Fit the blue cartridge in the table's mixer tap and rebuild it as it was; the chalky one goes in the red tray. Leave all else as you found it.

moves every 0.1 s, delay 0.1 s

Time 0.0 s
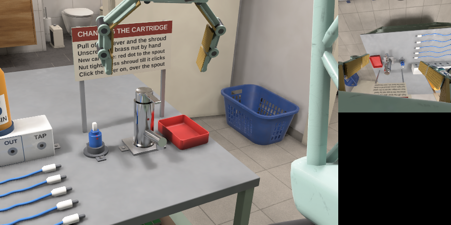C525 R494558431488595529404497473176e524391327

hold
B500498502
B500491506
B500482512
B500473518
B499465524
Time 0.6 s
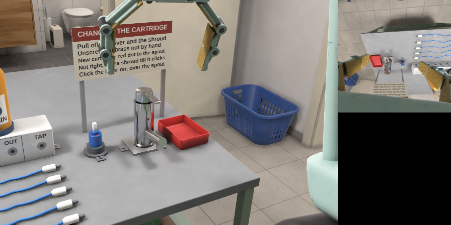C525 R495558432488595529405497470176e528391330

B498457529
B497451533
B496445537
B494440541
B491437543
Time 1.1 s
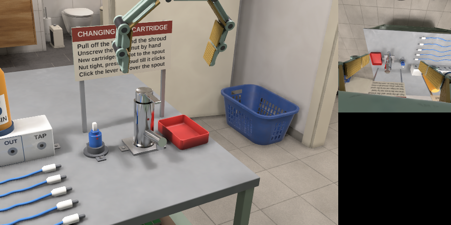C525 R501558438485595527409497458176e547391340

B489435545
B487434545
B484434545
B482437544
B482441542
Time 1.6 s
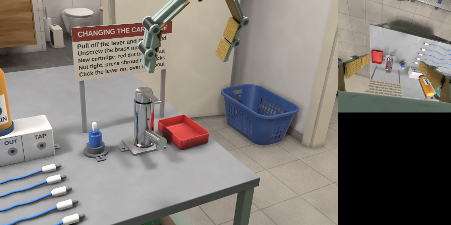C525 R511558441480595525417497444176e568391351

B481445540
B480450536
B482457532
B484464527
B486471522
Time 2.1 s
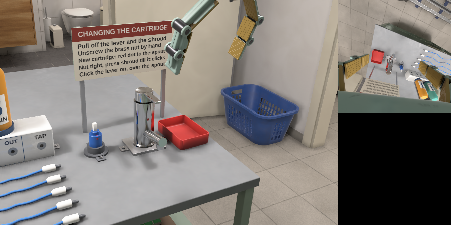C525 R520558442477595522426497433176e591391361

B489479516
B493487510
B497494505
hold
hold
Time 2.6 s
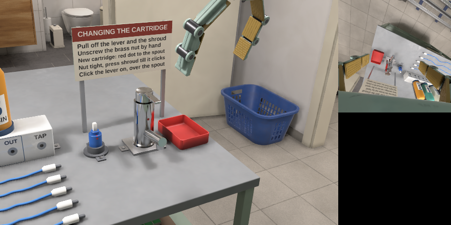C525 R523558441476595520429497430176e599391365

hold
hold
hold
R498501502503490498460
R497501504507479496460
R495502506509472494460
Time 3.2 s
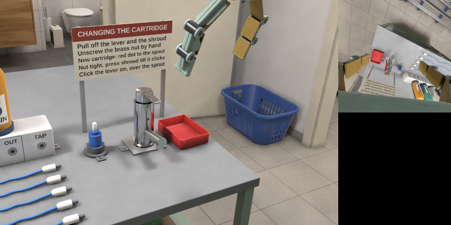C525 R523558442475595521436500423175e598392365

R495502506511467492460
R494502507512465492460
R494502507512465492460
R495502507512465492460
R494502507511465492460
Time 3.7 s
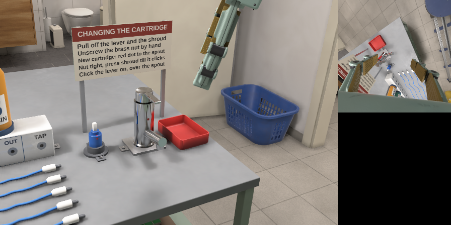C525 R520559446475594525497525403112e596393367

R495502506511465491469
R494502507512465491500
R494502507512465491500
R495502507512465491500
R495503507512465491500
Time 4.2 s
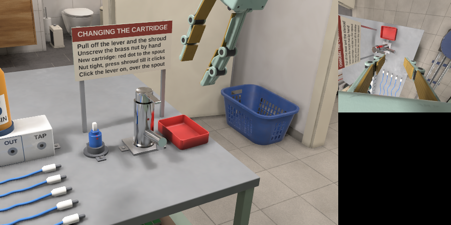C525 R517560449474593527562538431074e593394370

R495502506512465491500
R495501506512465491500
R494502507512465490500
R494503507512466490500
R494503507513465490500
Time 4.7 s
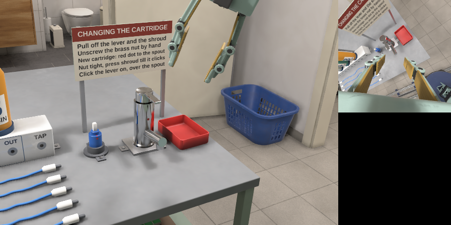C525 R514561453472591529594533488074e591394372

R495502507513465490500
R494502507513466490500
R494502508513467490500
R493502509513469491500
R487505516510480496500
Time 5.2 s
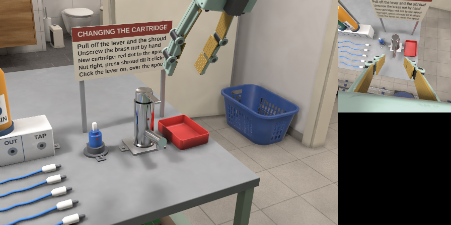C525 R510563457470590532580506560074e588396376

R480508524507493502500
R474511531506500505500
R472510533507501507500
R476508529506501506500
R484506521505501505500
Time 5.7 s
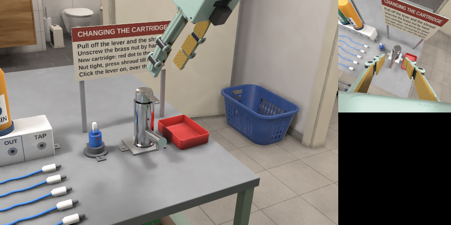C525 R499567470463585539572500569074e579401385

R493503510
R498501504
hold
hold
hold
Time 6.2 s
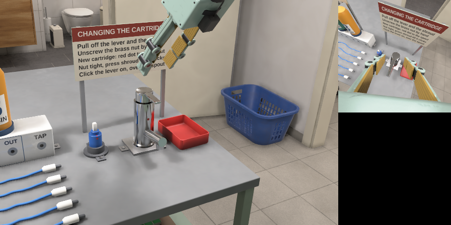C525 R495569476460581543573500568074e575404390

hold
hold
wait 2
R496511506
R492524513499500499500
R488536519498501499500
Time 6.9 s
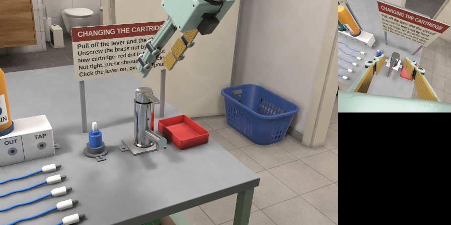C525 R493574479461582542573500568074e572407394

R488537519498501499500
R488533517
R488527514
R491519509
R494514507
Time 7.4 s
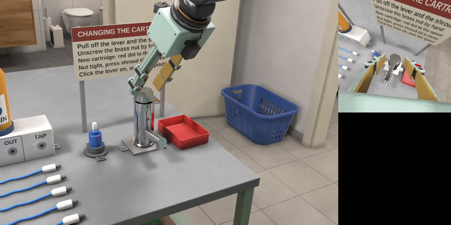C525 R487590487462583541573500568074e560418408

R497507504
hold
hold
R500501500500500500460
R500501500500500500460
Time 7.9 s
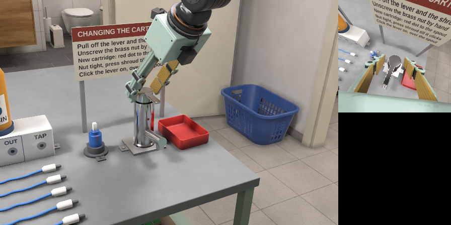C525 R486592488462583541574500568074e558420410

R501500500500500500460
R501500500500500500460
R500500500500500500460
R499500500500500500490
R500500500500500500490
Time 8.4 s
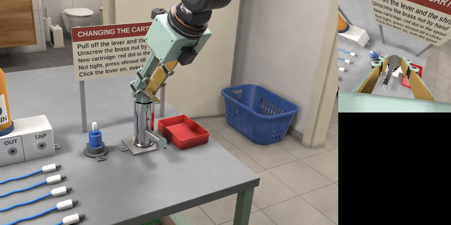C525 R487592488462583541574500568046e559420410

R500500500500500500490
hold
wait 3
R499496500
R499492500
R500487500
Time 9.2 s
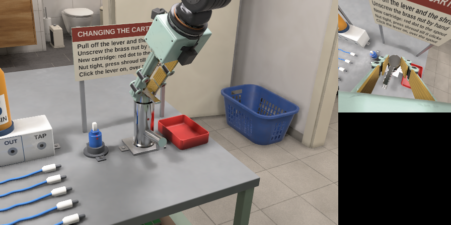C525 R486592488462583541574500568046e559420409

R500482500
R500485500
R499487500
R500490500
R500496500
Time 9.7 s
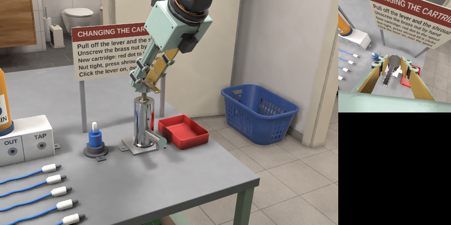C525 R486584488462583541574500568046e563415405

hold
hold
R511500493500501500500
R523502486
R533505480500502500500
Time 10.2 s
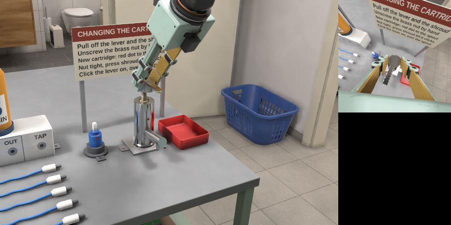C525 R491584485462583542574500567046e565414404

R537513478
R537520478499502499500
R535525479499502499500
R531533481499502498500
R528537484499502498500
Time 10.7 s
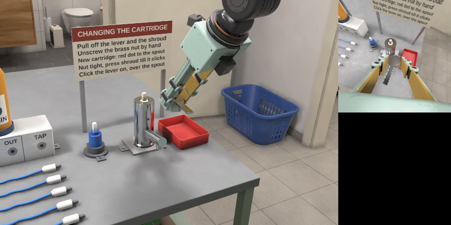C525 R510596473463582543576500565046e566415407

R522541487499502499500
R515544491
R508545495
R503542498
R501534499
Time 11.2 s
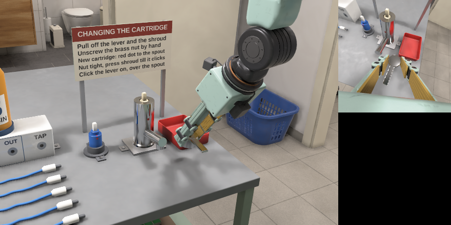C525 R517619469464583543577501563046e554431424

R501525499
R501517500
R500511500500500500528
R500505500
hold
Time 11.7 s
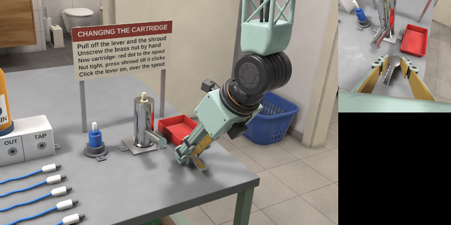C525 R517628469464583543577500563046e549440431

R500500500
hold
hold
hold
hold
R503486496
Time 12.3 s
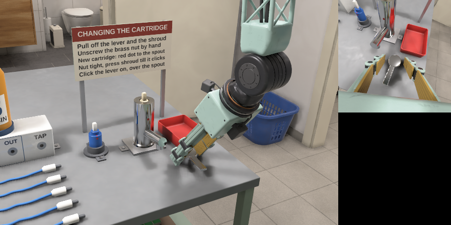C525 R517628469464583543577500563074e549440431

R505471493500500500506
R502457492
R495453497500499500500
R485453503
R475456510500498500500
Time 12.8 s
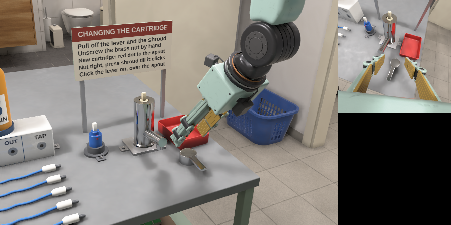C525 R516606467464582543577500564080e561421413

R465462516500497500500
R463466519501497501500
R464472522501498501500
R467480523
R474488520501499501500
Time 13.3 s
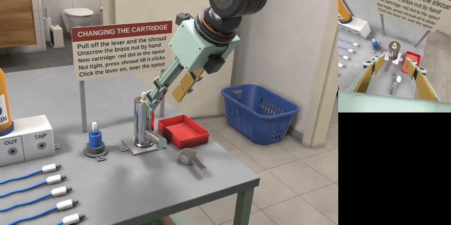C525 R497590477463583542574500567080e564414403

R482495516
R491499509
hold
R501500500
hold
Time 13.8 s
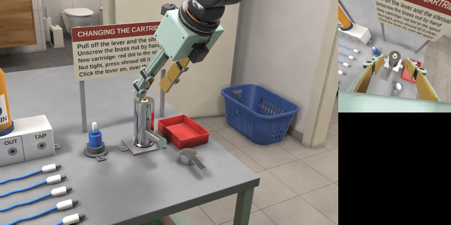C525 R492588482462582542574500567080e563415404

hold
hold
hold
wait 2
R495510505
R490520510
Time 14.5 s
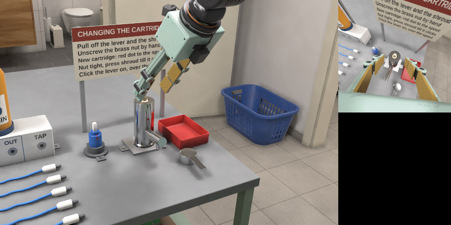C525 R492589482461582542574500567080e562416406

R488524512
R491520510
R493515508
R494513507
R497506503
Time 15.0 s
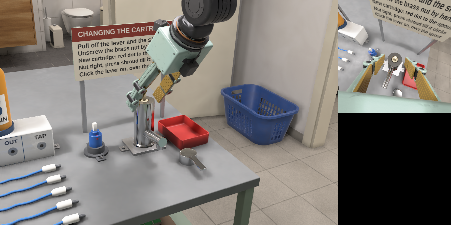C525 R487600488462582542574500567080e554424414

hold
hold
R500499500500500501460
R500500500500500500460
R500500500500500500460
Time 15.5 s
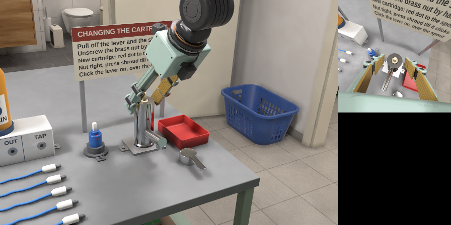C525 R486601488461582542574500567080e554425414

R500500499500500500460
R501501500500500500460
R500500500500500500460
R500500500500500500490
R500500500500500500490
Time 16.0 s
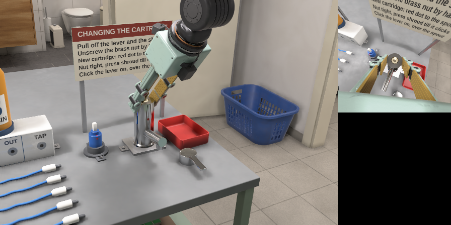C525 R486600488461582542574500567054e554425414

R500500500500500500490
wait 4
R500496500
R500491500
R500484500
R500478500
R500476500
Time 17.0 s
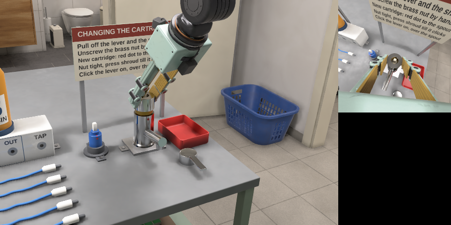C525 R487595488461582543574500567054e557421411

R500471500
R500471499
R499479501
R500490501
hold
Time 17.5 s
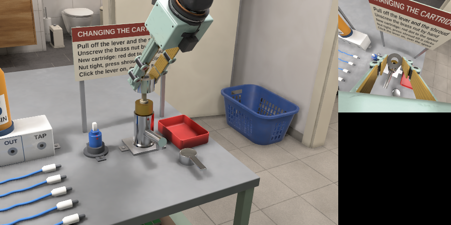C525 R487583488461582542574500567054e563415404

hold
hold
R497500486500498500500
R494502473500496500500
R492505462500496500500
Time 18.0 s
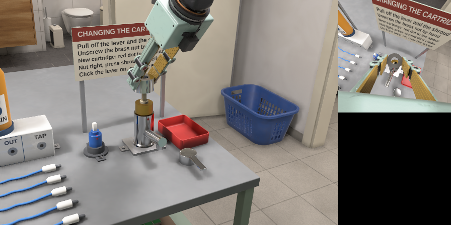C525 R485583482460582542572500569054e563414402

R489511458500495500500
R488519456499494500500
R490526458499494500500
R490532462498494500500
R491536465498494500500
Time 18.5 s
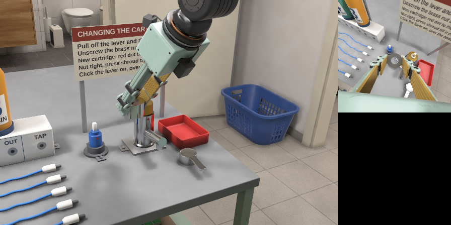C525 R480592462457581539566499575054e555415397

R493540473499495500500
R495544481
R497546490499498500500
R499543496
R501534499
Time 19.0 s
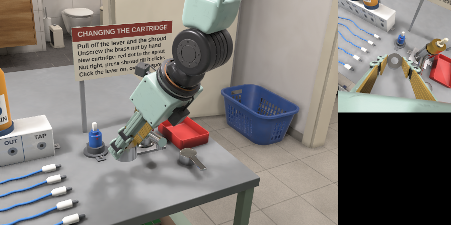C525 R477618451455582536562500579054e535433406

R501525500
R501517500
R500512500500500500526
hold
R500501500
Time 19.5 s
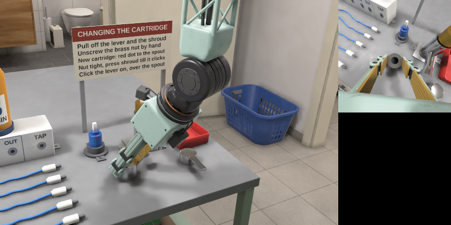C525 R477627451454582535561500579060e529441411

hold
hold
hold
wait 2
R500485500498500498500
R501469501497500496500
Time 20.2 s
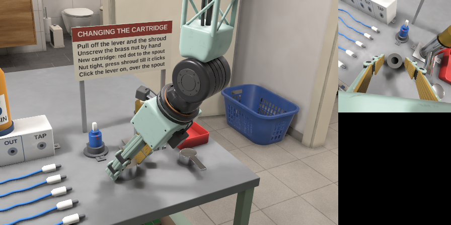C525 R477625451455582535561500579080e531438410

R503454506495501493500
R502452513493502491494
R504455522491503489500
R506460529491505489500
R504473527489514494500
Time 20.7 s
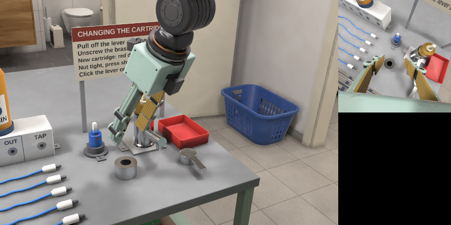C525 R479601460471592525565500576074e549420401

R504483520489526500500
R504491516489533503500
R502494513490536504500
R503494513490537504500
R503494513490537503500
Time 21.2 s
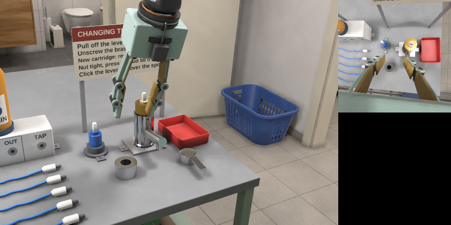C525 R481595468479596518596516524074e552420404

R503493513491538503500
R502493512491538503500
R502493512491538502500
R502494513492538502500
R502494513492538502500
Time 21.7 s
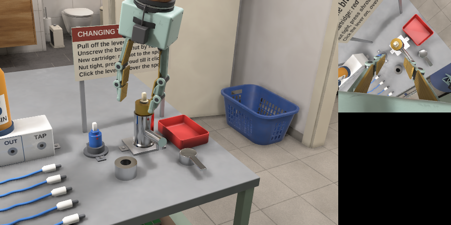C525 R483591475486598513585518451074e552422407

R503493512493537501500
R502493513493537501500
R502493512494538500500
R503494513494539500500
R502494512494538500500
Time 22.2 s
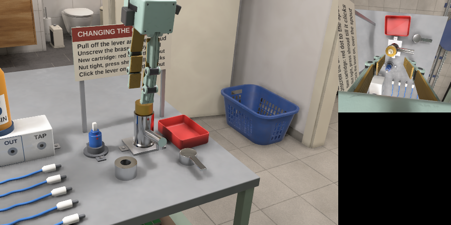C525 R484587482492599507530509405074e552425412

R502494513495538499500
R502493512496538498500
R502496511496537498500
R502500510496535498500
R501504507497529498500
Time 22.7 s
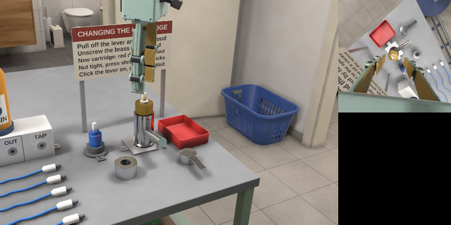C525 R485585488498600501460500408074e551429418

R501507504499521499500
R501507501500512499500
hold
hold
hold
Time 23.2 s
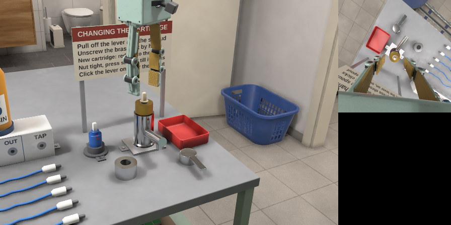C525 R486587489500600500442500419074e549431420

hold
hold
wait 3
R500512500
R500524500
R499529501
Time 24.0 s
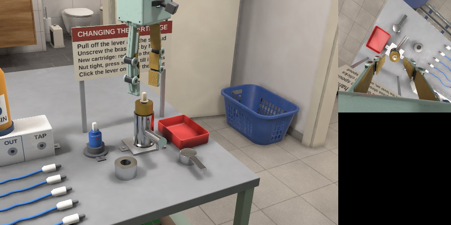C525 R486590489500600500442500418074e548433421

R500525500
R500519500
R500514500
R500507500
R500503500
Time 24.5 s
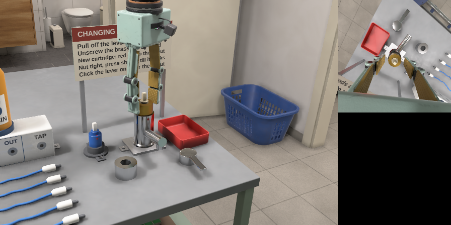C525 R486601489500600500442500418074e545438424

hold
R500500500500500500460
R500500500500500500460
R500500500500500500460
R500499500500500500460
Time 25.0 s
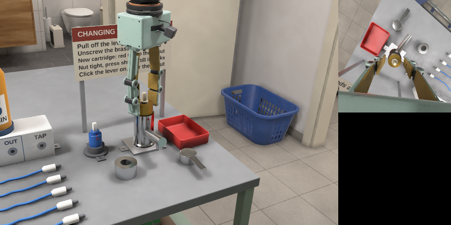C525 R486602489500600500442500418058e545438424

R500500500500500500460
R500500500500501500490
R500500500500500500490
R500500500500500500490
hold
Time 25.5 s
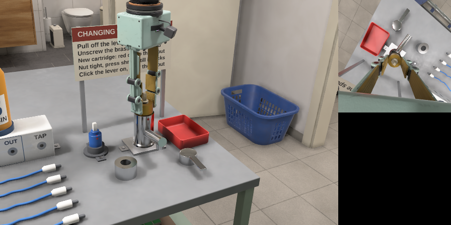C525 R485602489500600500442500419048e545438424

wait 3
R500500500500483500500
R500500500500465500500
R500500500500459500500
R500500500500460500500
R500500500500460500500
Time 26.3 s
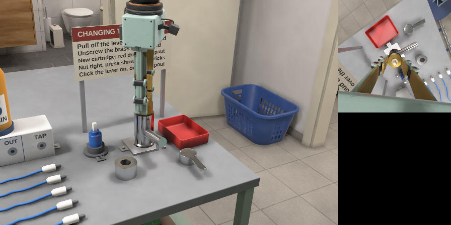C525 R485602489500600500495500400048e545438424

R500500500500459500500
R500500501500459500500
R500500501500460500500
R500500501500460500500
R500500501500459500500
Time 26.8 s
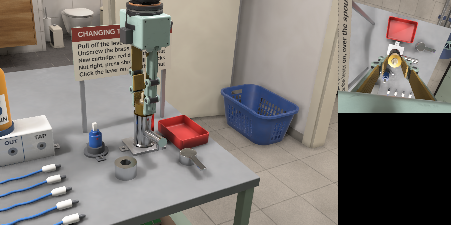C525 R486602489500600500567500426048e545438424

R500500501500459500500
R500500501500460500500
R500500501500459500500
R500500501500459500500
R500500501500460500500
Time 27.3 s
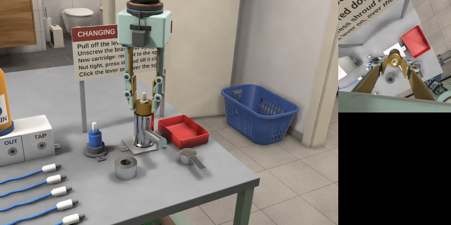C525 R486601489500600500599500487048e545438424

R500500501500460500500
R500500501500459500500
R499500501500459500500
R499500501500460500500
R499500501500460500500
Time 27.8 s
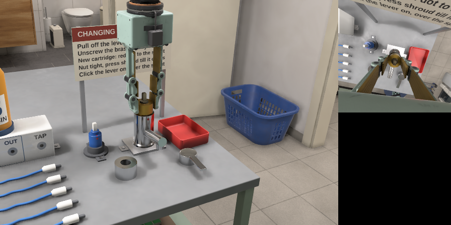C525 R486601489500600500575500567048e545438424

R499500501500459500500
R499500501500459501500
R499500501500460501500
R499500501500460501500
R499500501500459500500
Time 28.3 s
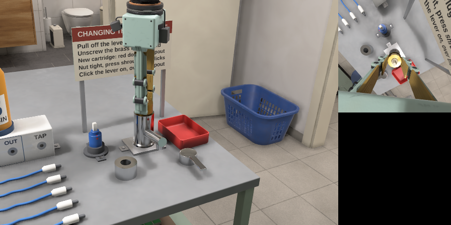C525 R486601489500600500506500600048e545438424

R499500501500459500500
R499500500500459501500
R499500500500460501500
R499500500500460500500
R499500500500459500500
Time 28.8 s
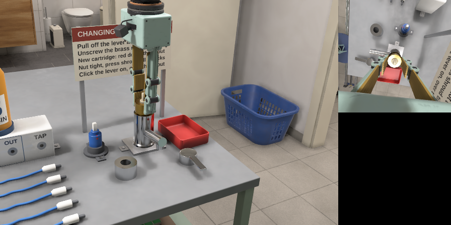C525 R486601489500600500434500575048e545438424

R499500500500459500500
R499500500500459500500
R499500500500459500500
R500500500500460500500
R500500500500460500500
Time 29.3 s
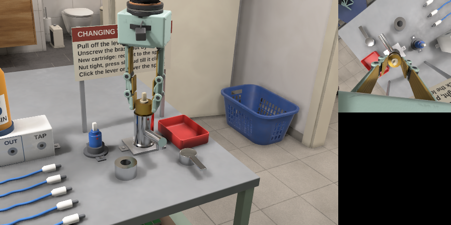C525 R486601489500600500400500507048e545438424

R500500500500459500500
R500500500500459500500
R500500500500469500500
R500500500500486500500
hold
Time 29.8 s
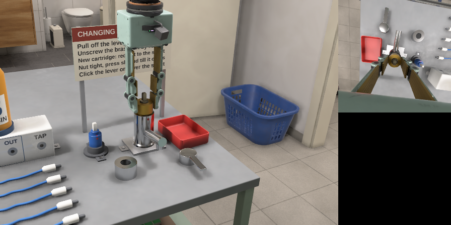C525 R486601489500600500414500449048e545438424

hold
R500500500500500500510
hold
hold
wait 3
R500500500500503500500
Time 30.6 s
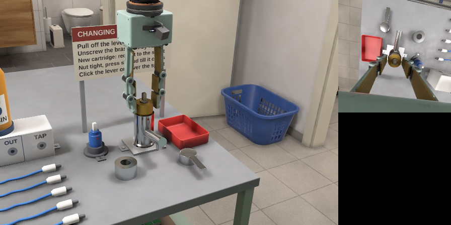C525 R486601489500600500414500449058e545438424

R500500500500517500500
R500500500500532500500
R500500500500540500500
R500500500500541500500
R500500500500540500500
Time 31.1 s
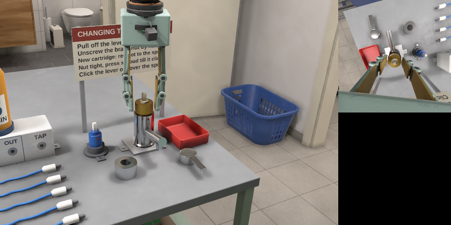C525 R486601489500600500400500496058e545438424

R500500500500540500500
R500500500500541500500
R500500500500540500500
R500500500500540500500
R500500500500540500500
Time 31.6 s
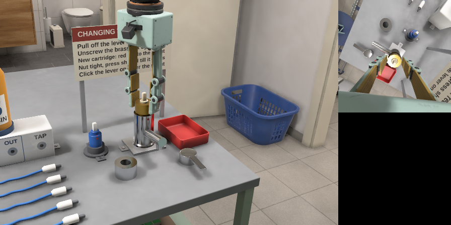C525 R486601489500600500431500573058e545438424

R500500500500540500500
R500500500500541500500
R500500500500541500500
R500500500500540500500
R500500500500540500500
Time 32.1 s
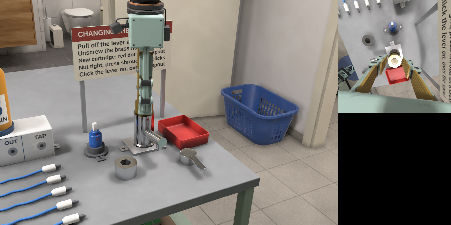C525 R486601489500600500495500600058e545437424

R500500500500540500500
R500500500500540500500
R500500500500540500500
R500500500499540500500
R500500500499540500500
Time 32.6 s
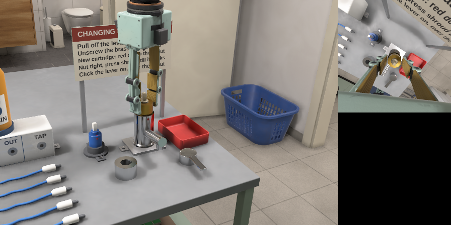C525 R486601489500600500572500570058e545437424

R500500500500540500500
R500500500500540500500
R500500500500541500500
R500500500500541500500
R500500499500540500500
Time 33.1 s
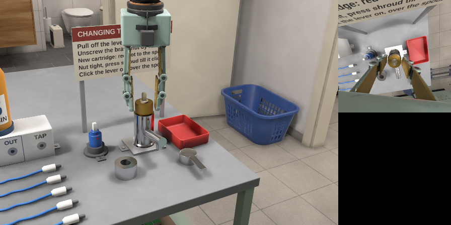C525 R486601489500600500600500499058e545437424

R500500500500540500500
R500500500500540500500
R500500500500540500500
R500500500500532500460
R500500500500516500460
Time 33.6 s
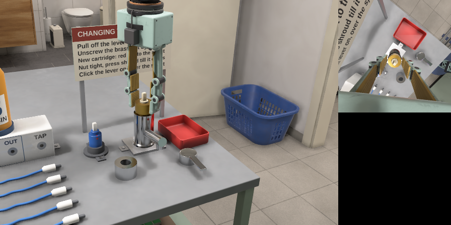C525 R486601489500600500574500433057e545437424

R500500500500504500460
R499500500500500500460
R499500500500499500490
R499500500500499500490
R500500500500492500490
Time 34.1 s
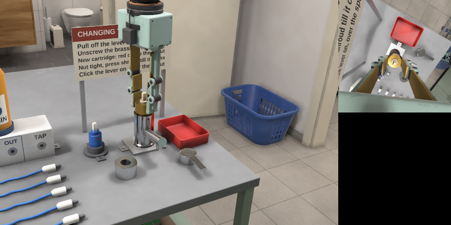C525 R486601489500600500572500430048e545437424

R500499500500476500500
R500498500500463500500
R499497500500460500500
R499497500500460500500
R500497500500460500500
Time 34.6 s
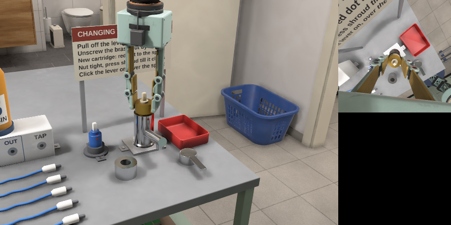C525 R486601489500600500598500478048e545437424

R500497500500459500500
R500497500500459500500
R500497500500460500500
R500497500500460500500
R500497500500460500500
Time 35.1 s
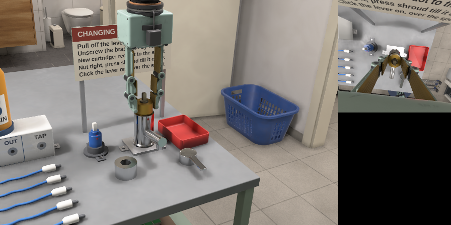C525 R486601489500600500580500559048e545437424

R500497500500460500500
R500497500500460500500
R500497500500459500500
R500497500500459500500
R500497500500460500500
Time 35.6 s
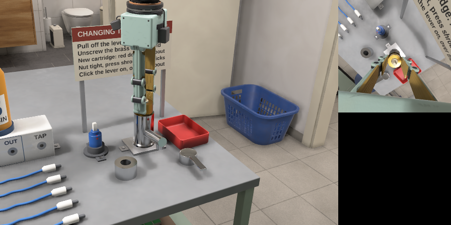C525 R486601489500600500515500599048e545437424

R500497500500460500500
R500497500500460500500
R500497501500460500500
R500497501500459500500
R500497501500459500500
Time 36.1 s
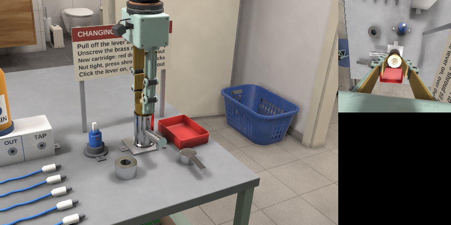C525 R486601489500600500448500586048e545437424

R500497501500460500500
R500497501500460500500
R500497501500460500500
R500497501500460500500
R500497501500459500500
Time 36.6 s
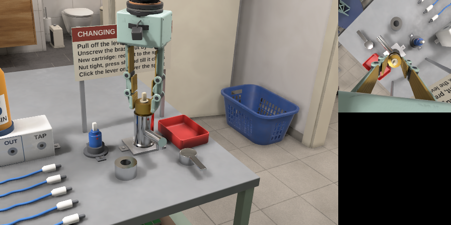C525 R486601489500600500401500517048e545437424

R500497501500460500500
R500497501500460500500
R500497501500461500500
R500497501500474500500
R500497501500490500500
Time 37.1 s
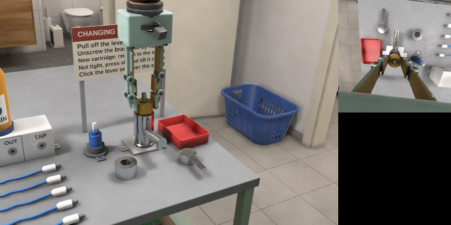C525 R486601489500600500413500451048e545437424

hold
R500497501500500500500
hold
R500500500
hold
hold
hold
R500500500500500500500
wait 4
R500500500500500500510
hold
hold
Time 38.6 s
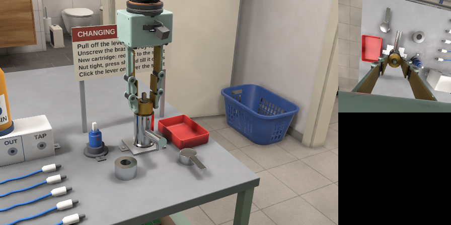C525 R486601489500600500414500449049e545437424

hold
hold
hold
R500500500500508500500
R500500500500524500500
R499500500500535500500
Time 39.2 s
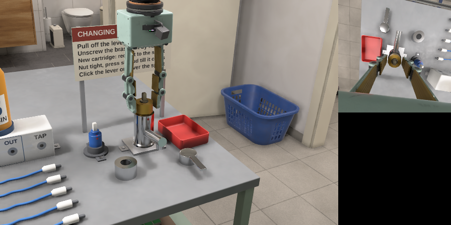C525 R486601489500600500409500457058e545437424

R499499501500539500500
R500500500500540500500
R500500500500540500500
R500500500500540500500
R500500500500540500500
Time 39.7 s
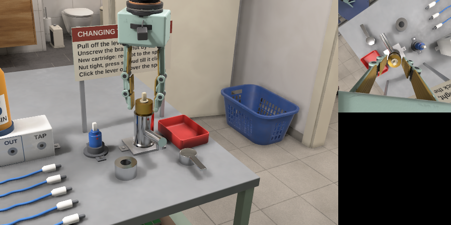C525 R485601489500600500405500531058e545437424

R500500500500540500500
R500500500500541500500
R500500500500541500500
R500500500500540500500
R500500500500540500500
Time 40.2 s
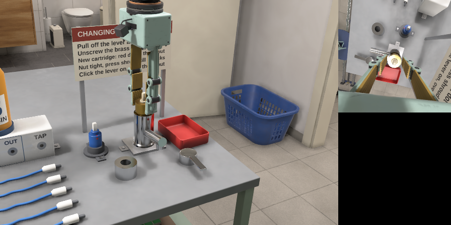C525 R485601489500600500455500589058e545437424

R500500500500540500500
R500500500500540500500
R500500500500540500500
R500500500500540500500
R500500500500540500500
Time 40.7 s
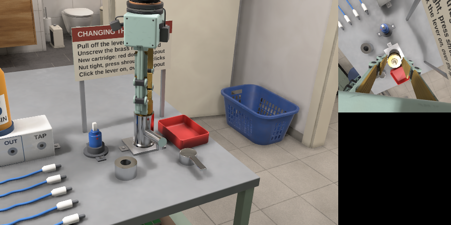C525 R485601489500600500530500595058e545437424

R500500500500540500500
R500500500500540500500
R500500500500540500500
R500500500499541500500
R500500500499540500500
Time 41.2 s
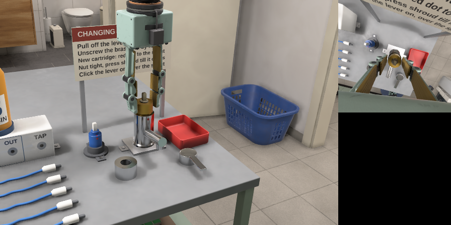C525 R485601489500600500588500547058e545437424

R500500500500540500500
R500500500500540500500
R500500500500540500500
R500500500500540500500
R500500500500540500500
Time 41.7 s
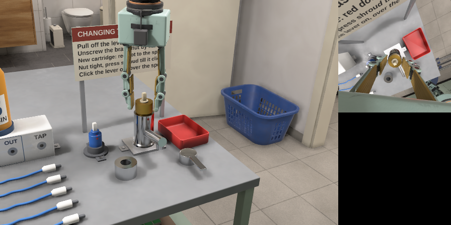C525 R485601489500600500596500472058e545437424

R500500500500540500460
R500500500500528500460
R500500500500511500460
R500500500500502500460
R499500501500499500490
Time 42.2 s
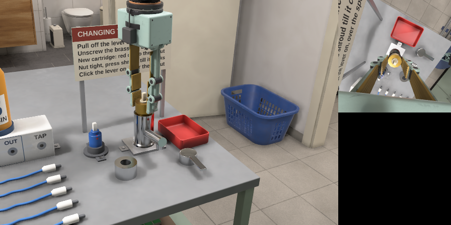C525 R486601489500600500571500430048e545437424

R499500500500499500490
R500500501500499500490
R500499501500487500500
R500498501500471500500
R499498500500461500500
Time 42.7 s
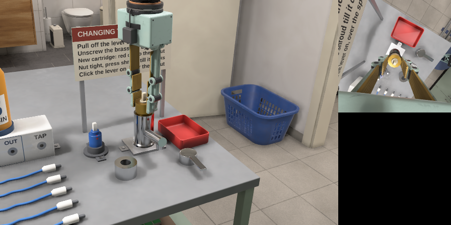C525 R486601489500600500581500441047e545437424

R499497500500459500500
R499497501500459500500
R500497501500459500500
R499497501500459500500
R499497501500459500500
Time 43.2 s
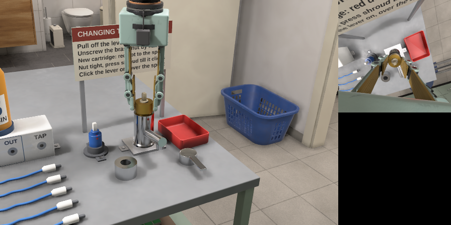C525 R486601489500600500599500514047e545437424

R499497501500459500500
R499497501500459500500
R499497501500459500500
R499497501500459500500
R499497501500460500500
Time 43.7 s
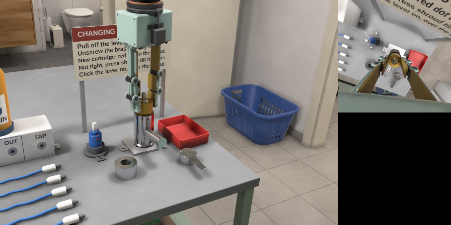C525 R486601489500600500567500574047e545437424

R499497500500460500500
R499497500500459500500
R499497500500459500500
R499497500500459500500
R499497500500459500500
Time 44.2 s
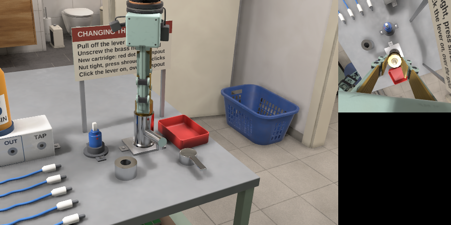C525 R486601489500600500496500600047e545437424

R499497500500459500500
R499497500500459500500
R499497500500459500500
R499497500500459500500
R499497500500459500500
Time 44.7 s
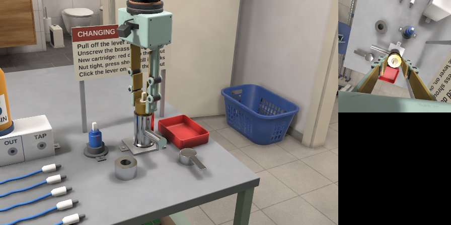C525 R486601489500600500422500562047e545437424

R499497500500459500500
R499497500500459500500
R499497500500460500500
R499497500500460500500
R499497500500459500500
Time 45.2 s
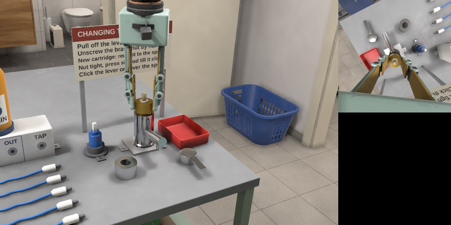C525 R486601489500600500400500490047e545437424

R499497500500463500500
R499497500500478500500
hold
R499497500500499500500
hold
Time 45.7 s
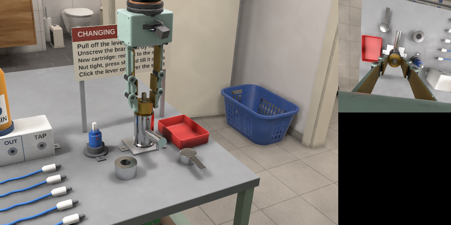C525 R486601489500600500414500450047e545437424

R500500500
hold
hold
hold
R500500500500500500510
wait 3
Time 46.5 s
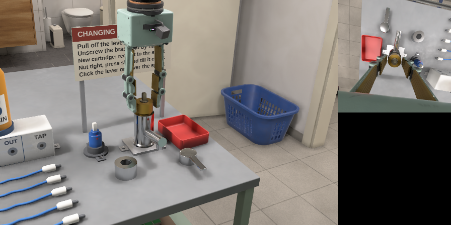C525 R486601489500600500414500450058e545437424

R500500500500502500500
R500500500500515500500
R500500500500531500500
R500500500500539500500
R499500500500541500500
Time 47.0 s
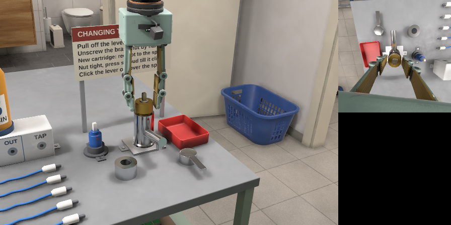C525 R486601489500600500401500487058e545437424

R499499500500540500500
R500500500500540500500
R501500500500541500500
R500500500500540500500
R500500500500540500500
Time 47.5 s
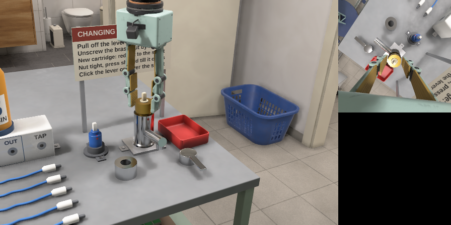C525 R485600489500600500420500560058e545437424

R500500500500540500500
R500500500499541500500
R500500500499541500500
R500500500500540500500
R500500500500540500500
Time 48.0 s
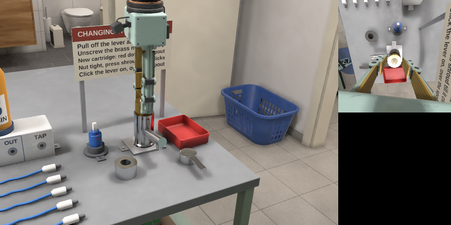C525 R485601489500600500486500599058e545437424

R500500500500540500500
R500500500500540500500
R500500499500540500500
R500500500500540500500
R500500501500540500500
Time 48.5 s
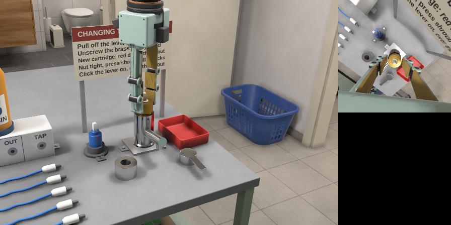C525 R485601489500600500559500581058e545437424

R500500500500540500500
R500500500500540500500
R500500500500541500500
R500500500500541500500
R500500500500540500500
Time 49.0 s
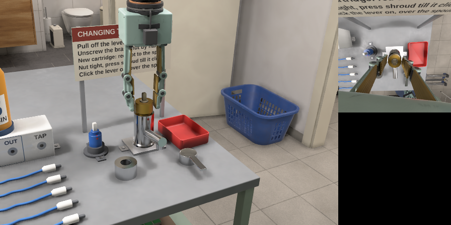C525 R486600489500600500599500516058e545437424

R500500500500540500500
R500500500500540500500
R500500500500540500500
R500500500499540500500
R500500500500534500460
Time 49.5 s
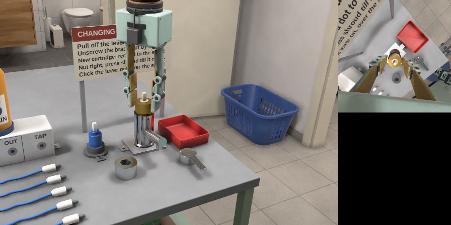C525 R485600489500600500582500442058e545437424

R500500500500518500460
R500500499500505500460
R500500501500500500460
R500500501500499500490
R500500501500499500490
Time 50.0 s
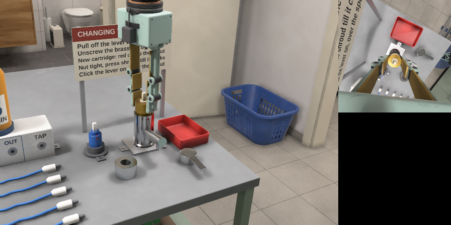C525 R486600489500600500571500430048e545437424

R500500500500493500490
R500499500500477500500
R500498501500464500500
R500497501500460500500
R500497501500460500500
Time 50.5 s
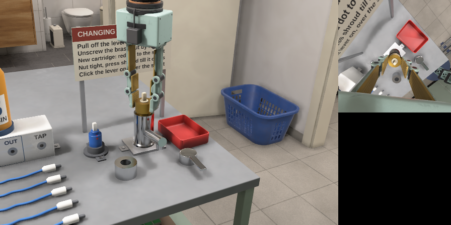C525 R486600489500600500593500462048e545437424

R499497501500460500500
R499497501500459500500
R499497501500459501500
R499497501500459501500
R499497501500460500500
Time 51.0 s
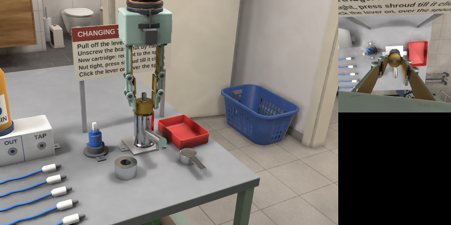C525 R486600489500600499589500545048e545437424

R499497501500460501500
R499497501500459501500
R499497501501459501500
R499497501500459501500
R499497501500460501500
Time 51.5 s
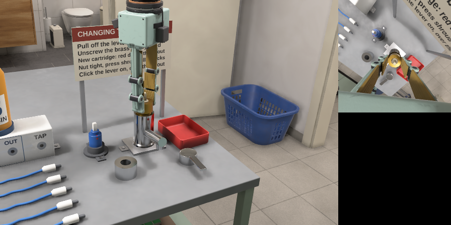C525 R486600489500600500532500595048e545437424

R499497501500460501500
R499497500500460501500
R499497500500459500500
R499497500500459500500
R499497500500460500500
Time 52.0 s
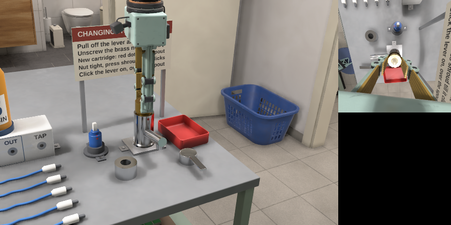C525 R486600489500600500456500590048e545437424

R499497500500460500500
R499497500500459500500
R499497500500459500500
R499497500500460500500
R499497500500460500500
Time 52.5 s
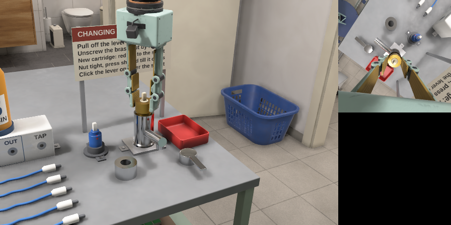C525 R486600489500600500409500541048e545437424

R499497500500460500500
R499497500500460500500
R499497500500459500500
R500498500500460500500
R500500500500472500500
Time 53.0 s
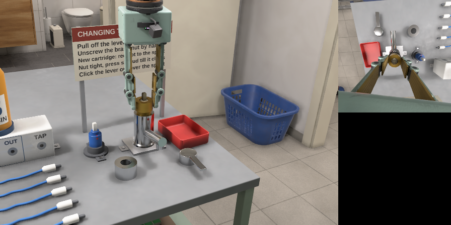C525 R485600489500600500409500458048e545437424

R500500500500488500500
hold
hold
R500496500
R500491500
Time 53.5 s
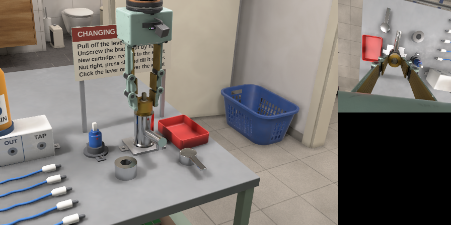C525 R485600489500600500414500449048e545437424

R500487500
R499486500
R499480500
R500474500499500500500
R501475500
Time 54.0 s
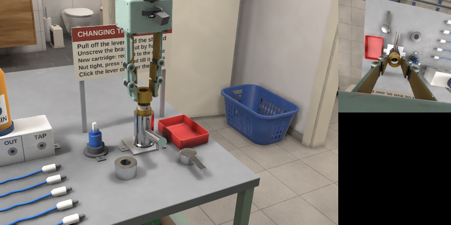C525 R485589489500600500414500449048e548432420

R500482500
R500490500
hold
hold
hold
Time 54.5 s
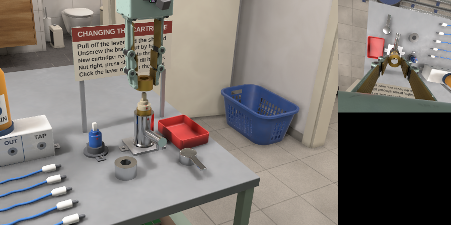C525 R485584489500600500414500449048e550430419

R505500486500505500500
R510501470500511500500
R515504457501517500500
R517510452500523500500
R516520452499530499500
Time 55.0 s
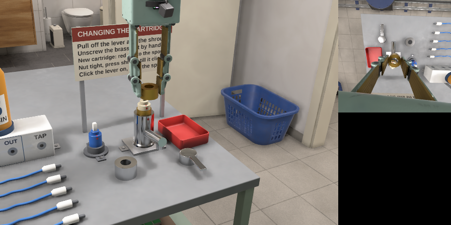C525 R491587472499600502404499473048e553422409

R515526456498535499500
R512531463498536499500
R512533469498537500500
R510535472498537500500
R510534472498537500500
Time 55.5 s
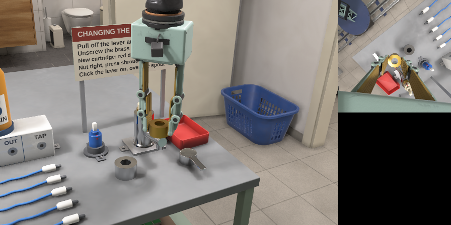C525 R498604452500600501409499541048e549423406

R509536474499534500500
R508540477500531500500
R505538485500520500500
R502533493499509500500
R501523499
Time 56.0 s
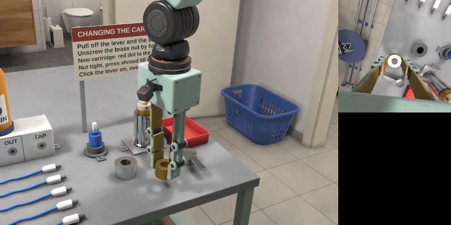C525 R501624442500600500436500577048e539432410

R500515501499500500526
R500507500
hold
hold
hold
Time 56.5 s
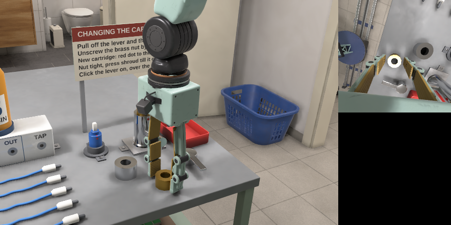C525 R501628442500600500436500577074e537435412

hold
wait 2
R500486500
R500470501501503501500
R499458505502512502500
R498457511502523504486
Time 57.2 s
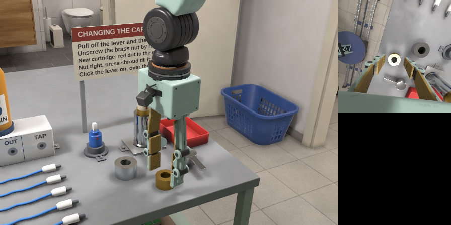C525 R501619443499600501439499580074e543427407

R496463515502532505500
R496471517502537507500
R495480518502538508500
R496483518502538509500
R496486518501538509500
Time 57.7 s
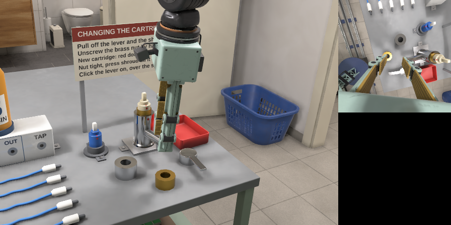C525 R499603451489599508500491600060e555418402

R496489517501537510500
R496491517500536511500
R496491517499536511500
R495490521501529512500
R493488527506516512500
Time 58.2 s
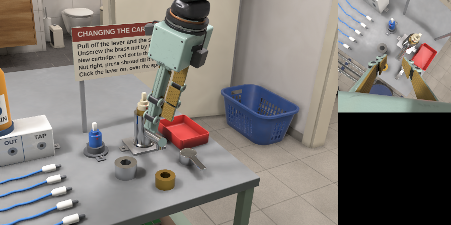C525 R497597461480596519565499576060e559415401

R493484533511506511500
R491482537513503512500
R492483535512502511500
R495487529510501509500
R497492519507501506500
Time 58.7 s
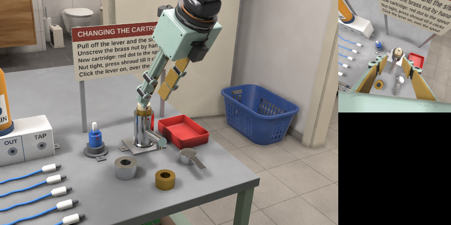C525 R493588479464585538573501568060e564414403

hold
hold
R500500500
R500500500501500500500
hold
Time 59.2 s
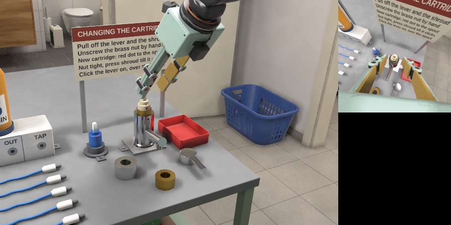C525 R492587482461582542574500567060e564414404

hold
hold
hold
hold
R495510506
R490520511
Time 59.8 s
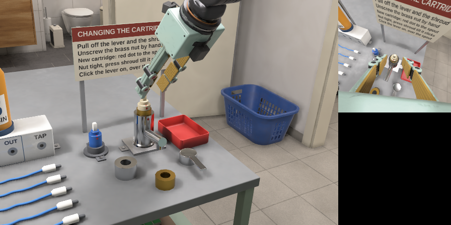C525 R492587482461582542574500567060e564414404

R488525513
R490520510
R492515508
R494513506
R497505503
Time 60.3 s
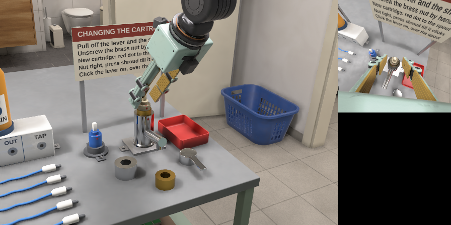C525 R487598488462582542574500567060e556423412

hold
R500500500
R500500500500500500460
R500500500500500500460
R500500500500500500460
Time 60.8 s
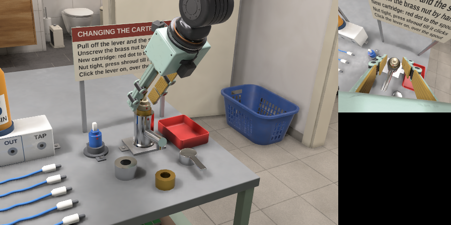C525 R486599488461582542574500567058e555424414

R500500500500500500460
R500500500500500500461
hold
hold
hold
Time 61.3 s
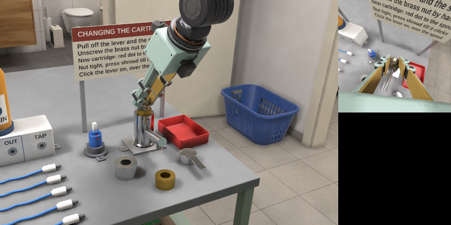C525 R486599488461582542574500567033e555424414

R500496500
R500493500
R500490500
R500489500
R500485500
R500480500
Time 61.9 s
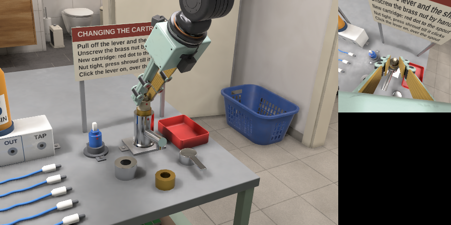C525 R486595488461582542574500567033e557422411

R500481500
R500485500
R500492500
hold
hold
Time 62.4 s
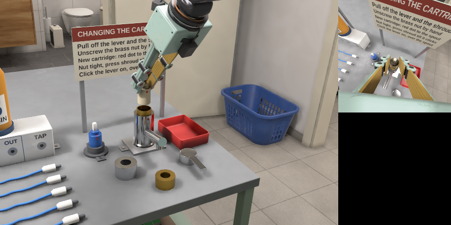C525 R486587488462582542574500567033e561417407

hold
hold
R514498506501502500500
R529497512502504501500
R540505515503505502500
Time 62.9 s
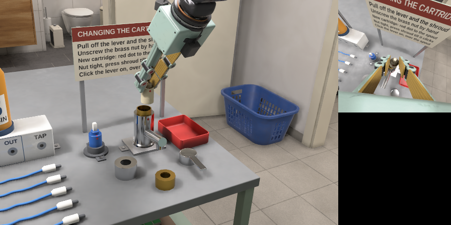C525 R492586491462581544576500565033e564416407

R543518517504506502500
R540531517506507502500
R534540514506506501500
R527545511506505500500
R521546509505505500500
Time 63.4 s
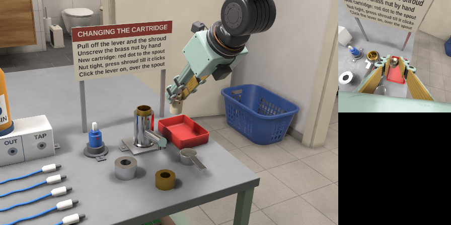C525 R512603498463575555582498558033e563426424

R513540505
R504533502
R500523499500501499500
R500514499500500500527
R500507500500500500500
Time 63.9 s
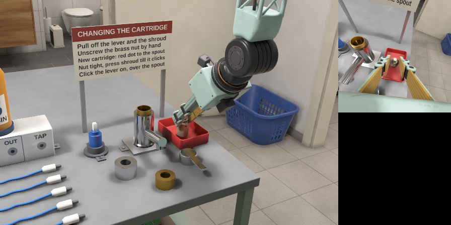C525 R515619499464573558583497556035e556440436

hold
hold
hold
hold
hold
hold
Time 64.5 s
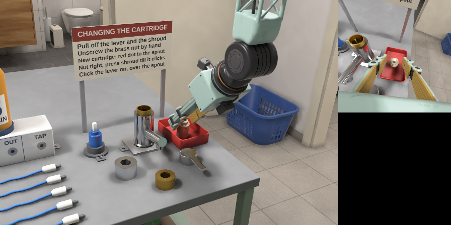C525 R515619499465574558583497555060e555440436

R500486500
R499472499500501500500
R495461496499501500500
R488459494498500499500
R478463488498499499500
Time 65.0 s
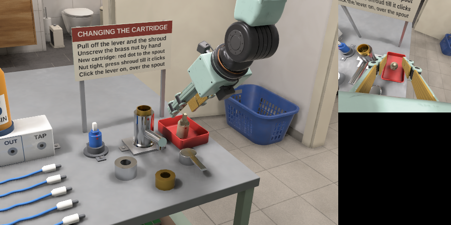C525 R513605498465574557584497555060e561428424

R467471482498498500500
R459484480498497499500
R457492477498496499500
R456496476498496500500
R456498476498496501500
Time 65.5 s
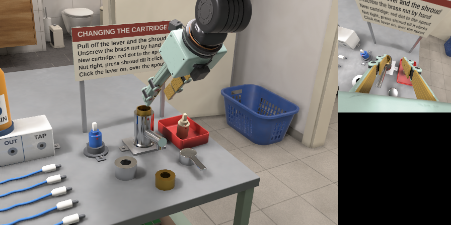C525 R494596488464577553581498559060e557422411

R455497477498496501500
R456498477498496500500
R456499476498496500500
R457502477498496500500
R465512481498497500500
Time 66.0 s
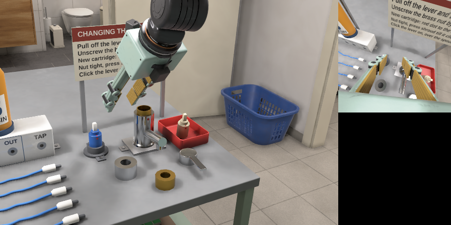C525 R467595474462579548577499564060e543424400

R474522487
R485524493499499501500
R494520497
R500510500
hold
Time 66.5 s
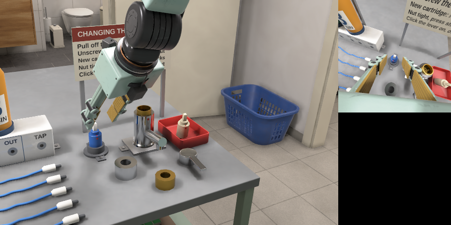C525 R460605470462580546577499564060e534430401

hold
hold
hold
hold
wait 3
R495510505500499500500
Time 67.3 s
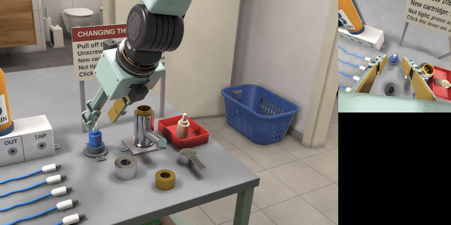C525 R460605470461580546576500565060e534431402

R490519511500498500500
R488524513500497500500
R491519511
R493515509
R494512507
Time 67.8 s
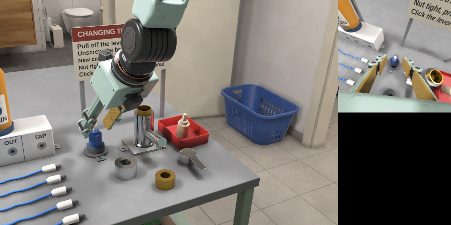C525 R455615476460580545574500567060e528440409

R497506504
hold
R500500500500499500500
R500499499500499500460
R500500500500500500460
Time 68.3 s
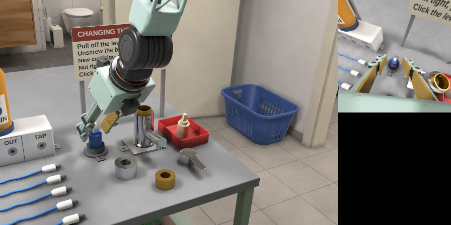C525 R454617477459580544574500568060e527442411

R500500500500500500460
R500500500500500500460
R500500500500500500460
hold
hold
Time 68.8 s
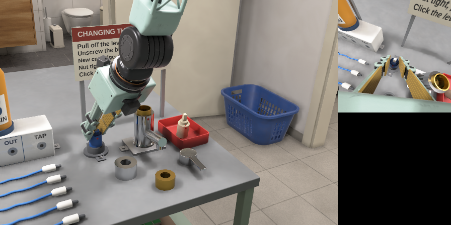C525 R454617477459580544574500568033e527442411

hold
R501486500
R503471501500499500500
R510459503
R516456506499499500500
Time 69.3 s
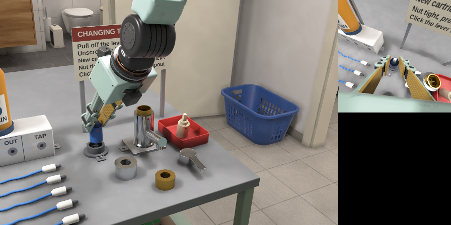C525 R455609477459580544573500568033e530438408

R526458509
R534463513
R539472516
R543477516500501499500
R542481516501502499500
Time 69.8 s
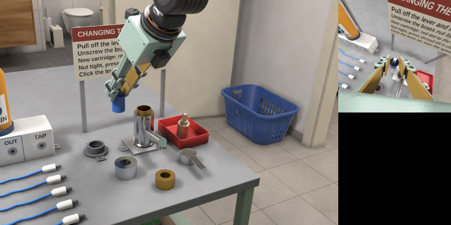C525 R474588484458580543573501569033e554419405

R538487514500502499500
R526500510
R513512505
R503512503
R501504501
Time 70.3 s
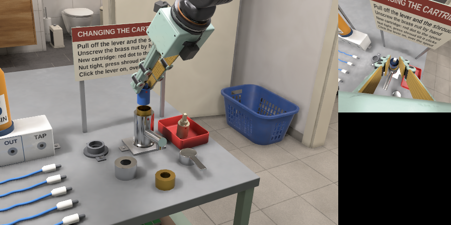C525 R486588488459580544574500568033e560418408

hold
hold
hold
hold
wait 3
R500505500
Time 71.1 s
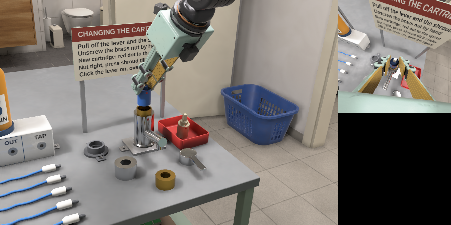C525 R486588488460580544574500568033e560418408

R500509500
R500510501
R501507500
R500504500
hold
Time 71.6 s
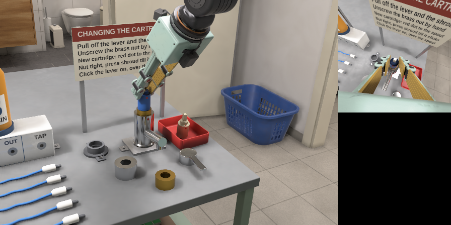C525 R486592488459580544574500568033e558420410

hold
hold
R500506500
R500512500
R500514500
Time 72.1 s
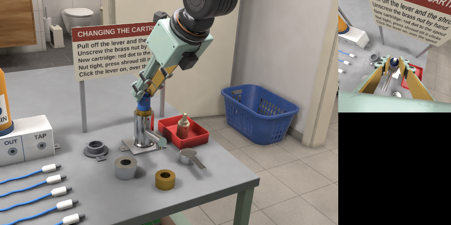C525 R486595488460580544574500568033e557422411

R500512500
R500510500
R500508500
hold
R500502500500500500500
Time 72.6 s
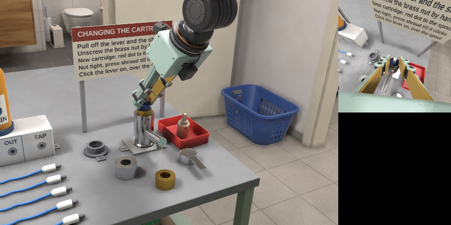C525 R486599488459579545574500568033e554425414

hold
hold
R500501500
R500500500500500500527
hold
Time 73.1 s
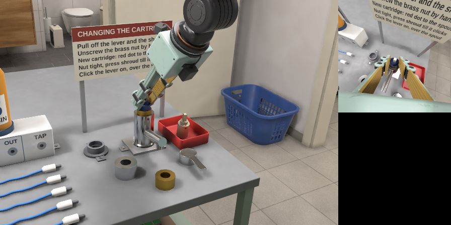C525 R486599488459579545574500568033e554425414

hold
hold
hold
hold
R500498499499500499514
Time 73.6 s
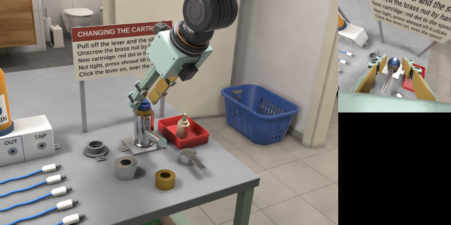C525 R486599488459580545574500568060e554424414

R502489494497500497500
R504482487494499494500
R509491473490498491500
R513507462488497488500
R514516456488497488500
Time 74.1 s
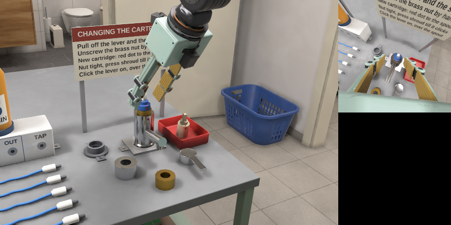C525 R490596478469589533572500569074e558419407

R514517455489495488500
R511515464493485487500
R508511473497473487500
R506509477499467487500
R507509478500465488500
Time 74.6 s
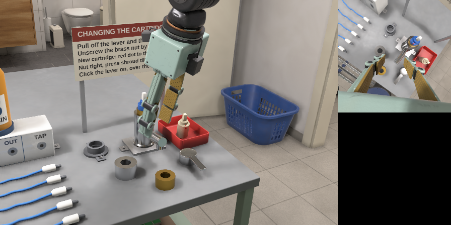C525 R495602461481597518549493587074e555419404

R507509479499464489500
R508509478498463489500
R507509478498464490500
R506509479497464491500
R506509481497466492500
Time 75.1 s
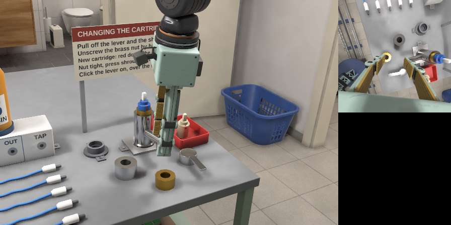C525 R499607448493600506473492596074e550421403

R505511484496469494500
R504512488497475495500
R503512494497482496500
R501509497498491498500
R501504500499497500500
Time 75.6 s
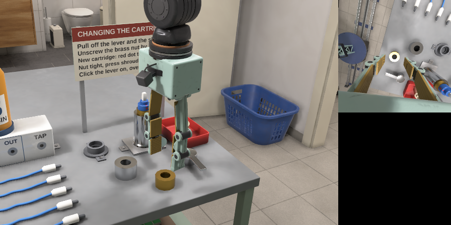C525 R501614442500600500436500577074e544425405

hold
hold
hold
hold
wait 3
R500512500
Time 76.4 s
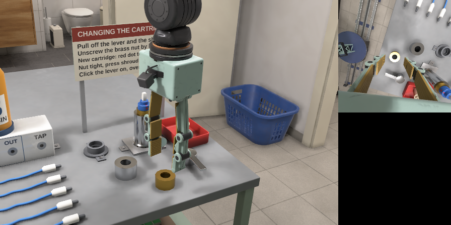C525 R501614442500600500436500577074e545425405

R499524500
R499529501
R500525500
R500520500
R500515500
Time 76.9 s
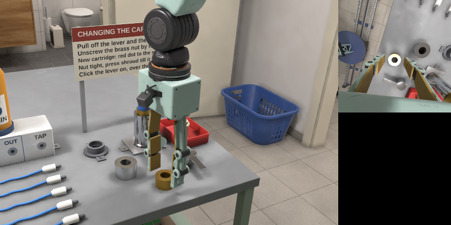C525 R501627443500600500436500577074e538434411

R501507499
R500502500
hold
R500499500500500500460
R500500500500500500460
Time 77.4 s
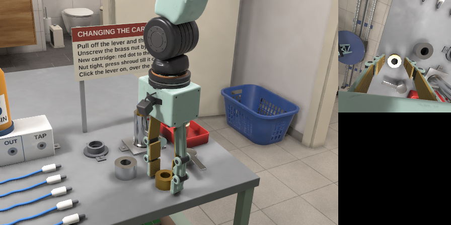C525 R501628442500600500436500577074e537435412

R500500500500500500460
R500500500500500500460
R500500500500500500460
R500500500500500500490
R500500500500500500490
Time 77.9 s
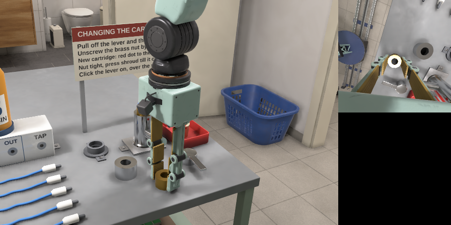C525 R501629442500600500436500577048e536435412

R500500500500500500490
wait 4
R500486500500496500500
R500471501500491500500
R499458504500485499500
R496455511500480499500
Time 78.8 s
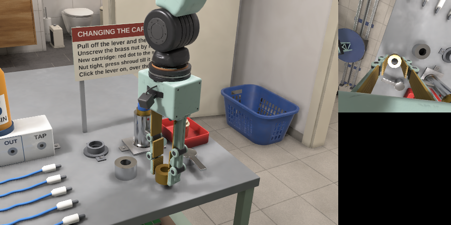C525 R501620443499600501429499570048e542428407

R493455519499477499500
R490459528499474500500
R488467535500472500500
R486472541500471500500
R485474543501471500500
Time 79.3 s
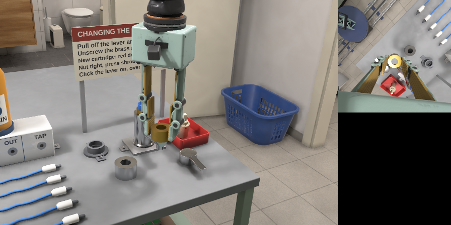C525 R496598456500600499404500529048e551422407

R485476544501471500500
R485477544501470501500
R484478544501470501500
R486481541502472501500
R488486537502474501500
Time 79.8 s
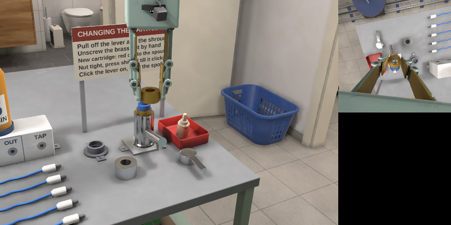C525 R488585480500600498404500474048e552427415

R492500525502480501500
R495512512501488500500
R498511504502495500500
hold
R500500500501500501500
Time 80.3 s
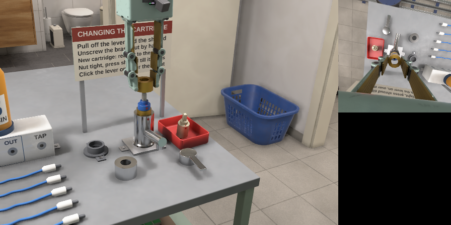C525 R485586489501600500414501449048e549431419

hold
hold
hold
hold
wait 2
R501513499
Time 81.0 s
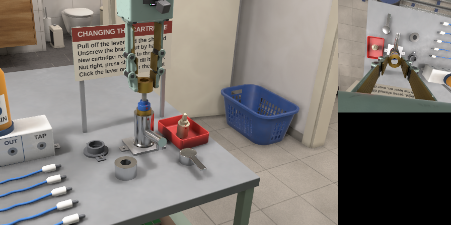C525 R485586489500600500414500449048e550430419

R501526499
R500530500
R500522500
R500515500
R500510500
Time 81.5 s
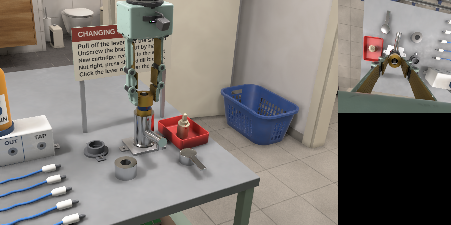C525 R486598489500600500414500449048e546436423

R500504500
R500502501
R500500500
R499500499
R500500498
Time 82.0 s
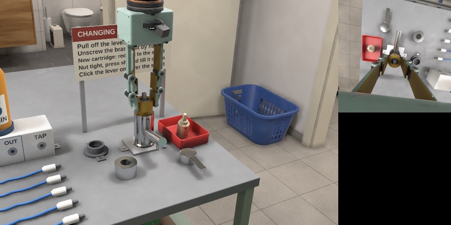C525 R486600489500600500414500449048e545437424

hold
R501500499
R502500500
R502500501
R501500501
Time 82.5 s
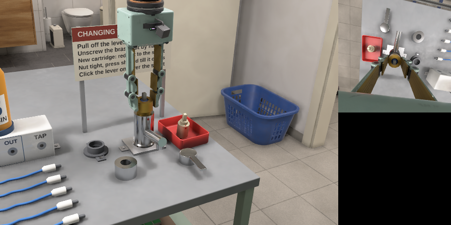C525 R486600489500600501414500449048e546436423

R500500501
R499500501
R499502500
R500504499
hold
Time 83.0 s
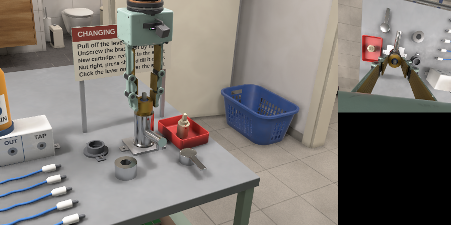C525 R486600489500600500414500450048e545437424

hold
R501501500499517500500
R501501500500534500500
R500501499500541500500
R500501499500541500500
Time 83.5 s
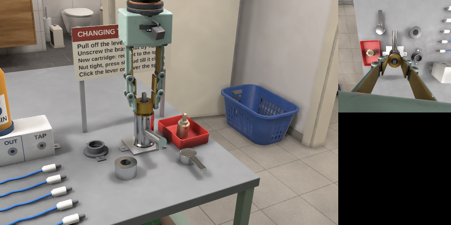C525 R486601489500600501402500480048e545437424

R501501500499541500500
R501501500499541500500
R501501500500541500500
R501501499500541500500
R501501499500541500500
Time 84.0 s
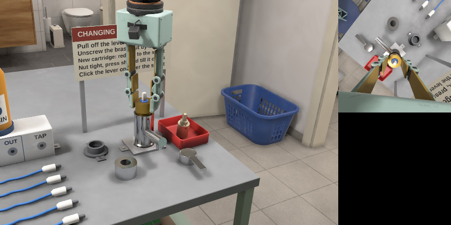C525 R486601489500600500417500555048e545437424

R501501499500541500500
R501501499500541500500
R501501499500541500500
R501501499500541500500
R501501499500541500500
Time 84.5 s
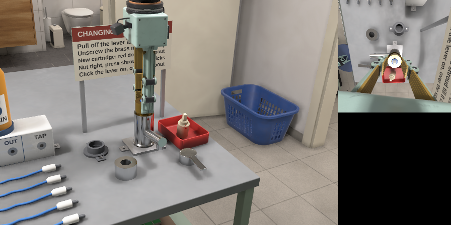C525 R486601489500600500480500598048e545437424

R501501499500541500500
R501501499500541500500
R501501499500540500500
R501501499500541500500
R501501499500541500500
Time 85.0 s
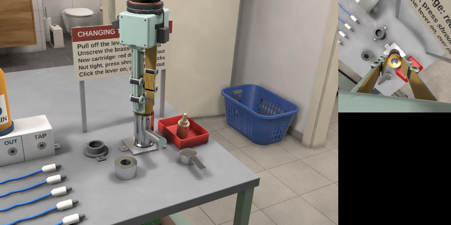C525 R486601489500600500555500584048e545437424

R501501499500541500500
R501501499500541500500
R501501499499541500500
R501501499499541500500
R501501499499540500500
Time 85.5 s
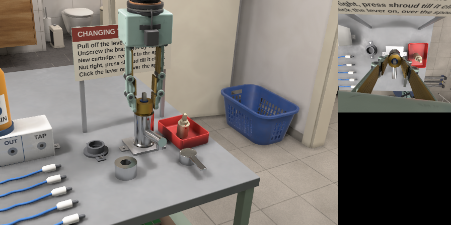C525 R486601489500600500598500520048e545437424

R501501499500541500500
R501501499500541500500
R501501499500541500500
R501501499499541501500
R501501499499541501500
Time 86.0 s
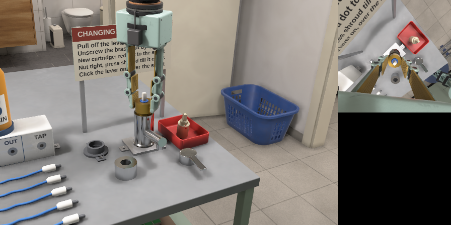C525 R486601489500600501584500446048e545437424

R501501499500541500500
R500501499500541499500
R501501499500541500500
R501501499500541501500
R501501499500541500500
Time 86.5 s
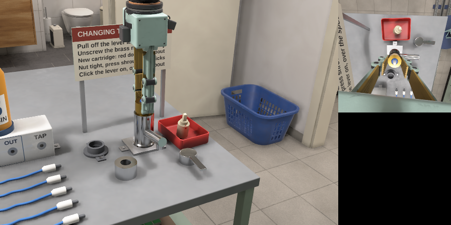C525 R486601489500600500529500404048e545437424

R500501499500541499500
R500501499500540500500
R501501499500540500500
R501501499500532500500
R500501499500515500500
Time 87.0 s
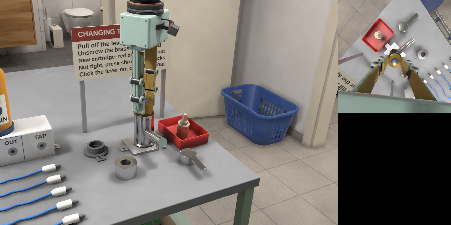C525 R486601489500600500453500412048e545437424

hold
hold
R500500500500500500500
hold
hold
hold
R500500500500500500510
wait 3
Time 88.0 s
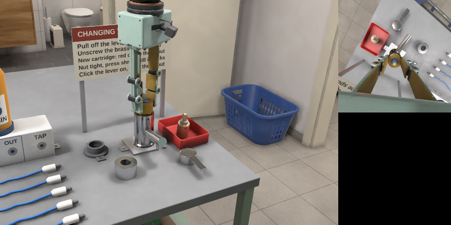C525 R486601489500600500442500419054e545437424

R500500500500499500500
R500500500500486500500
R500500500500471499500
R500500500500463499500
R500500499499460500500
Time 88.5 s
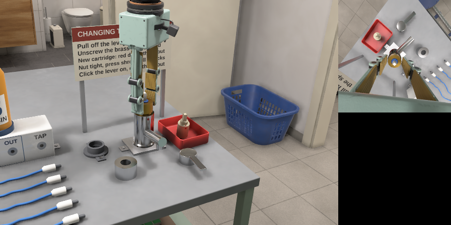C525 R486601489500600500461500408058e545437424

R501500500499460500500
R500500500500460500500
R500500500500460500500
R500500500500460500500
R500500500500460500500
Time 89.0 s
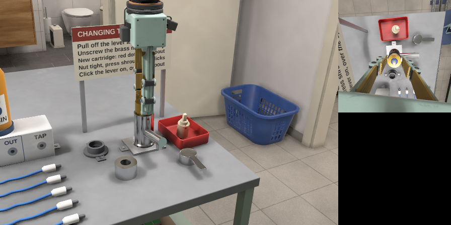C525 R486601489500600500543500410058e545437424

R500500500500460500500
R500500500500460500500
R500500500500460500500
R500500500500460500500
R500500500500460500500
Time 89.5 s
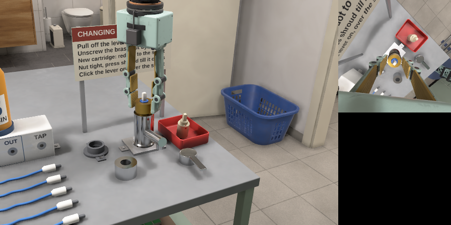C525 R486601489500600500594500466058e545437424

R500500500500460500500
R500500500500460500500
R500500500500460500500
R500501500500460500500
R500500500500460500500
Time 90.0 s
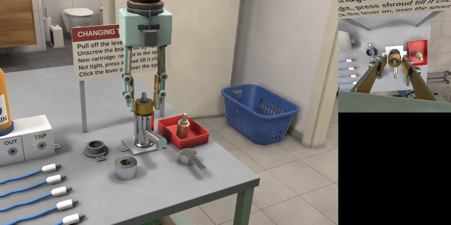C525 R486601489500600500591500541058e545437424

R500500500500460500500
R500500500500459500500
R500500500500460500500
R500500500500460500500
R500500500500460500500
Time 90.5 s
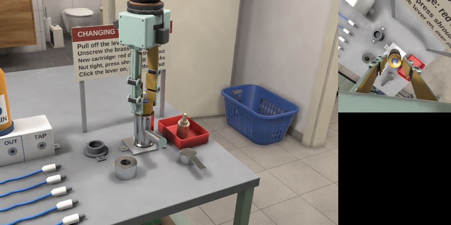C525 R486601489500600500536500593058e545437424

R500500500500460500500
R500500500500460500500
R500500500500460500500
R500500500500460500500
R500500500500464500460
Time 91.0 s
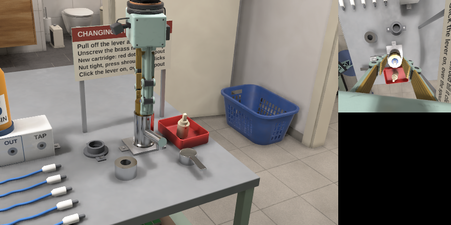C525 R486601489500600500461500592058e545437424

R500500500500478500460
R500500500500493500460
hold
hold
hold
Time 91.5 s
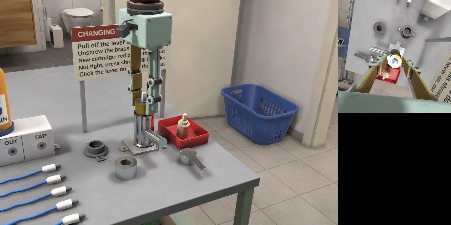C525 R486601489500600500438500578058e545437424

R500500500500500500460
R501500499500500500490
R501500499500504500490
R501500499500519500490
R501500499500534500500
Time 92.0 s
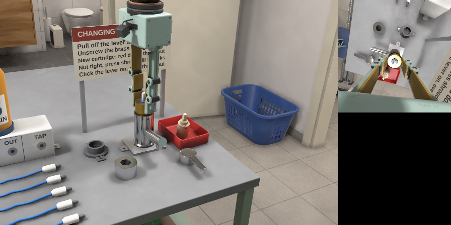C525 R486601489500600500442500582047e545437424

R501500499500540500500
R501500499500541500500
R501500499500541500500
R501500499500541500500
R501500499500541500500
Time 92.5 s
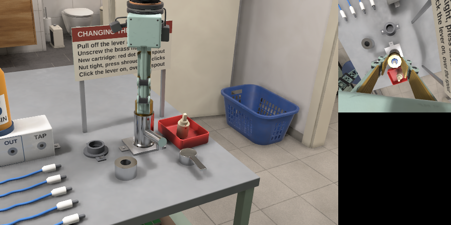C525 R486601489500600500513500599047e545437424

R501500499500541500500
R501500499500541500500
R501500499500541500500
R501500499500541500500
R501500499500541500500
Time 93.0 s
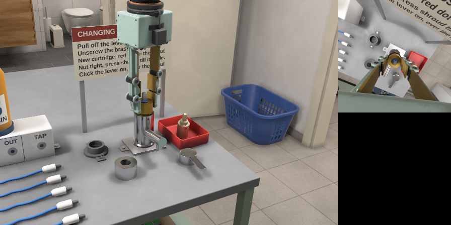C525 R486601489500600500574500567047e545437424

R501500499500541500500
R501500499500541500500
R501500499500541500500
R501500499500541500500
R500500499500541500500
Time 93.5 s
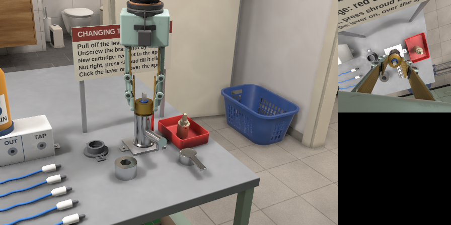C525 R486601489500600500599500488047e545437424

R500500499500541500500
R500500499500541500500
R501500499500541500500
R501500499500541500500
R500500499500541500500
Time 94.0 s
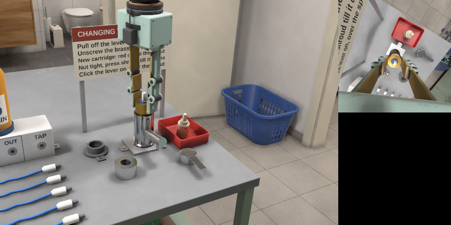C525 R486601489500600500563500422047e545437424

R500500499500541500500
R500500499500541500500
R500500499500541500500
R500500499500541500500
R500500499500541500500
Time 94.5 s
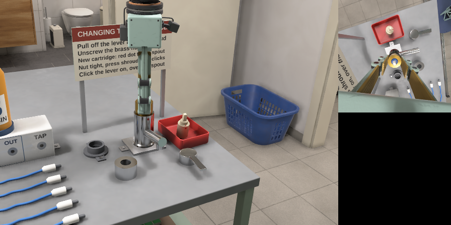C525 R486601489500600500490500400047e545437424

R500500499500541500500
R500500499500531500500
R500500499500515500500
hold
hold
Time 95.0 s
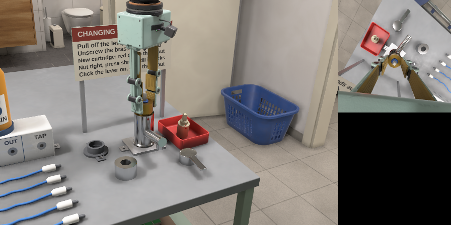C525 R486601489500600500442500418047e545438424

R500500499500500500510
hold
hold
hold
R500500500500498500500
R500500501500483500500
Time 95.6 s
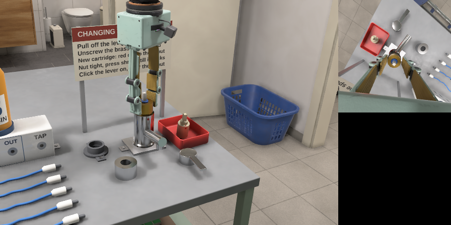C525 R486601489500600500443500418058e545437424

R500500501500467500500
R500500500500461500500
R500500500500460500500
R500500500500459500500
R500500500500459500500
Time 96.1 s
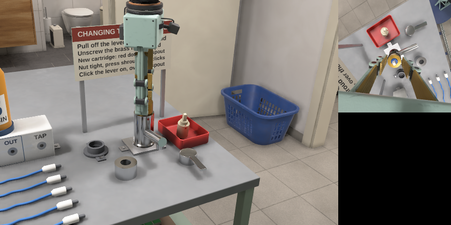C525 R486601489500600500503500400058e545437424

R500500500500460500500
R500500500500460500500
R500500500500460500500
R501500500500460500500
R501500500499460500500
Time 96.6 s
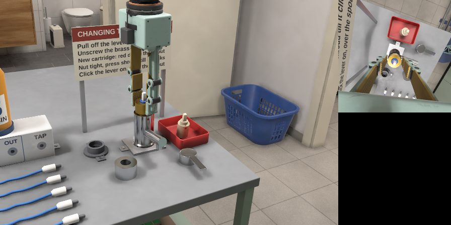C525 R486601489500600500572500431058e545437424

R500500500499460500500
R499500500500460500500
R500500500500460500500
R500500500500460500500
R500500500500460500500
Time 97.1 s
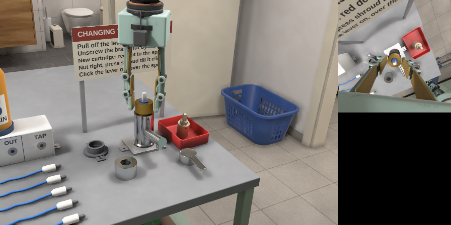C525 R486601489500600500600500493058e545437424

R500500500500460500500
R500500500500460500500
R500500500500460500500
R500500500500460500500
R500500500500459500500
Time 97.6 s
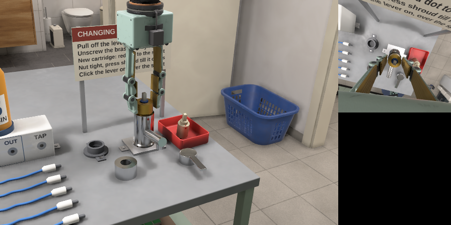C525 R486601489500600500576500565058e545437424

R500500500500459500500
R500500500500460500500
R500500500500460500500
R500500500500460500500
R500500500500460500500
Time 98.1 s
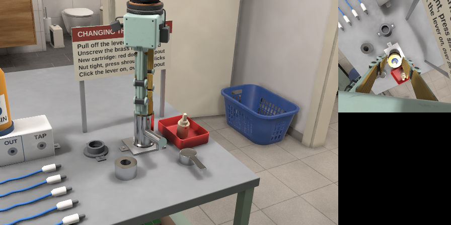C525 R486601489500600500501500600058e545437424

R500500500500460500500
R500500500500460500500
R500500500500468500460
R500500500500484500460
R500500500500496500460
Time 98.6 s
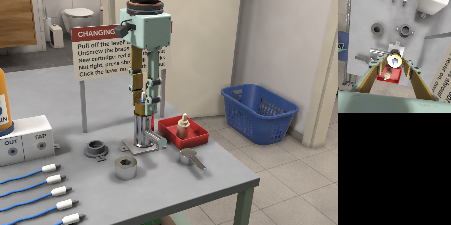C525 R486601489500600500440500580058e545437424

hold
R501500500500500500460
R501500499500500500490
R501500499500508500490
R501500499500525500490
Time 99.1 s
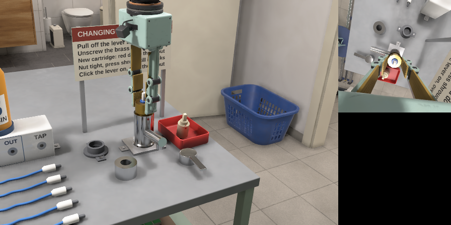C525 R486601489500600500438500578048e545437424

R501500499500537500500
R501500499500541500500
R501500499500541500500
R501500499500541500500
R501500499500541500500
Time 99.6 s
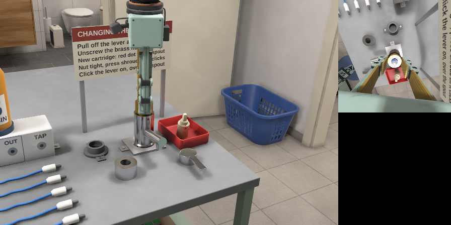C525 R486601489500600500502500600048e545437424

R501500499500542500500
R501500499500541500500
R501500499500541500500
R501500499500541500500
R501500499500542500500
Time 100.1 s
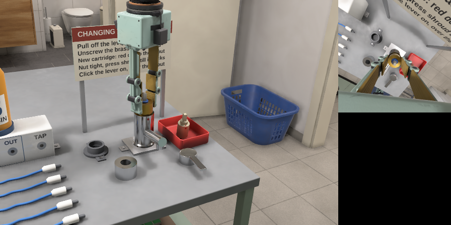C525 R486601489500600500572500570048e545437424

R501500499500542500500
R501500499500541500500
R501500499500541500500
R501500499500541500500
R501500499500541500500
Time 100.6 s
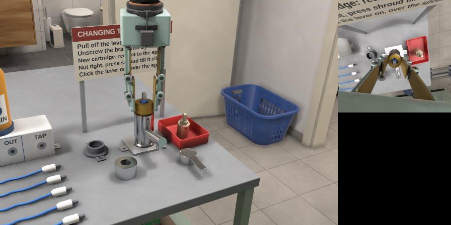C525 R486601489500600500600500499048e545437424

R501500499500541500500
R500500499500541500500
R500500499500541500500
R500500499500541500500
R501500499500541500500
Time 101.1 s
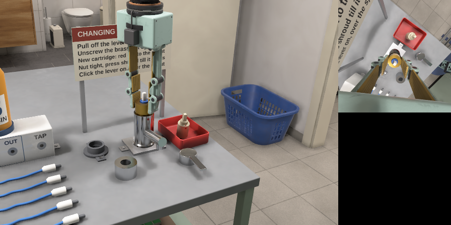C525 R486601489500600500571500430048e545438424

R501500499500542500500
R500500499500542500500
R500500499500541500500
R500500499500541500500
R500500499500541500500
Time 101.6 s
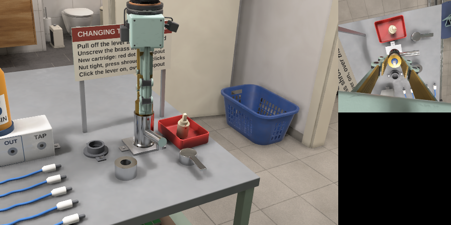C525 R486601489500600500502500400048e545438424

R500500499500541500500
R500500499500540500500
R500500499500527500500
R500500499500511500500
hold
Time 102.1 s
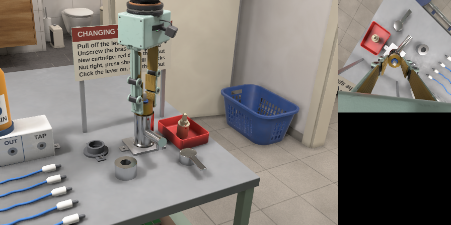C525 R486601489500600500444500417048e545438424

hold
R500500499500500500510
hold
hold
hold
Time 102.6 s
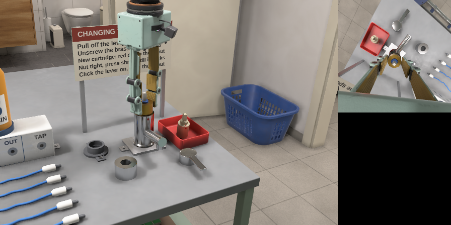C525 R486601489500600500442500418058e545438424

R500500500500499500500
R500500500500487500500
R500500500500470500500
R500500500500461500500
R500500500500460500500
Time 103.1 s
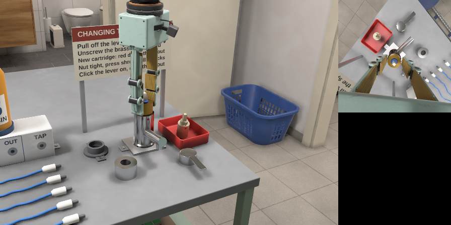C525 R486601489500600500469500405058e545438424

R500500500500461500500
R500500500500461500500
R500500501500460500500
R500500501500460500500
R501501500500460500500
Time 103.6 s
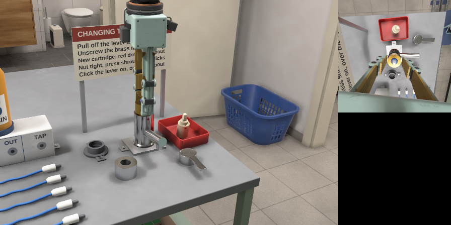C525 R486601489500600500537500407058e545438424

R500500500500460500500
R500500500500461500500
R500500500500461500500
R500500500500460500500
R500500500500460500500
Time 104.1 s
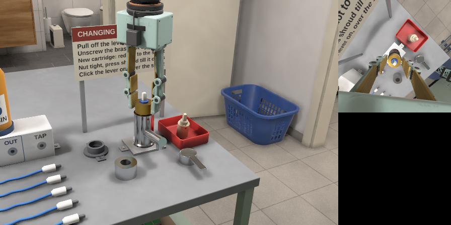C525 R486602489500600500594500465058e545437424

R500500500500460500500
R500500500500461500500
R500500500500460500500
R500500500500460500500
R500500500500461500500
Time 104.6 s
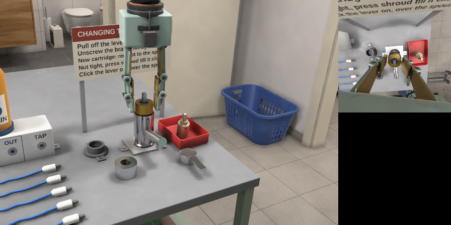C525 R486602489500600500591500541058e545437424

R500500500500460500500
R500500500500460500500
R500500500500460500500
R500500500500461500500
R500500500500461500500
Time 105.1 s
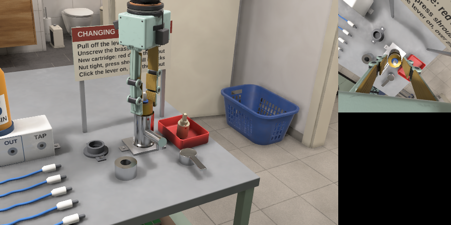C525 R486602489500600500537500593058e545437424

R500500500500460500500
R500500500500460500500
R500500500500460500500
R500500500500460500500
R500500500500460500500
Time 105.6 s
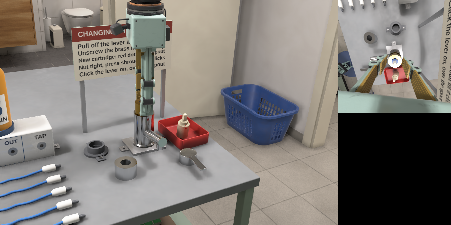C525 R486601489500600500462500593058e545438424

R500500500500461500500
R500500500500461500460
R500500500500471500460
R500500500500487500460
hold
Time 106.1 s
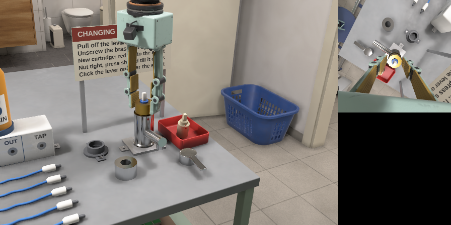C525 R486602489500600500414500552053e545438424

R501500499500501500460
R501500499500501500490
R501500499500501500490
R501500500500511500490
R501500499500527500500
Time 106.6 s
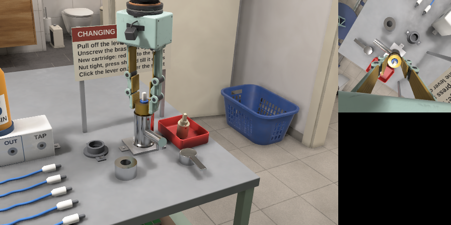C525 R486602489500600500415500553048e545438424

R501500499500538500500
R501500499500541500500
R501500499500541500500
R501500499500541500500
R501500499500541500500
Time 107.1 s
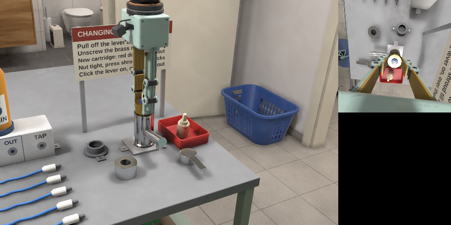C525 R486602489500600500470500595048e545438424

R501500499500541500500
R501500499500541500500
R501500499500541500500
R501500499500542500500
R501500499500541500500
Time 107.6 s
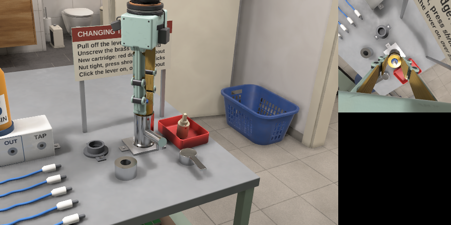C525 R486602489500600500538500593048e545438424

R501500499500541500500
R501500499500541499500
R501500499500541499500
R501500499500541500500
R501500499500541500500
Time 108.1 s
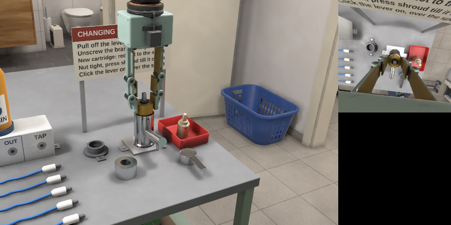C525 R486602489500600500594500533048e545437424

R501500499500541500500
R500500499499541500500
R500500499499541500500
R500500499500541500500
R501500499500541500500
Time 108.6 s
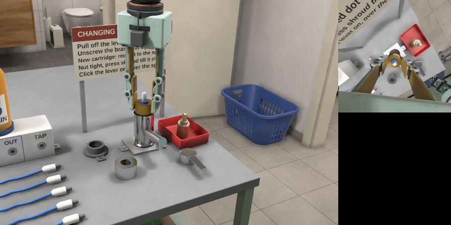C525 R486602489500600500590500457048e545437424

R500500499499540500500
R500500499499540500500
R500500499500541500500
R500500499500541500500
R500500499500541500500
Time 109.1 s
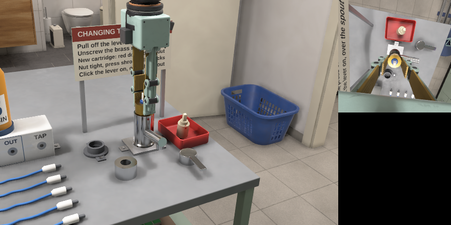C525 R486602489500600500535500406048e545438424

R500500499500534500500
R500500499500526500500
R500500499500522500500
R501500499500521500500
R501500499500515501500
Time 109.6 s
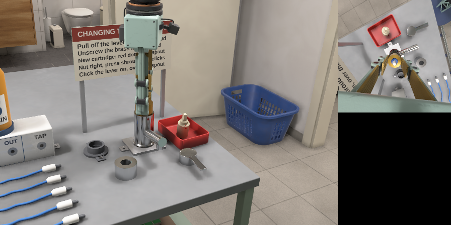C525 R486602489500600500483500401048e545438424

R500500499500507500500
R500500499499503500500
hold
R500500499500502500526
hold
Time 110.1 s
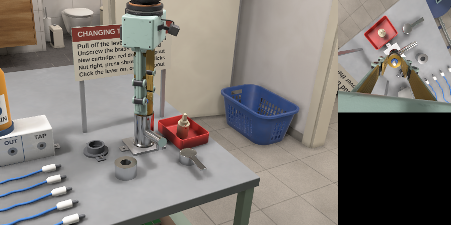C525 R486602489500600500475501403047e545438424

hold
hold
hold
hold
R500500501500500500506
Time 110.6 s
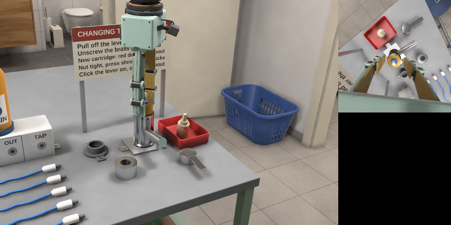C525 R486602489500600500473500404074e545437424

R500496500500494501500
R500490500501485501500
R501485498503476502500
R500485496504468502500
R500487494504465502500
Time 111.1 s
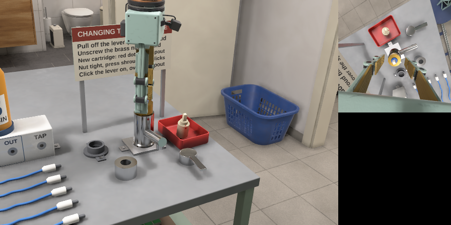C525 R486597488498600503501503400080e548433420

R499492492504465501500
R499495491505464501500
R500497489506464500500
R500500489506464500500
R500502488506465500500
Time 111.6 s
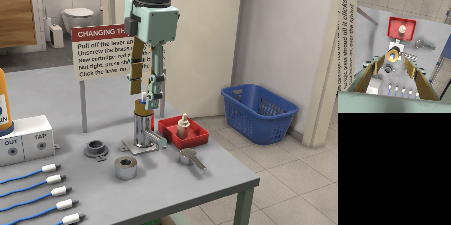C525 R485594483492599510564513424080e551426414

R500504488506465499500
R500504487507465499500
R500505487507465498500
R500506487508465498500
R499507488508465498500
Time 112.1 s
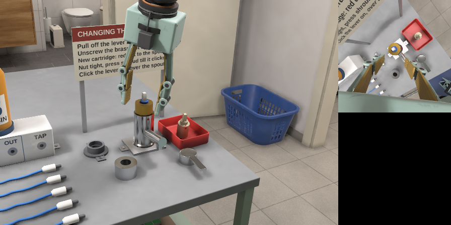C525 R485596477485598515597517484080e552423409

R500506487508465497500
R500506486509465497500
R500506486509465497500
R500506487510466496500
R499506486511466496500
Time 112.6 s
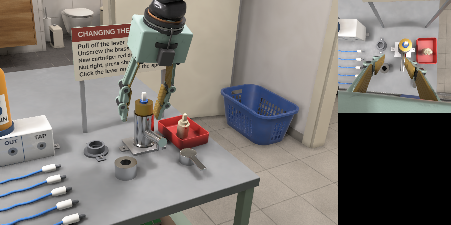C525 R485600469479596520586508551080e552421406

R499510477511474500500
R500516466510486506500
R499520459509493510500
R499520459509496511500
R499519467506497509500
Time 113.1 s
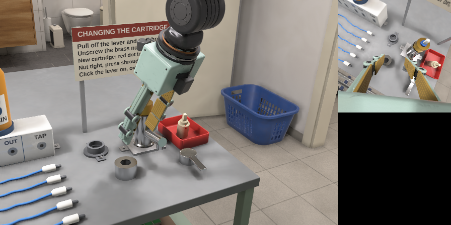C525 R485608453464588531563499577080e545423401

R499518481503498506500
R499515493501498504500
hold
hold
R500500500
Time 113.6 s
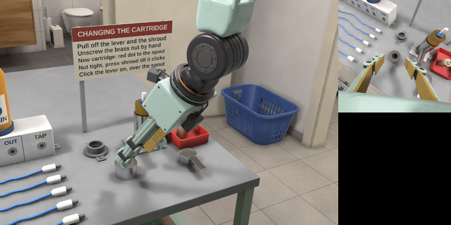C525 R484614446455583535561500579080e539428403

hold
hold
hold
hold
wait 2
R494510505
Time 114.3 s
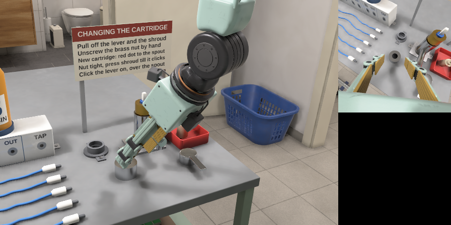C525 R484614446456583534561500579080e539428404

R489520509
R487525511
R489521509
R491517507
R492512505
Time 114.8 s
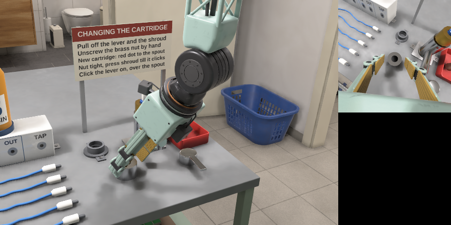C525 R479625450456583534561500579080e532437409

R497505502
hold
R500500500
R500500500500500500460
R500501500500500500460
R500500500500500500460
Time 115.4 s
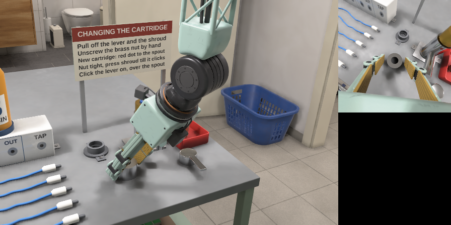C525 R478627451456583534561500579076e530440411

R500500500500500500460
R500500500500500500460
R500500500500500500490
R500500500500500500490
R500500500500500500490
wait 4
R500485500
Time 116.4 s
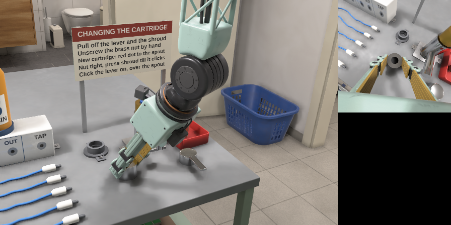C525 R478627451456583534561500579054e530440411

R500469500
R501456502500501499500
R501452508
R503451516500502500500
R506453524500504501500
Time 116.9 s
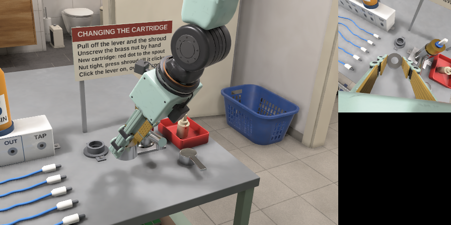C525 R478607454457583535562499579054e545423401

R507461533500505500500
R509466539500505500500
R510470544500506500500
R510473545501506500500
R509476543502506500500
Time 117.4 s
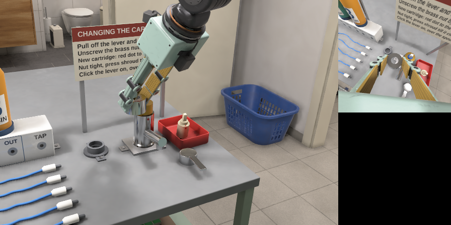C525 R483587474460584537569501573054e561414401

R509482539502506501500
R507497527501504501500
R504510514
R501511506
R502504502501501500500
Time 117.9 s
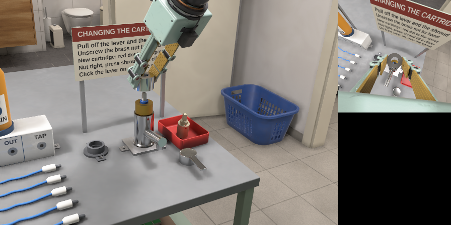C525 R486584488462583540573500568054e563416405

hold
hold
hold
hold
hold
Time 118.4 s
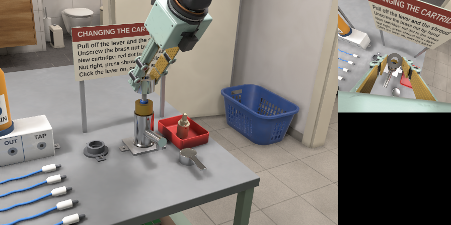C525 R487584488463583541574500567054e562415405

hold
hold
R499510500
R499519500
R499519500
R501513499
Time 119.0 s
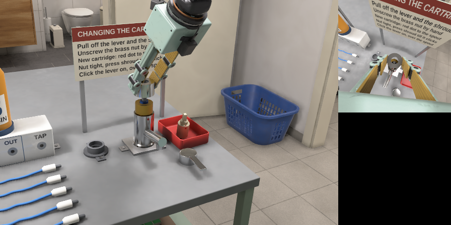C525 R486590488463583541574500567054e559419408

R501508499
R500507501
R500504501
R499502501
R499501500
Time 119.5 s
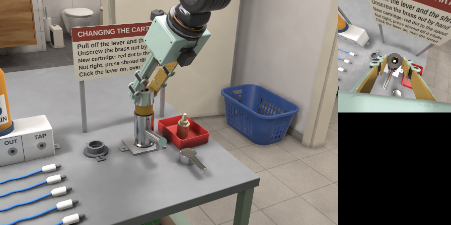C525 R486593488463583541574500567054e558420410

R499501499
R500501498
R501502498
R502502499
R502502500
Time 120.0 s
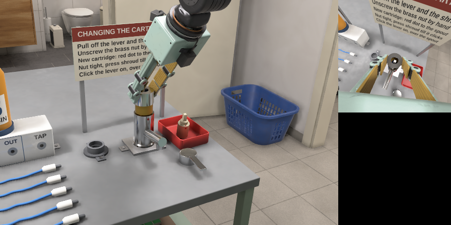C525 R486593488462583541574500567054e558420410

R502502501
R501502502
R499501502
R498500501
R499501500
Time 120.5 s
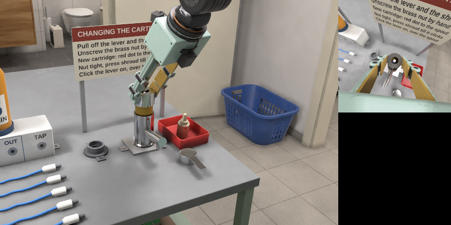C525 R486594488463583541574500567054e558421410

R500503500
R500502500
hold
hold
hold
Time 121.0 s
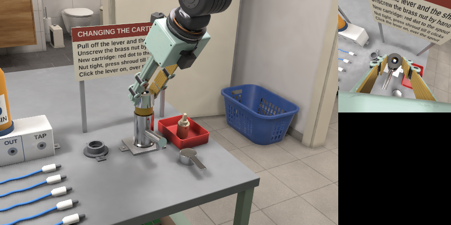C525 R486594488463583541574500567054e557421411

R500508500
R500514500
R499515500
R500511500
R500511501500500500500
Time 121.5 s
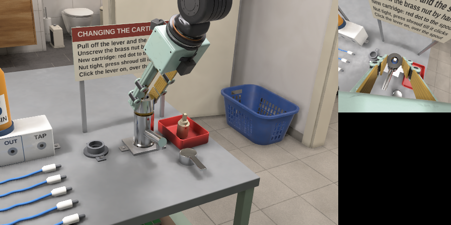C525 R487599488462583541574500567054e554424414

R499510500
R499511500
R499514501
R499515501
hold
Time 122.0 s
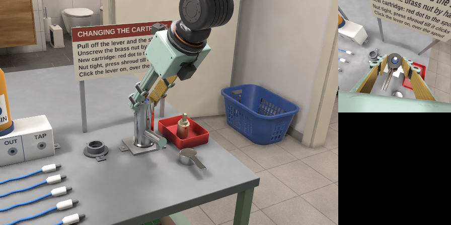C525 R487601488461582542574501567054e554425415

hold
R499506500
R499500500
R499499500
R499498500
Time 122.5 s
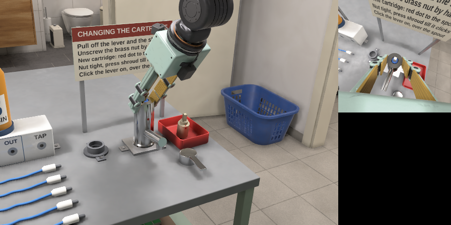C525 R486601488462583541574500567054e554425414

hold
hold
R499499500
R499500500500500500526
hold
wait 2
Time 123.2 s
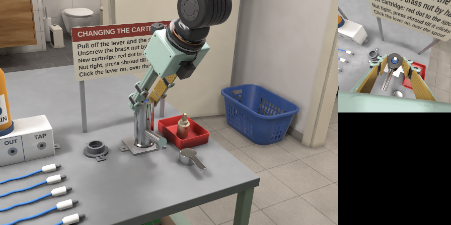C525 R486601488463583541574500567055e554425414

hold
hold
R501498500
R502485499
R506474496500500500494
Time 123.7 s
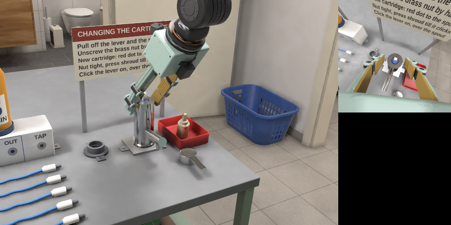C525 R486600488463583541574500567080e555423413

R520480486
R532497477500501500500
R538515473500502500500
R538527473
R537533475500502499500
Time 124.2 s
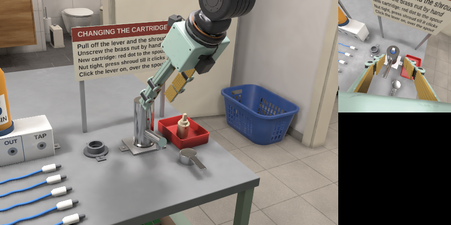C525 R500597478463582542575500566074e561418410

R537532475499502499500
R536530475499502499500
R533528478499502499500
R525521482
R517515487499501499500
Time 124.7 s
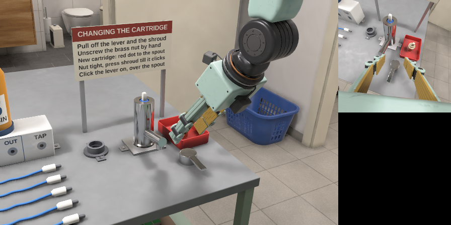C525 R519613464464582544577500564074e557426419

R509509494
hold
hold
hold
hold
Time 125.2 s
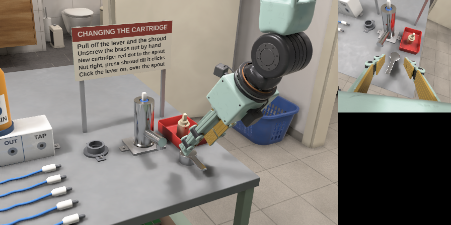C525 R523616462464583543577500563074e556428421

hold
hold
hold
hold
R496510505
R491520510
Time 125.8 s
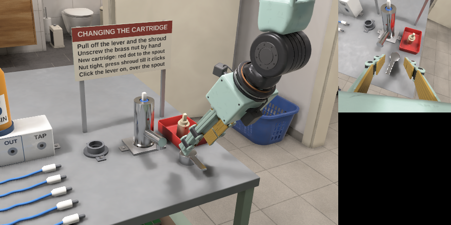C525 R522617463464583543578500563074e555429422

R489525513
R492520511
R494516508
R495512506
R497506503
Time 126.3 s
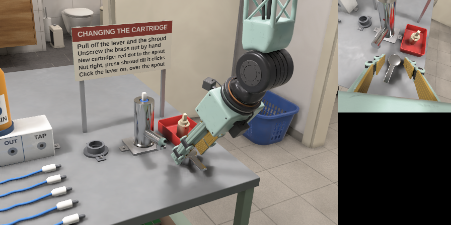C525 R518628468465583543578500563074e549439430

hold
hold
R500500500500501500460
R500500500500501500460
R500500500500500500460
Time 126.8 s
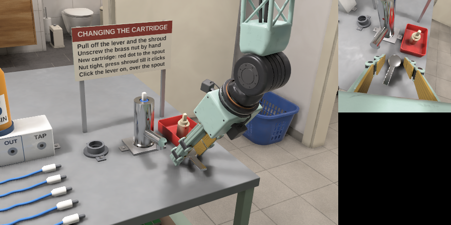C525 R517628469465583543578500563068e548440430

R501500500500500500460
R500500500500500500460
R500500500500500500490
R500500500500500500490
R500500500500500500490
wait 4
R500486500
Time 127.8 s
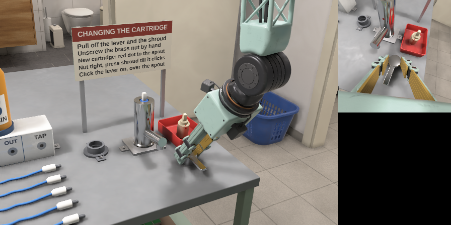C525 R517628469465583543578500563046e548440430

R500470500
R498456501
R494452504
R487451508500499499500
R480453512501498500500
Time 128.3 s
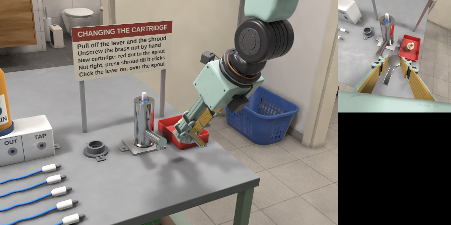C525 R515606470465583543578500563046e561421413

R472460517
R467465520500498501500
R463469522501498501500
R463472524501498501500
R463475523501498502500
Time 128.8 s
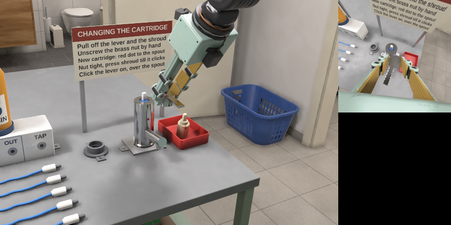C525 R497587481465584541576500566046e565413403

R467480521501498502500
R477495514
R489509507502499501500
R496511502
hold
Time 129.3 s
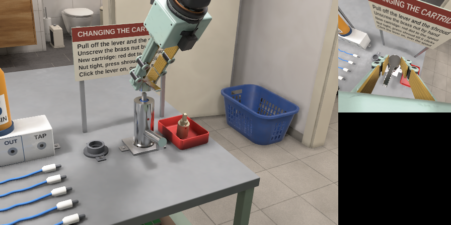C525 R486585488463583541574500567046e562416406

hold
hold
hold
hold
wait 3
R500503500
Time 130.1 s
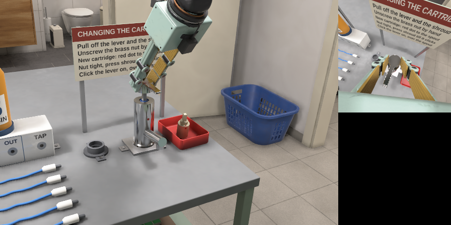C525 R486585488463583541574500567046e562416405

R501506500
R501507501
R500506500
R500504500
R500502500
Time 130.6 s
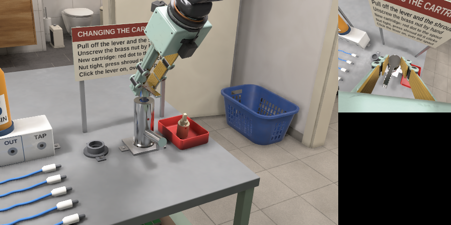C525 R486588488463583542574500567046e560418407

hold
hold
R500505500
R501510500
R500512500
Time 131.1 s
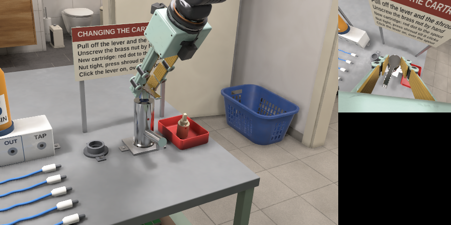C525 R487591488463583541574500567046e559419409

R500508500
R501508500
R501511500
R501514500
R500517500
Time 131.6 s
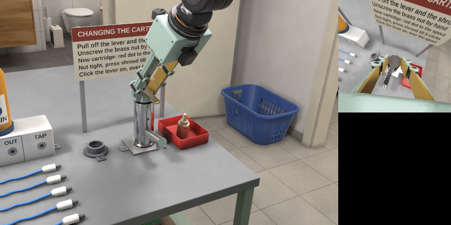C525 R487592488461582543574500567046e558420410

hold
hold
R501512500
R501507500
R501502500
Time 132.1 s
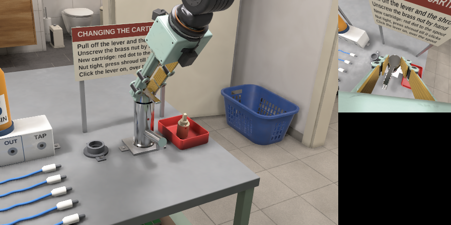C525 R487592488461582542574500567046e558420410

R501499500
R501498500
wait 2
R501499500
R501500500500500500528
hold
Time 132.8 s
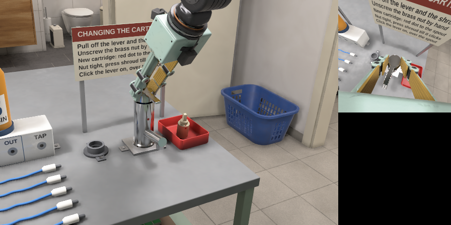C525 R487592488462583542574500567046e558420409

hold
R500500500
hold
hold
R501499499
R505489494
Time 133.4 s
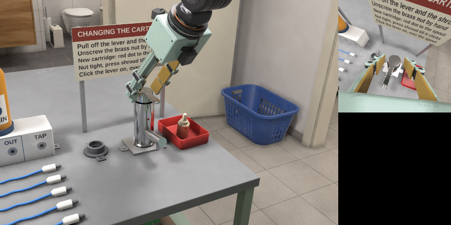C525 R487592488462583542574500567074e559419409

R511477488500500500536
R516465483501500501500
R518461481503500502500
R518461481503500503500
R516464482503500503500
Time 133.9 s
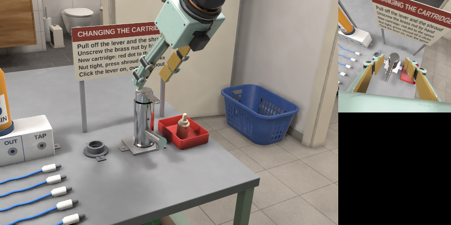C525 R494576480460580544574500567094e572407395

R512473487502500502500
R508481490
R504491496500500500500
hold
R500500501
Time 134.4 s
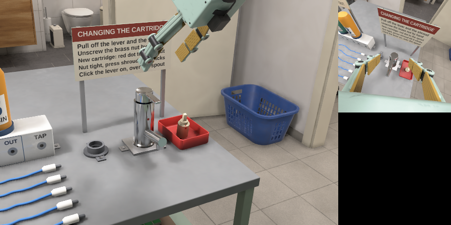C525 R499565474458578547574500567110e579401387

R500500501
hold
hold
hold
hold
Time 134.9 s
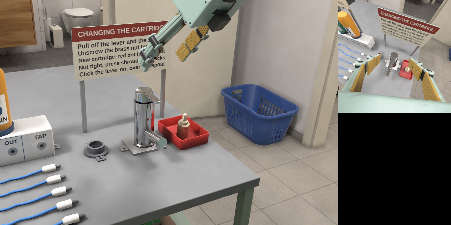C525 R499565475458578547574500567110e579401387

hold
hold
hold
hold
hold
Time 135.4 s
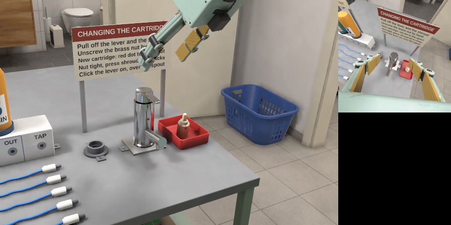C525 R499565475458578547574500567110e579401387

done
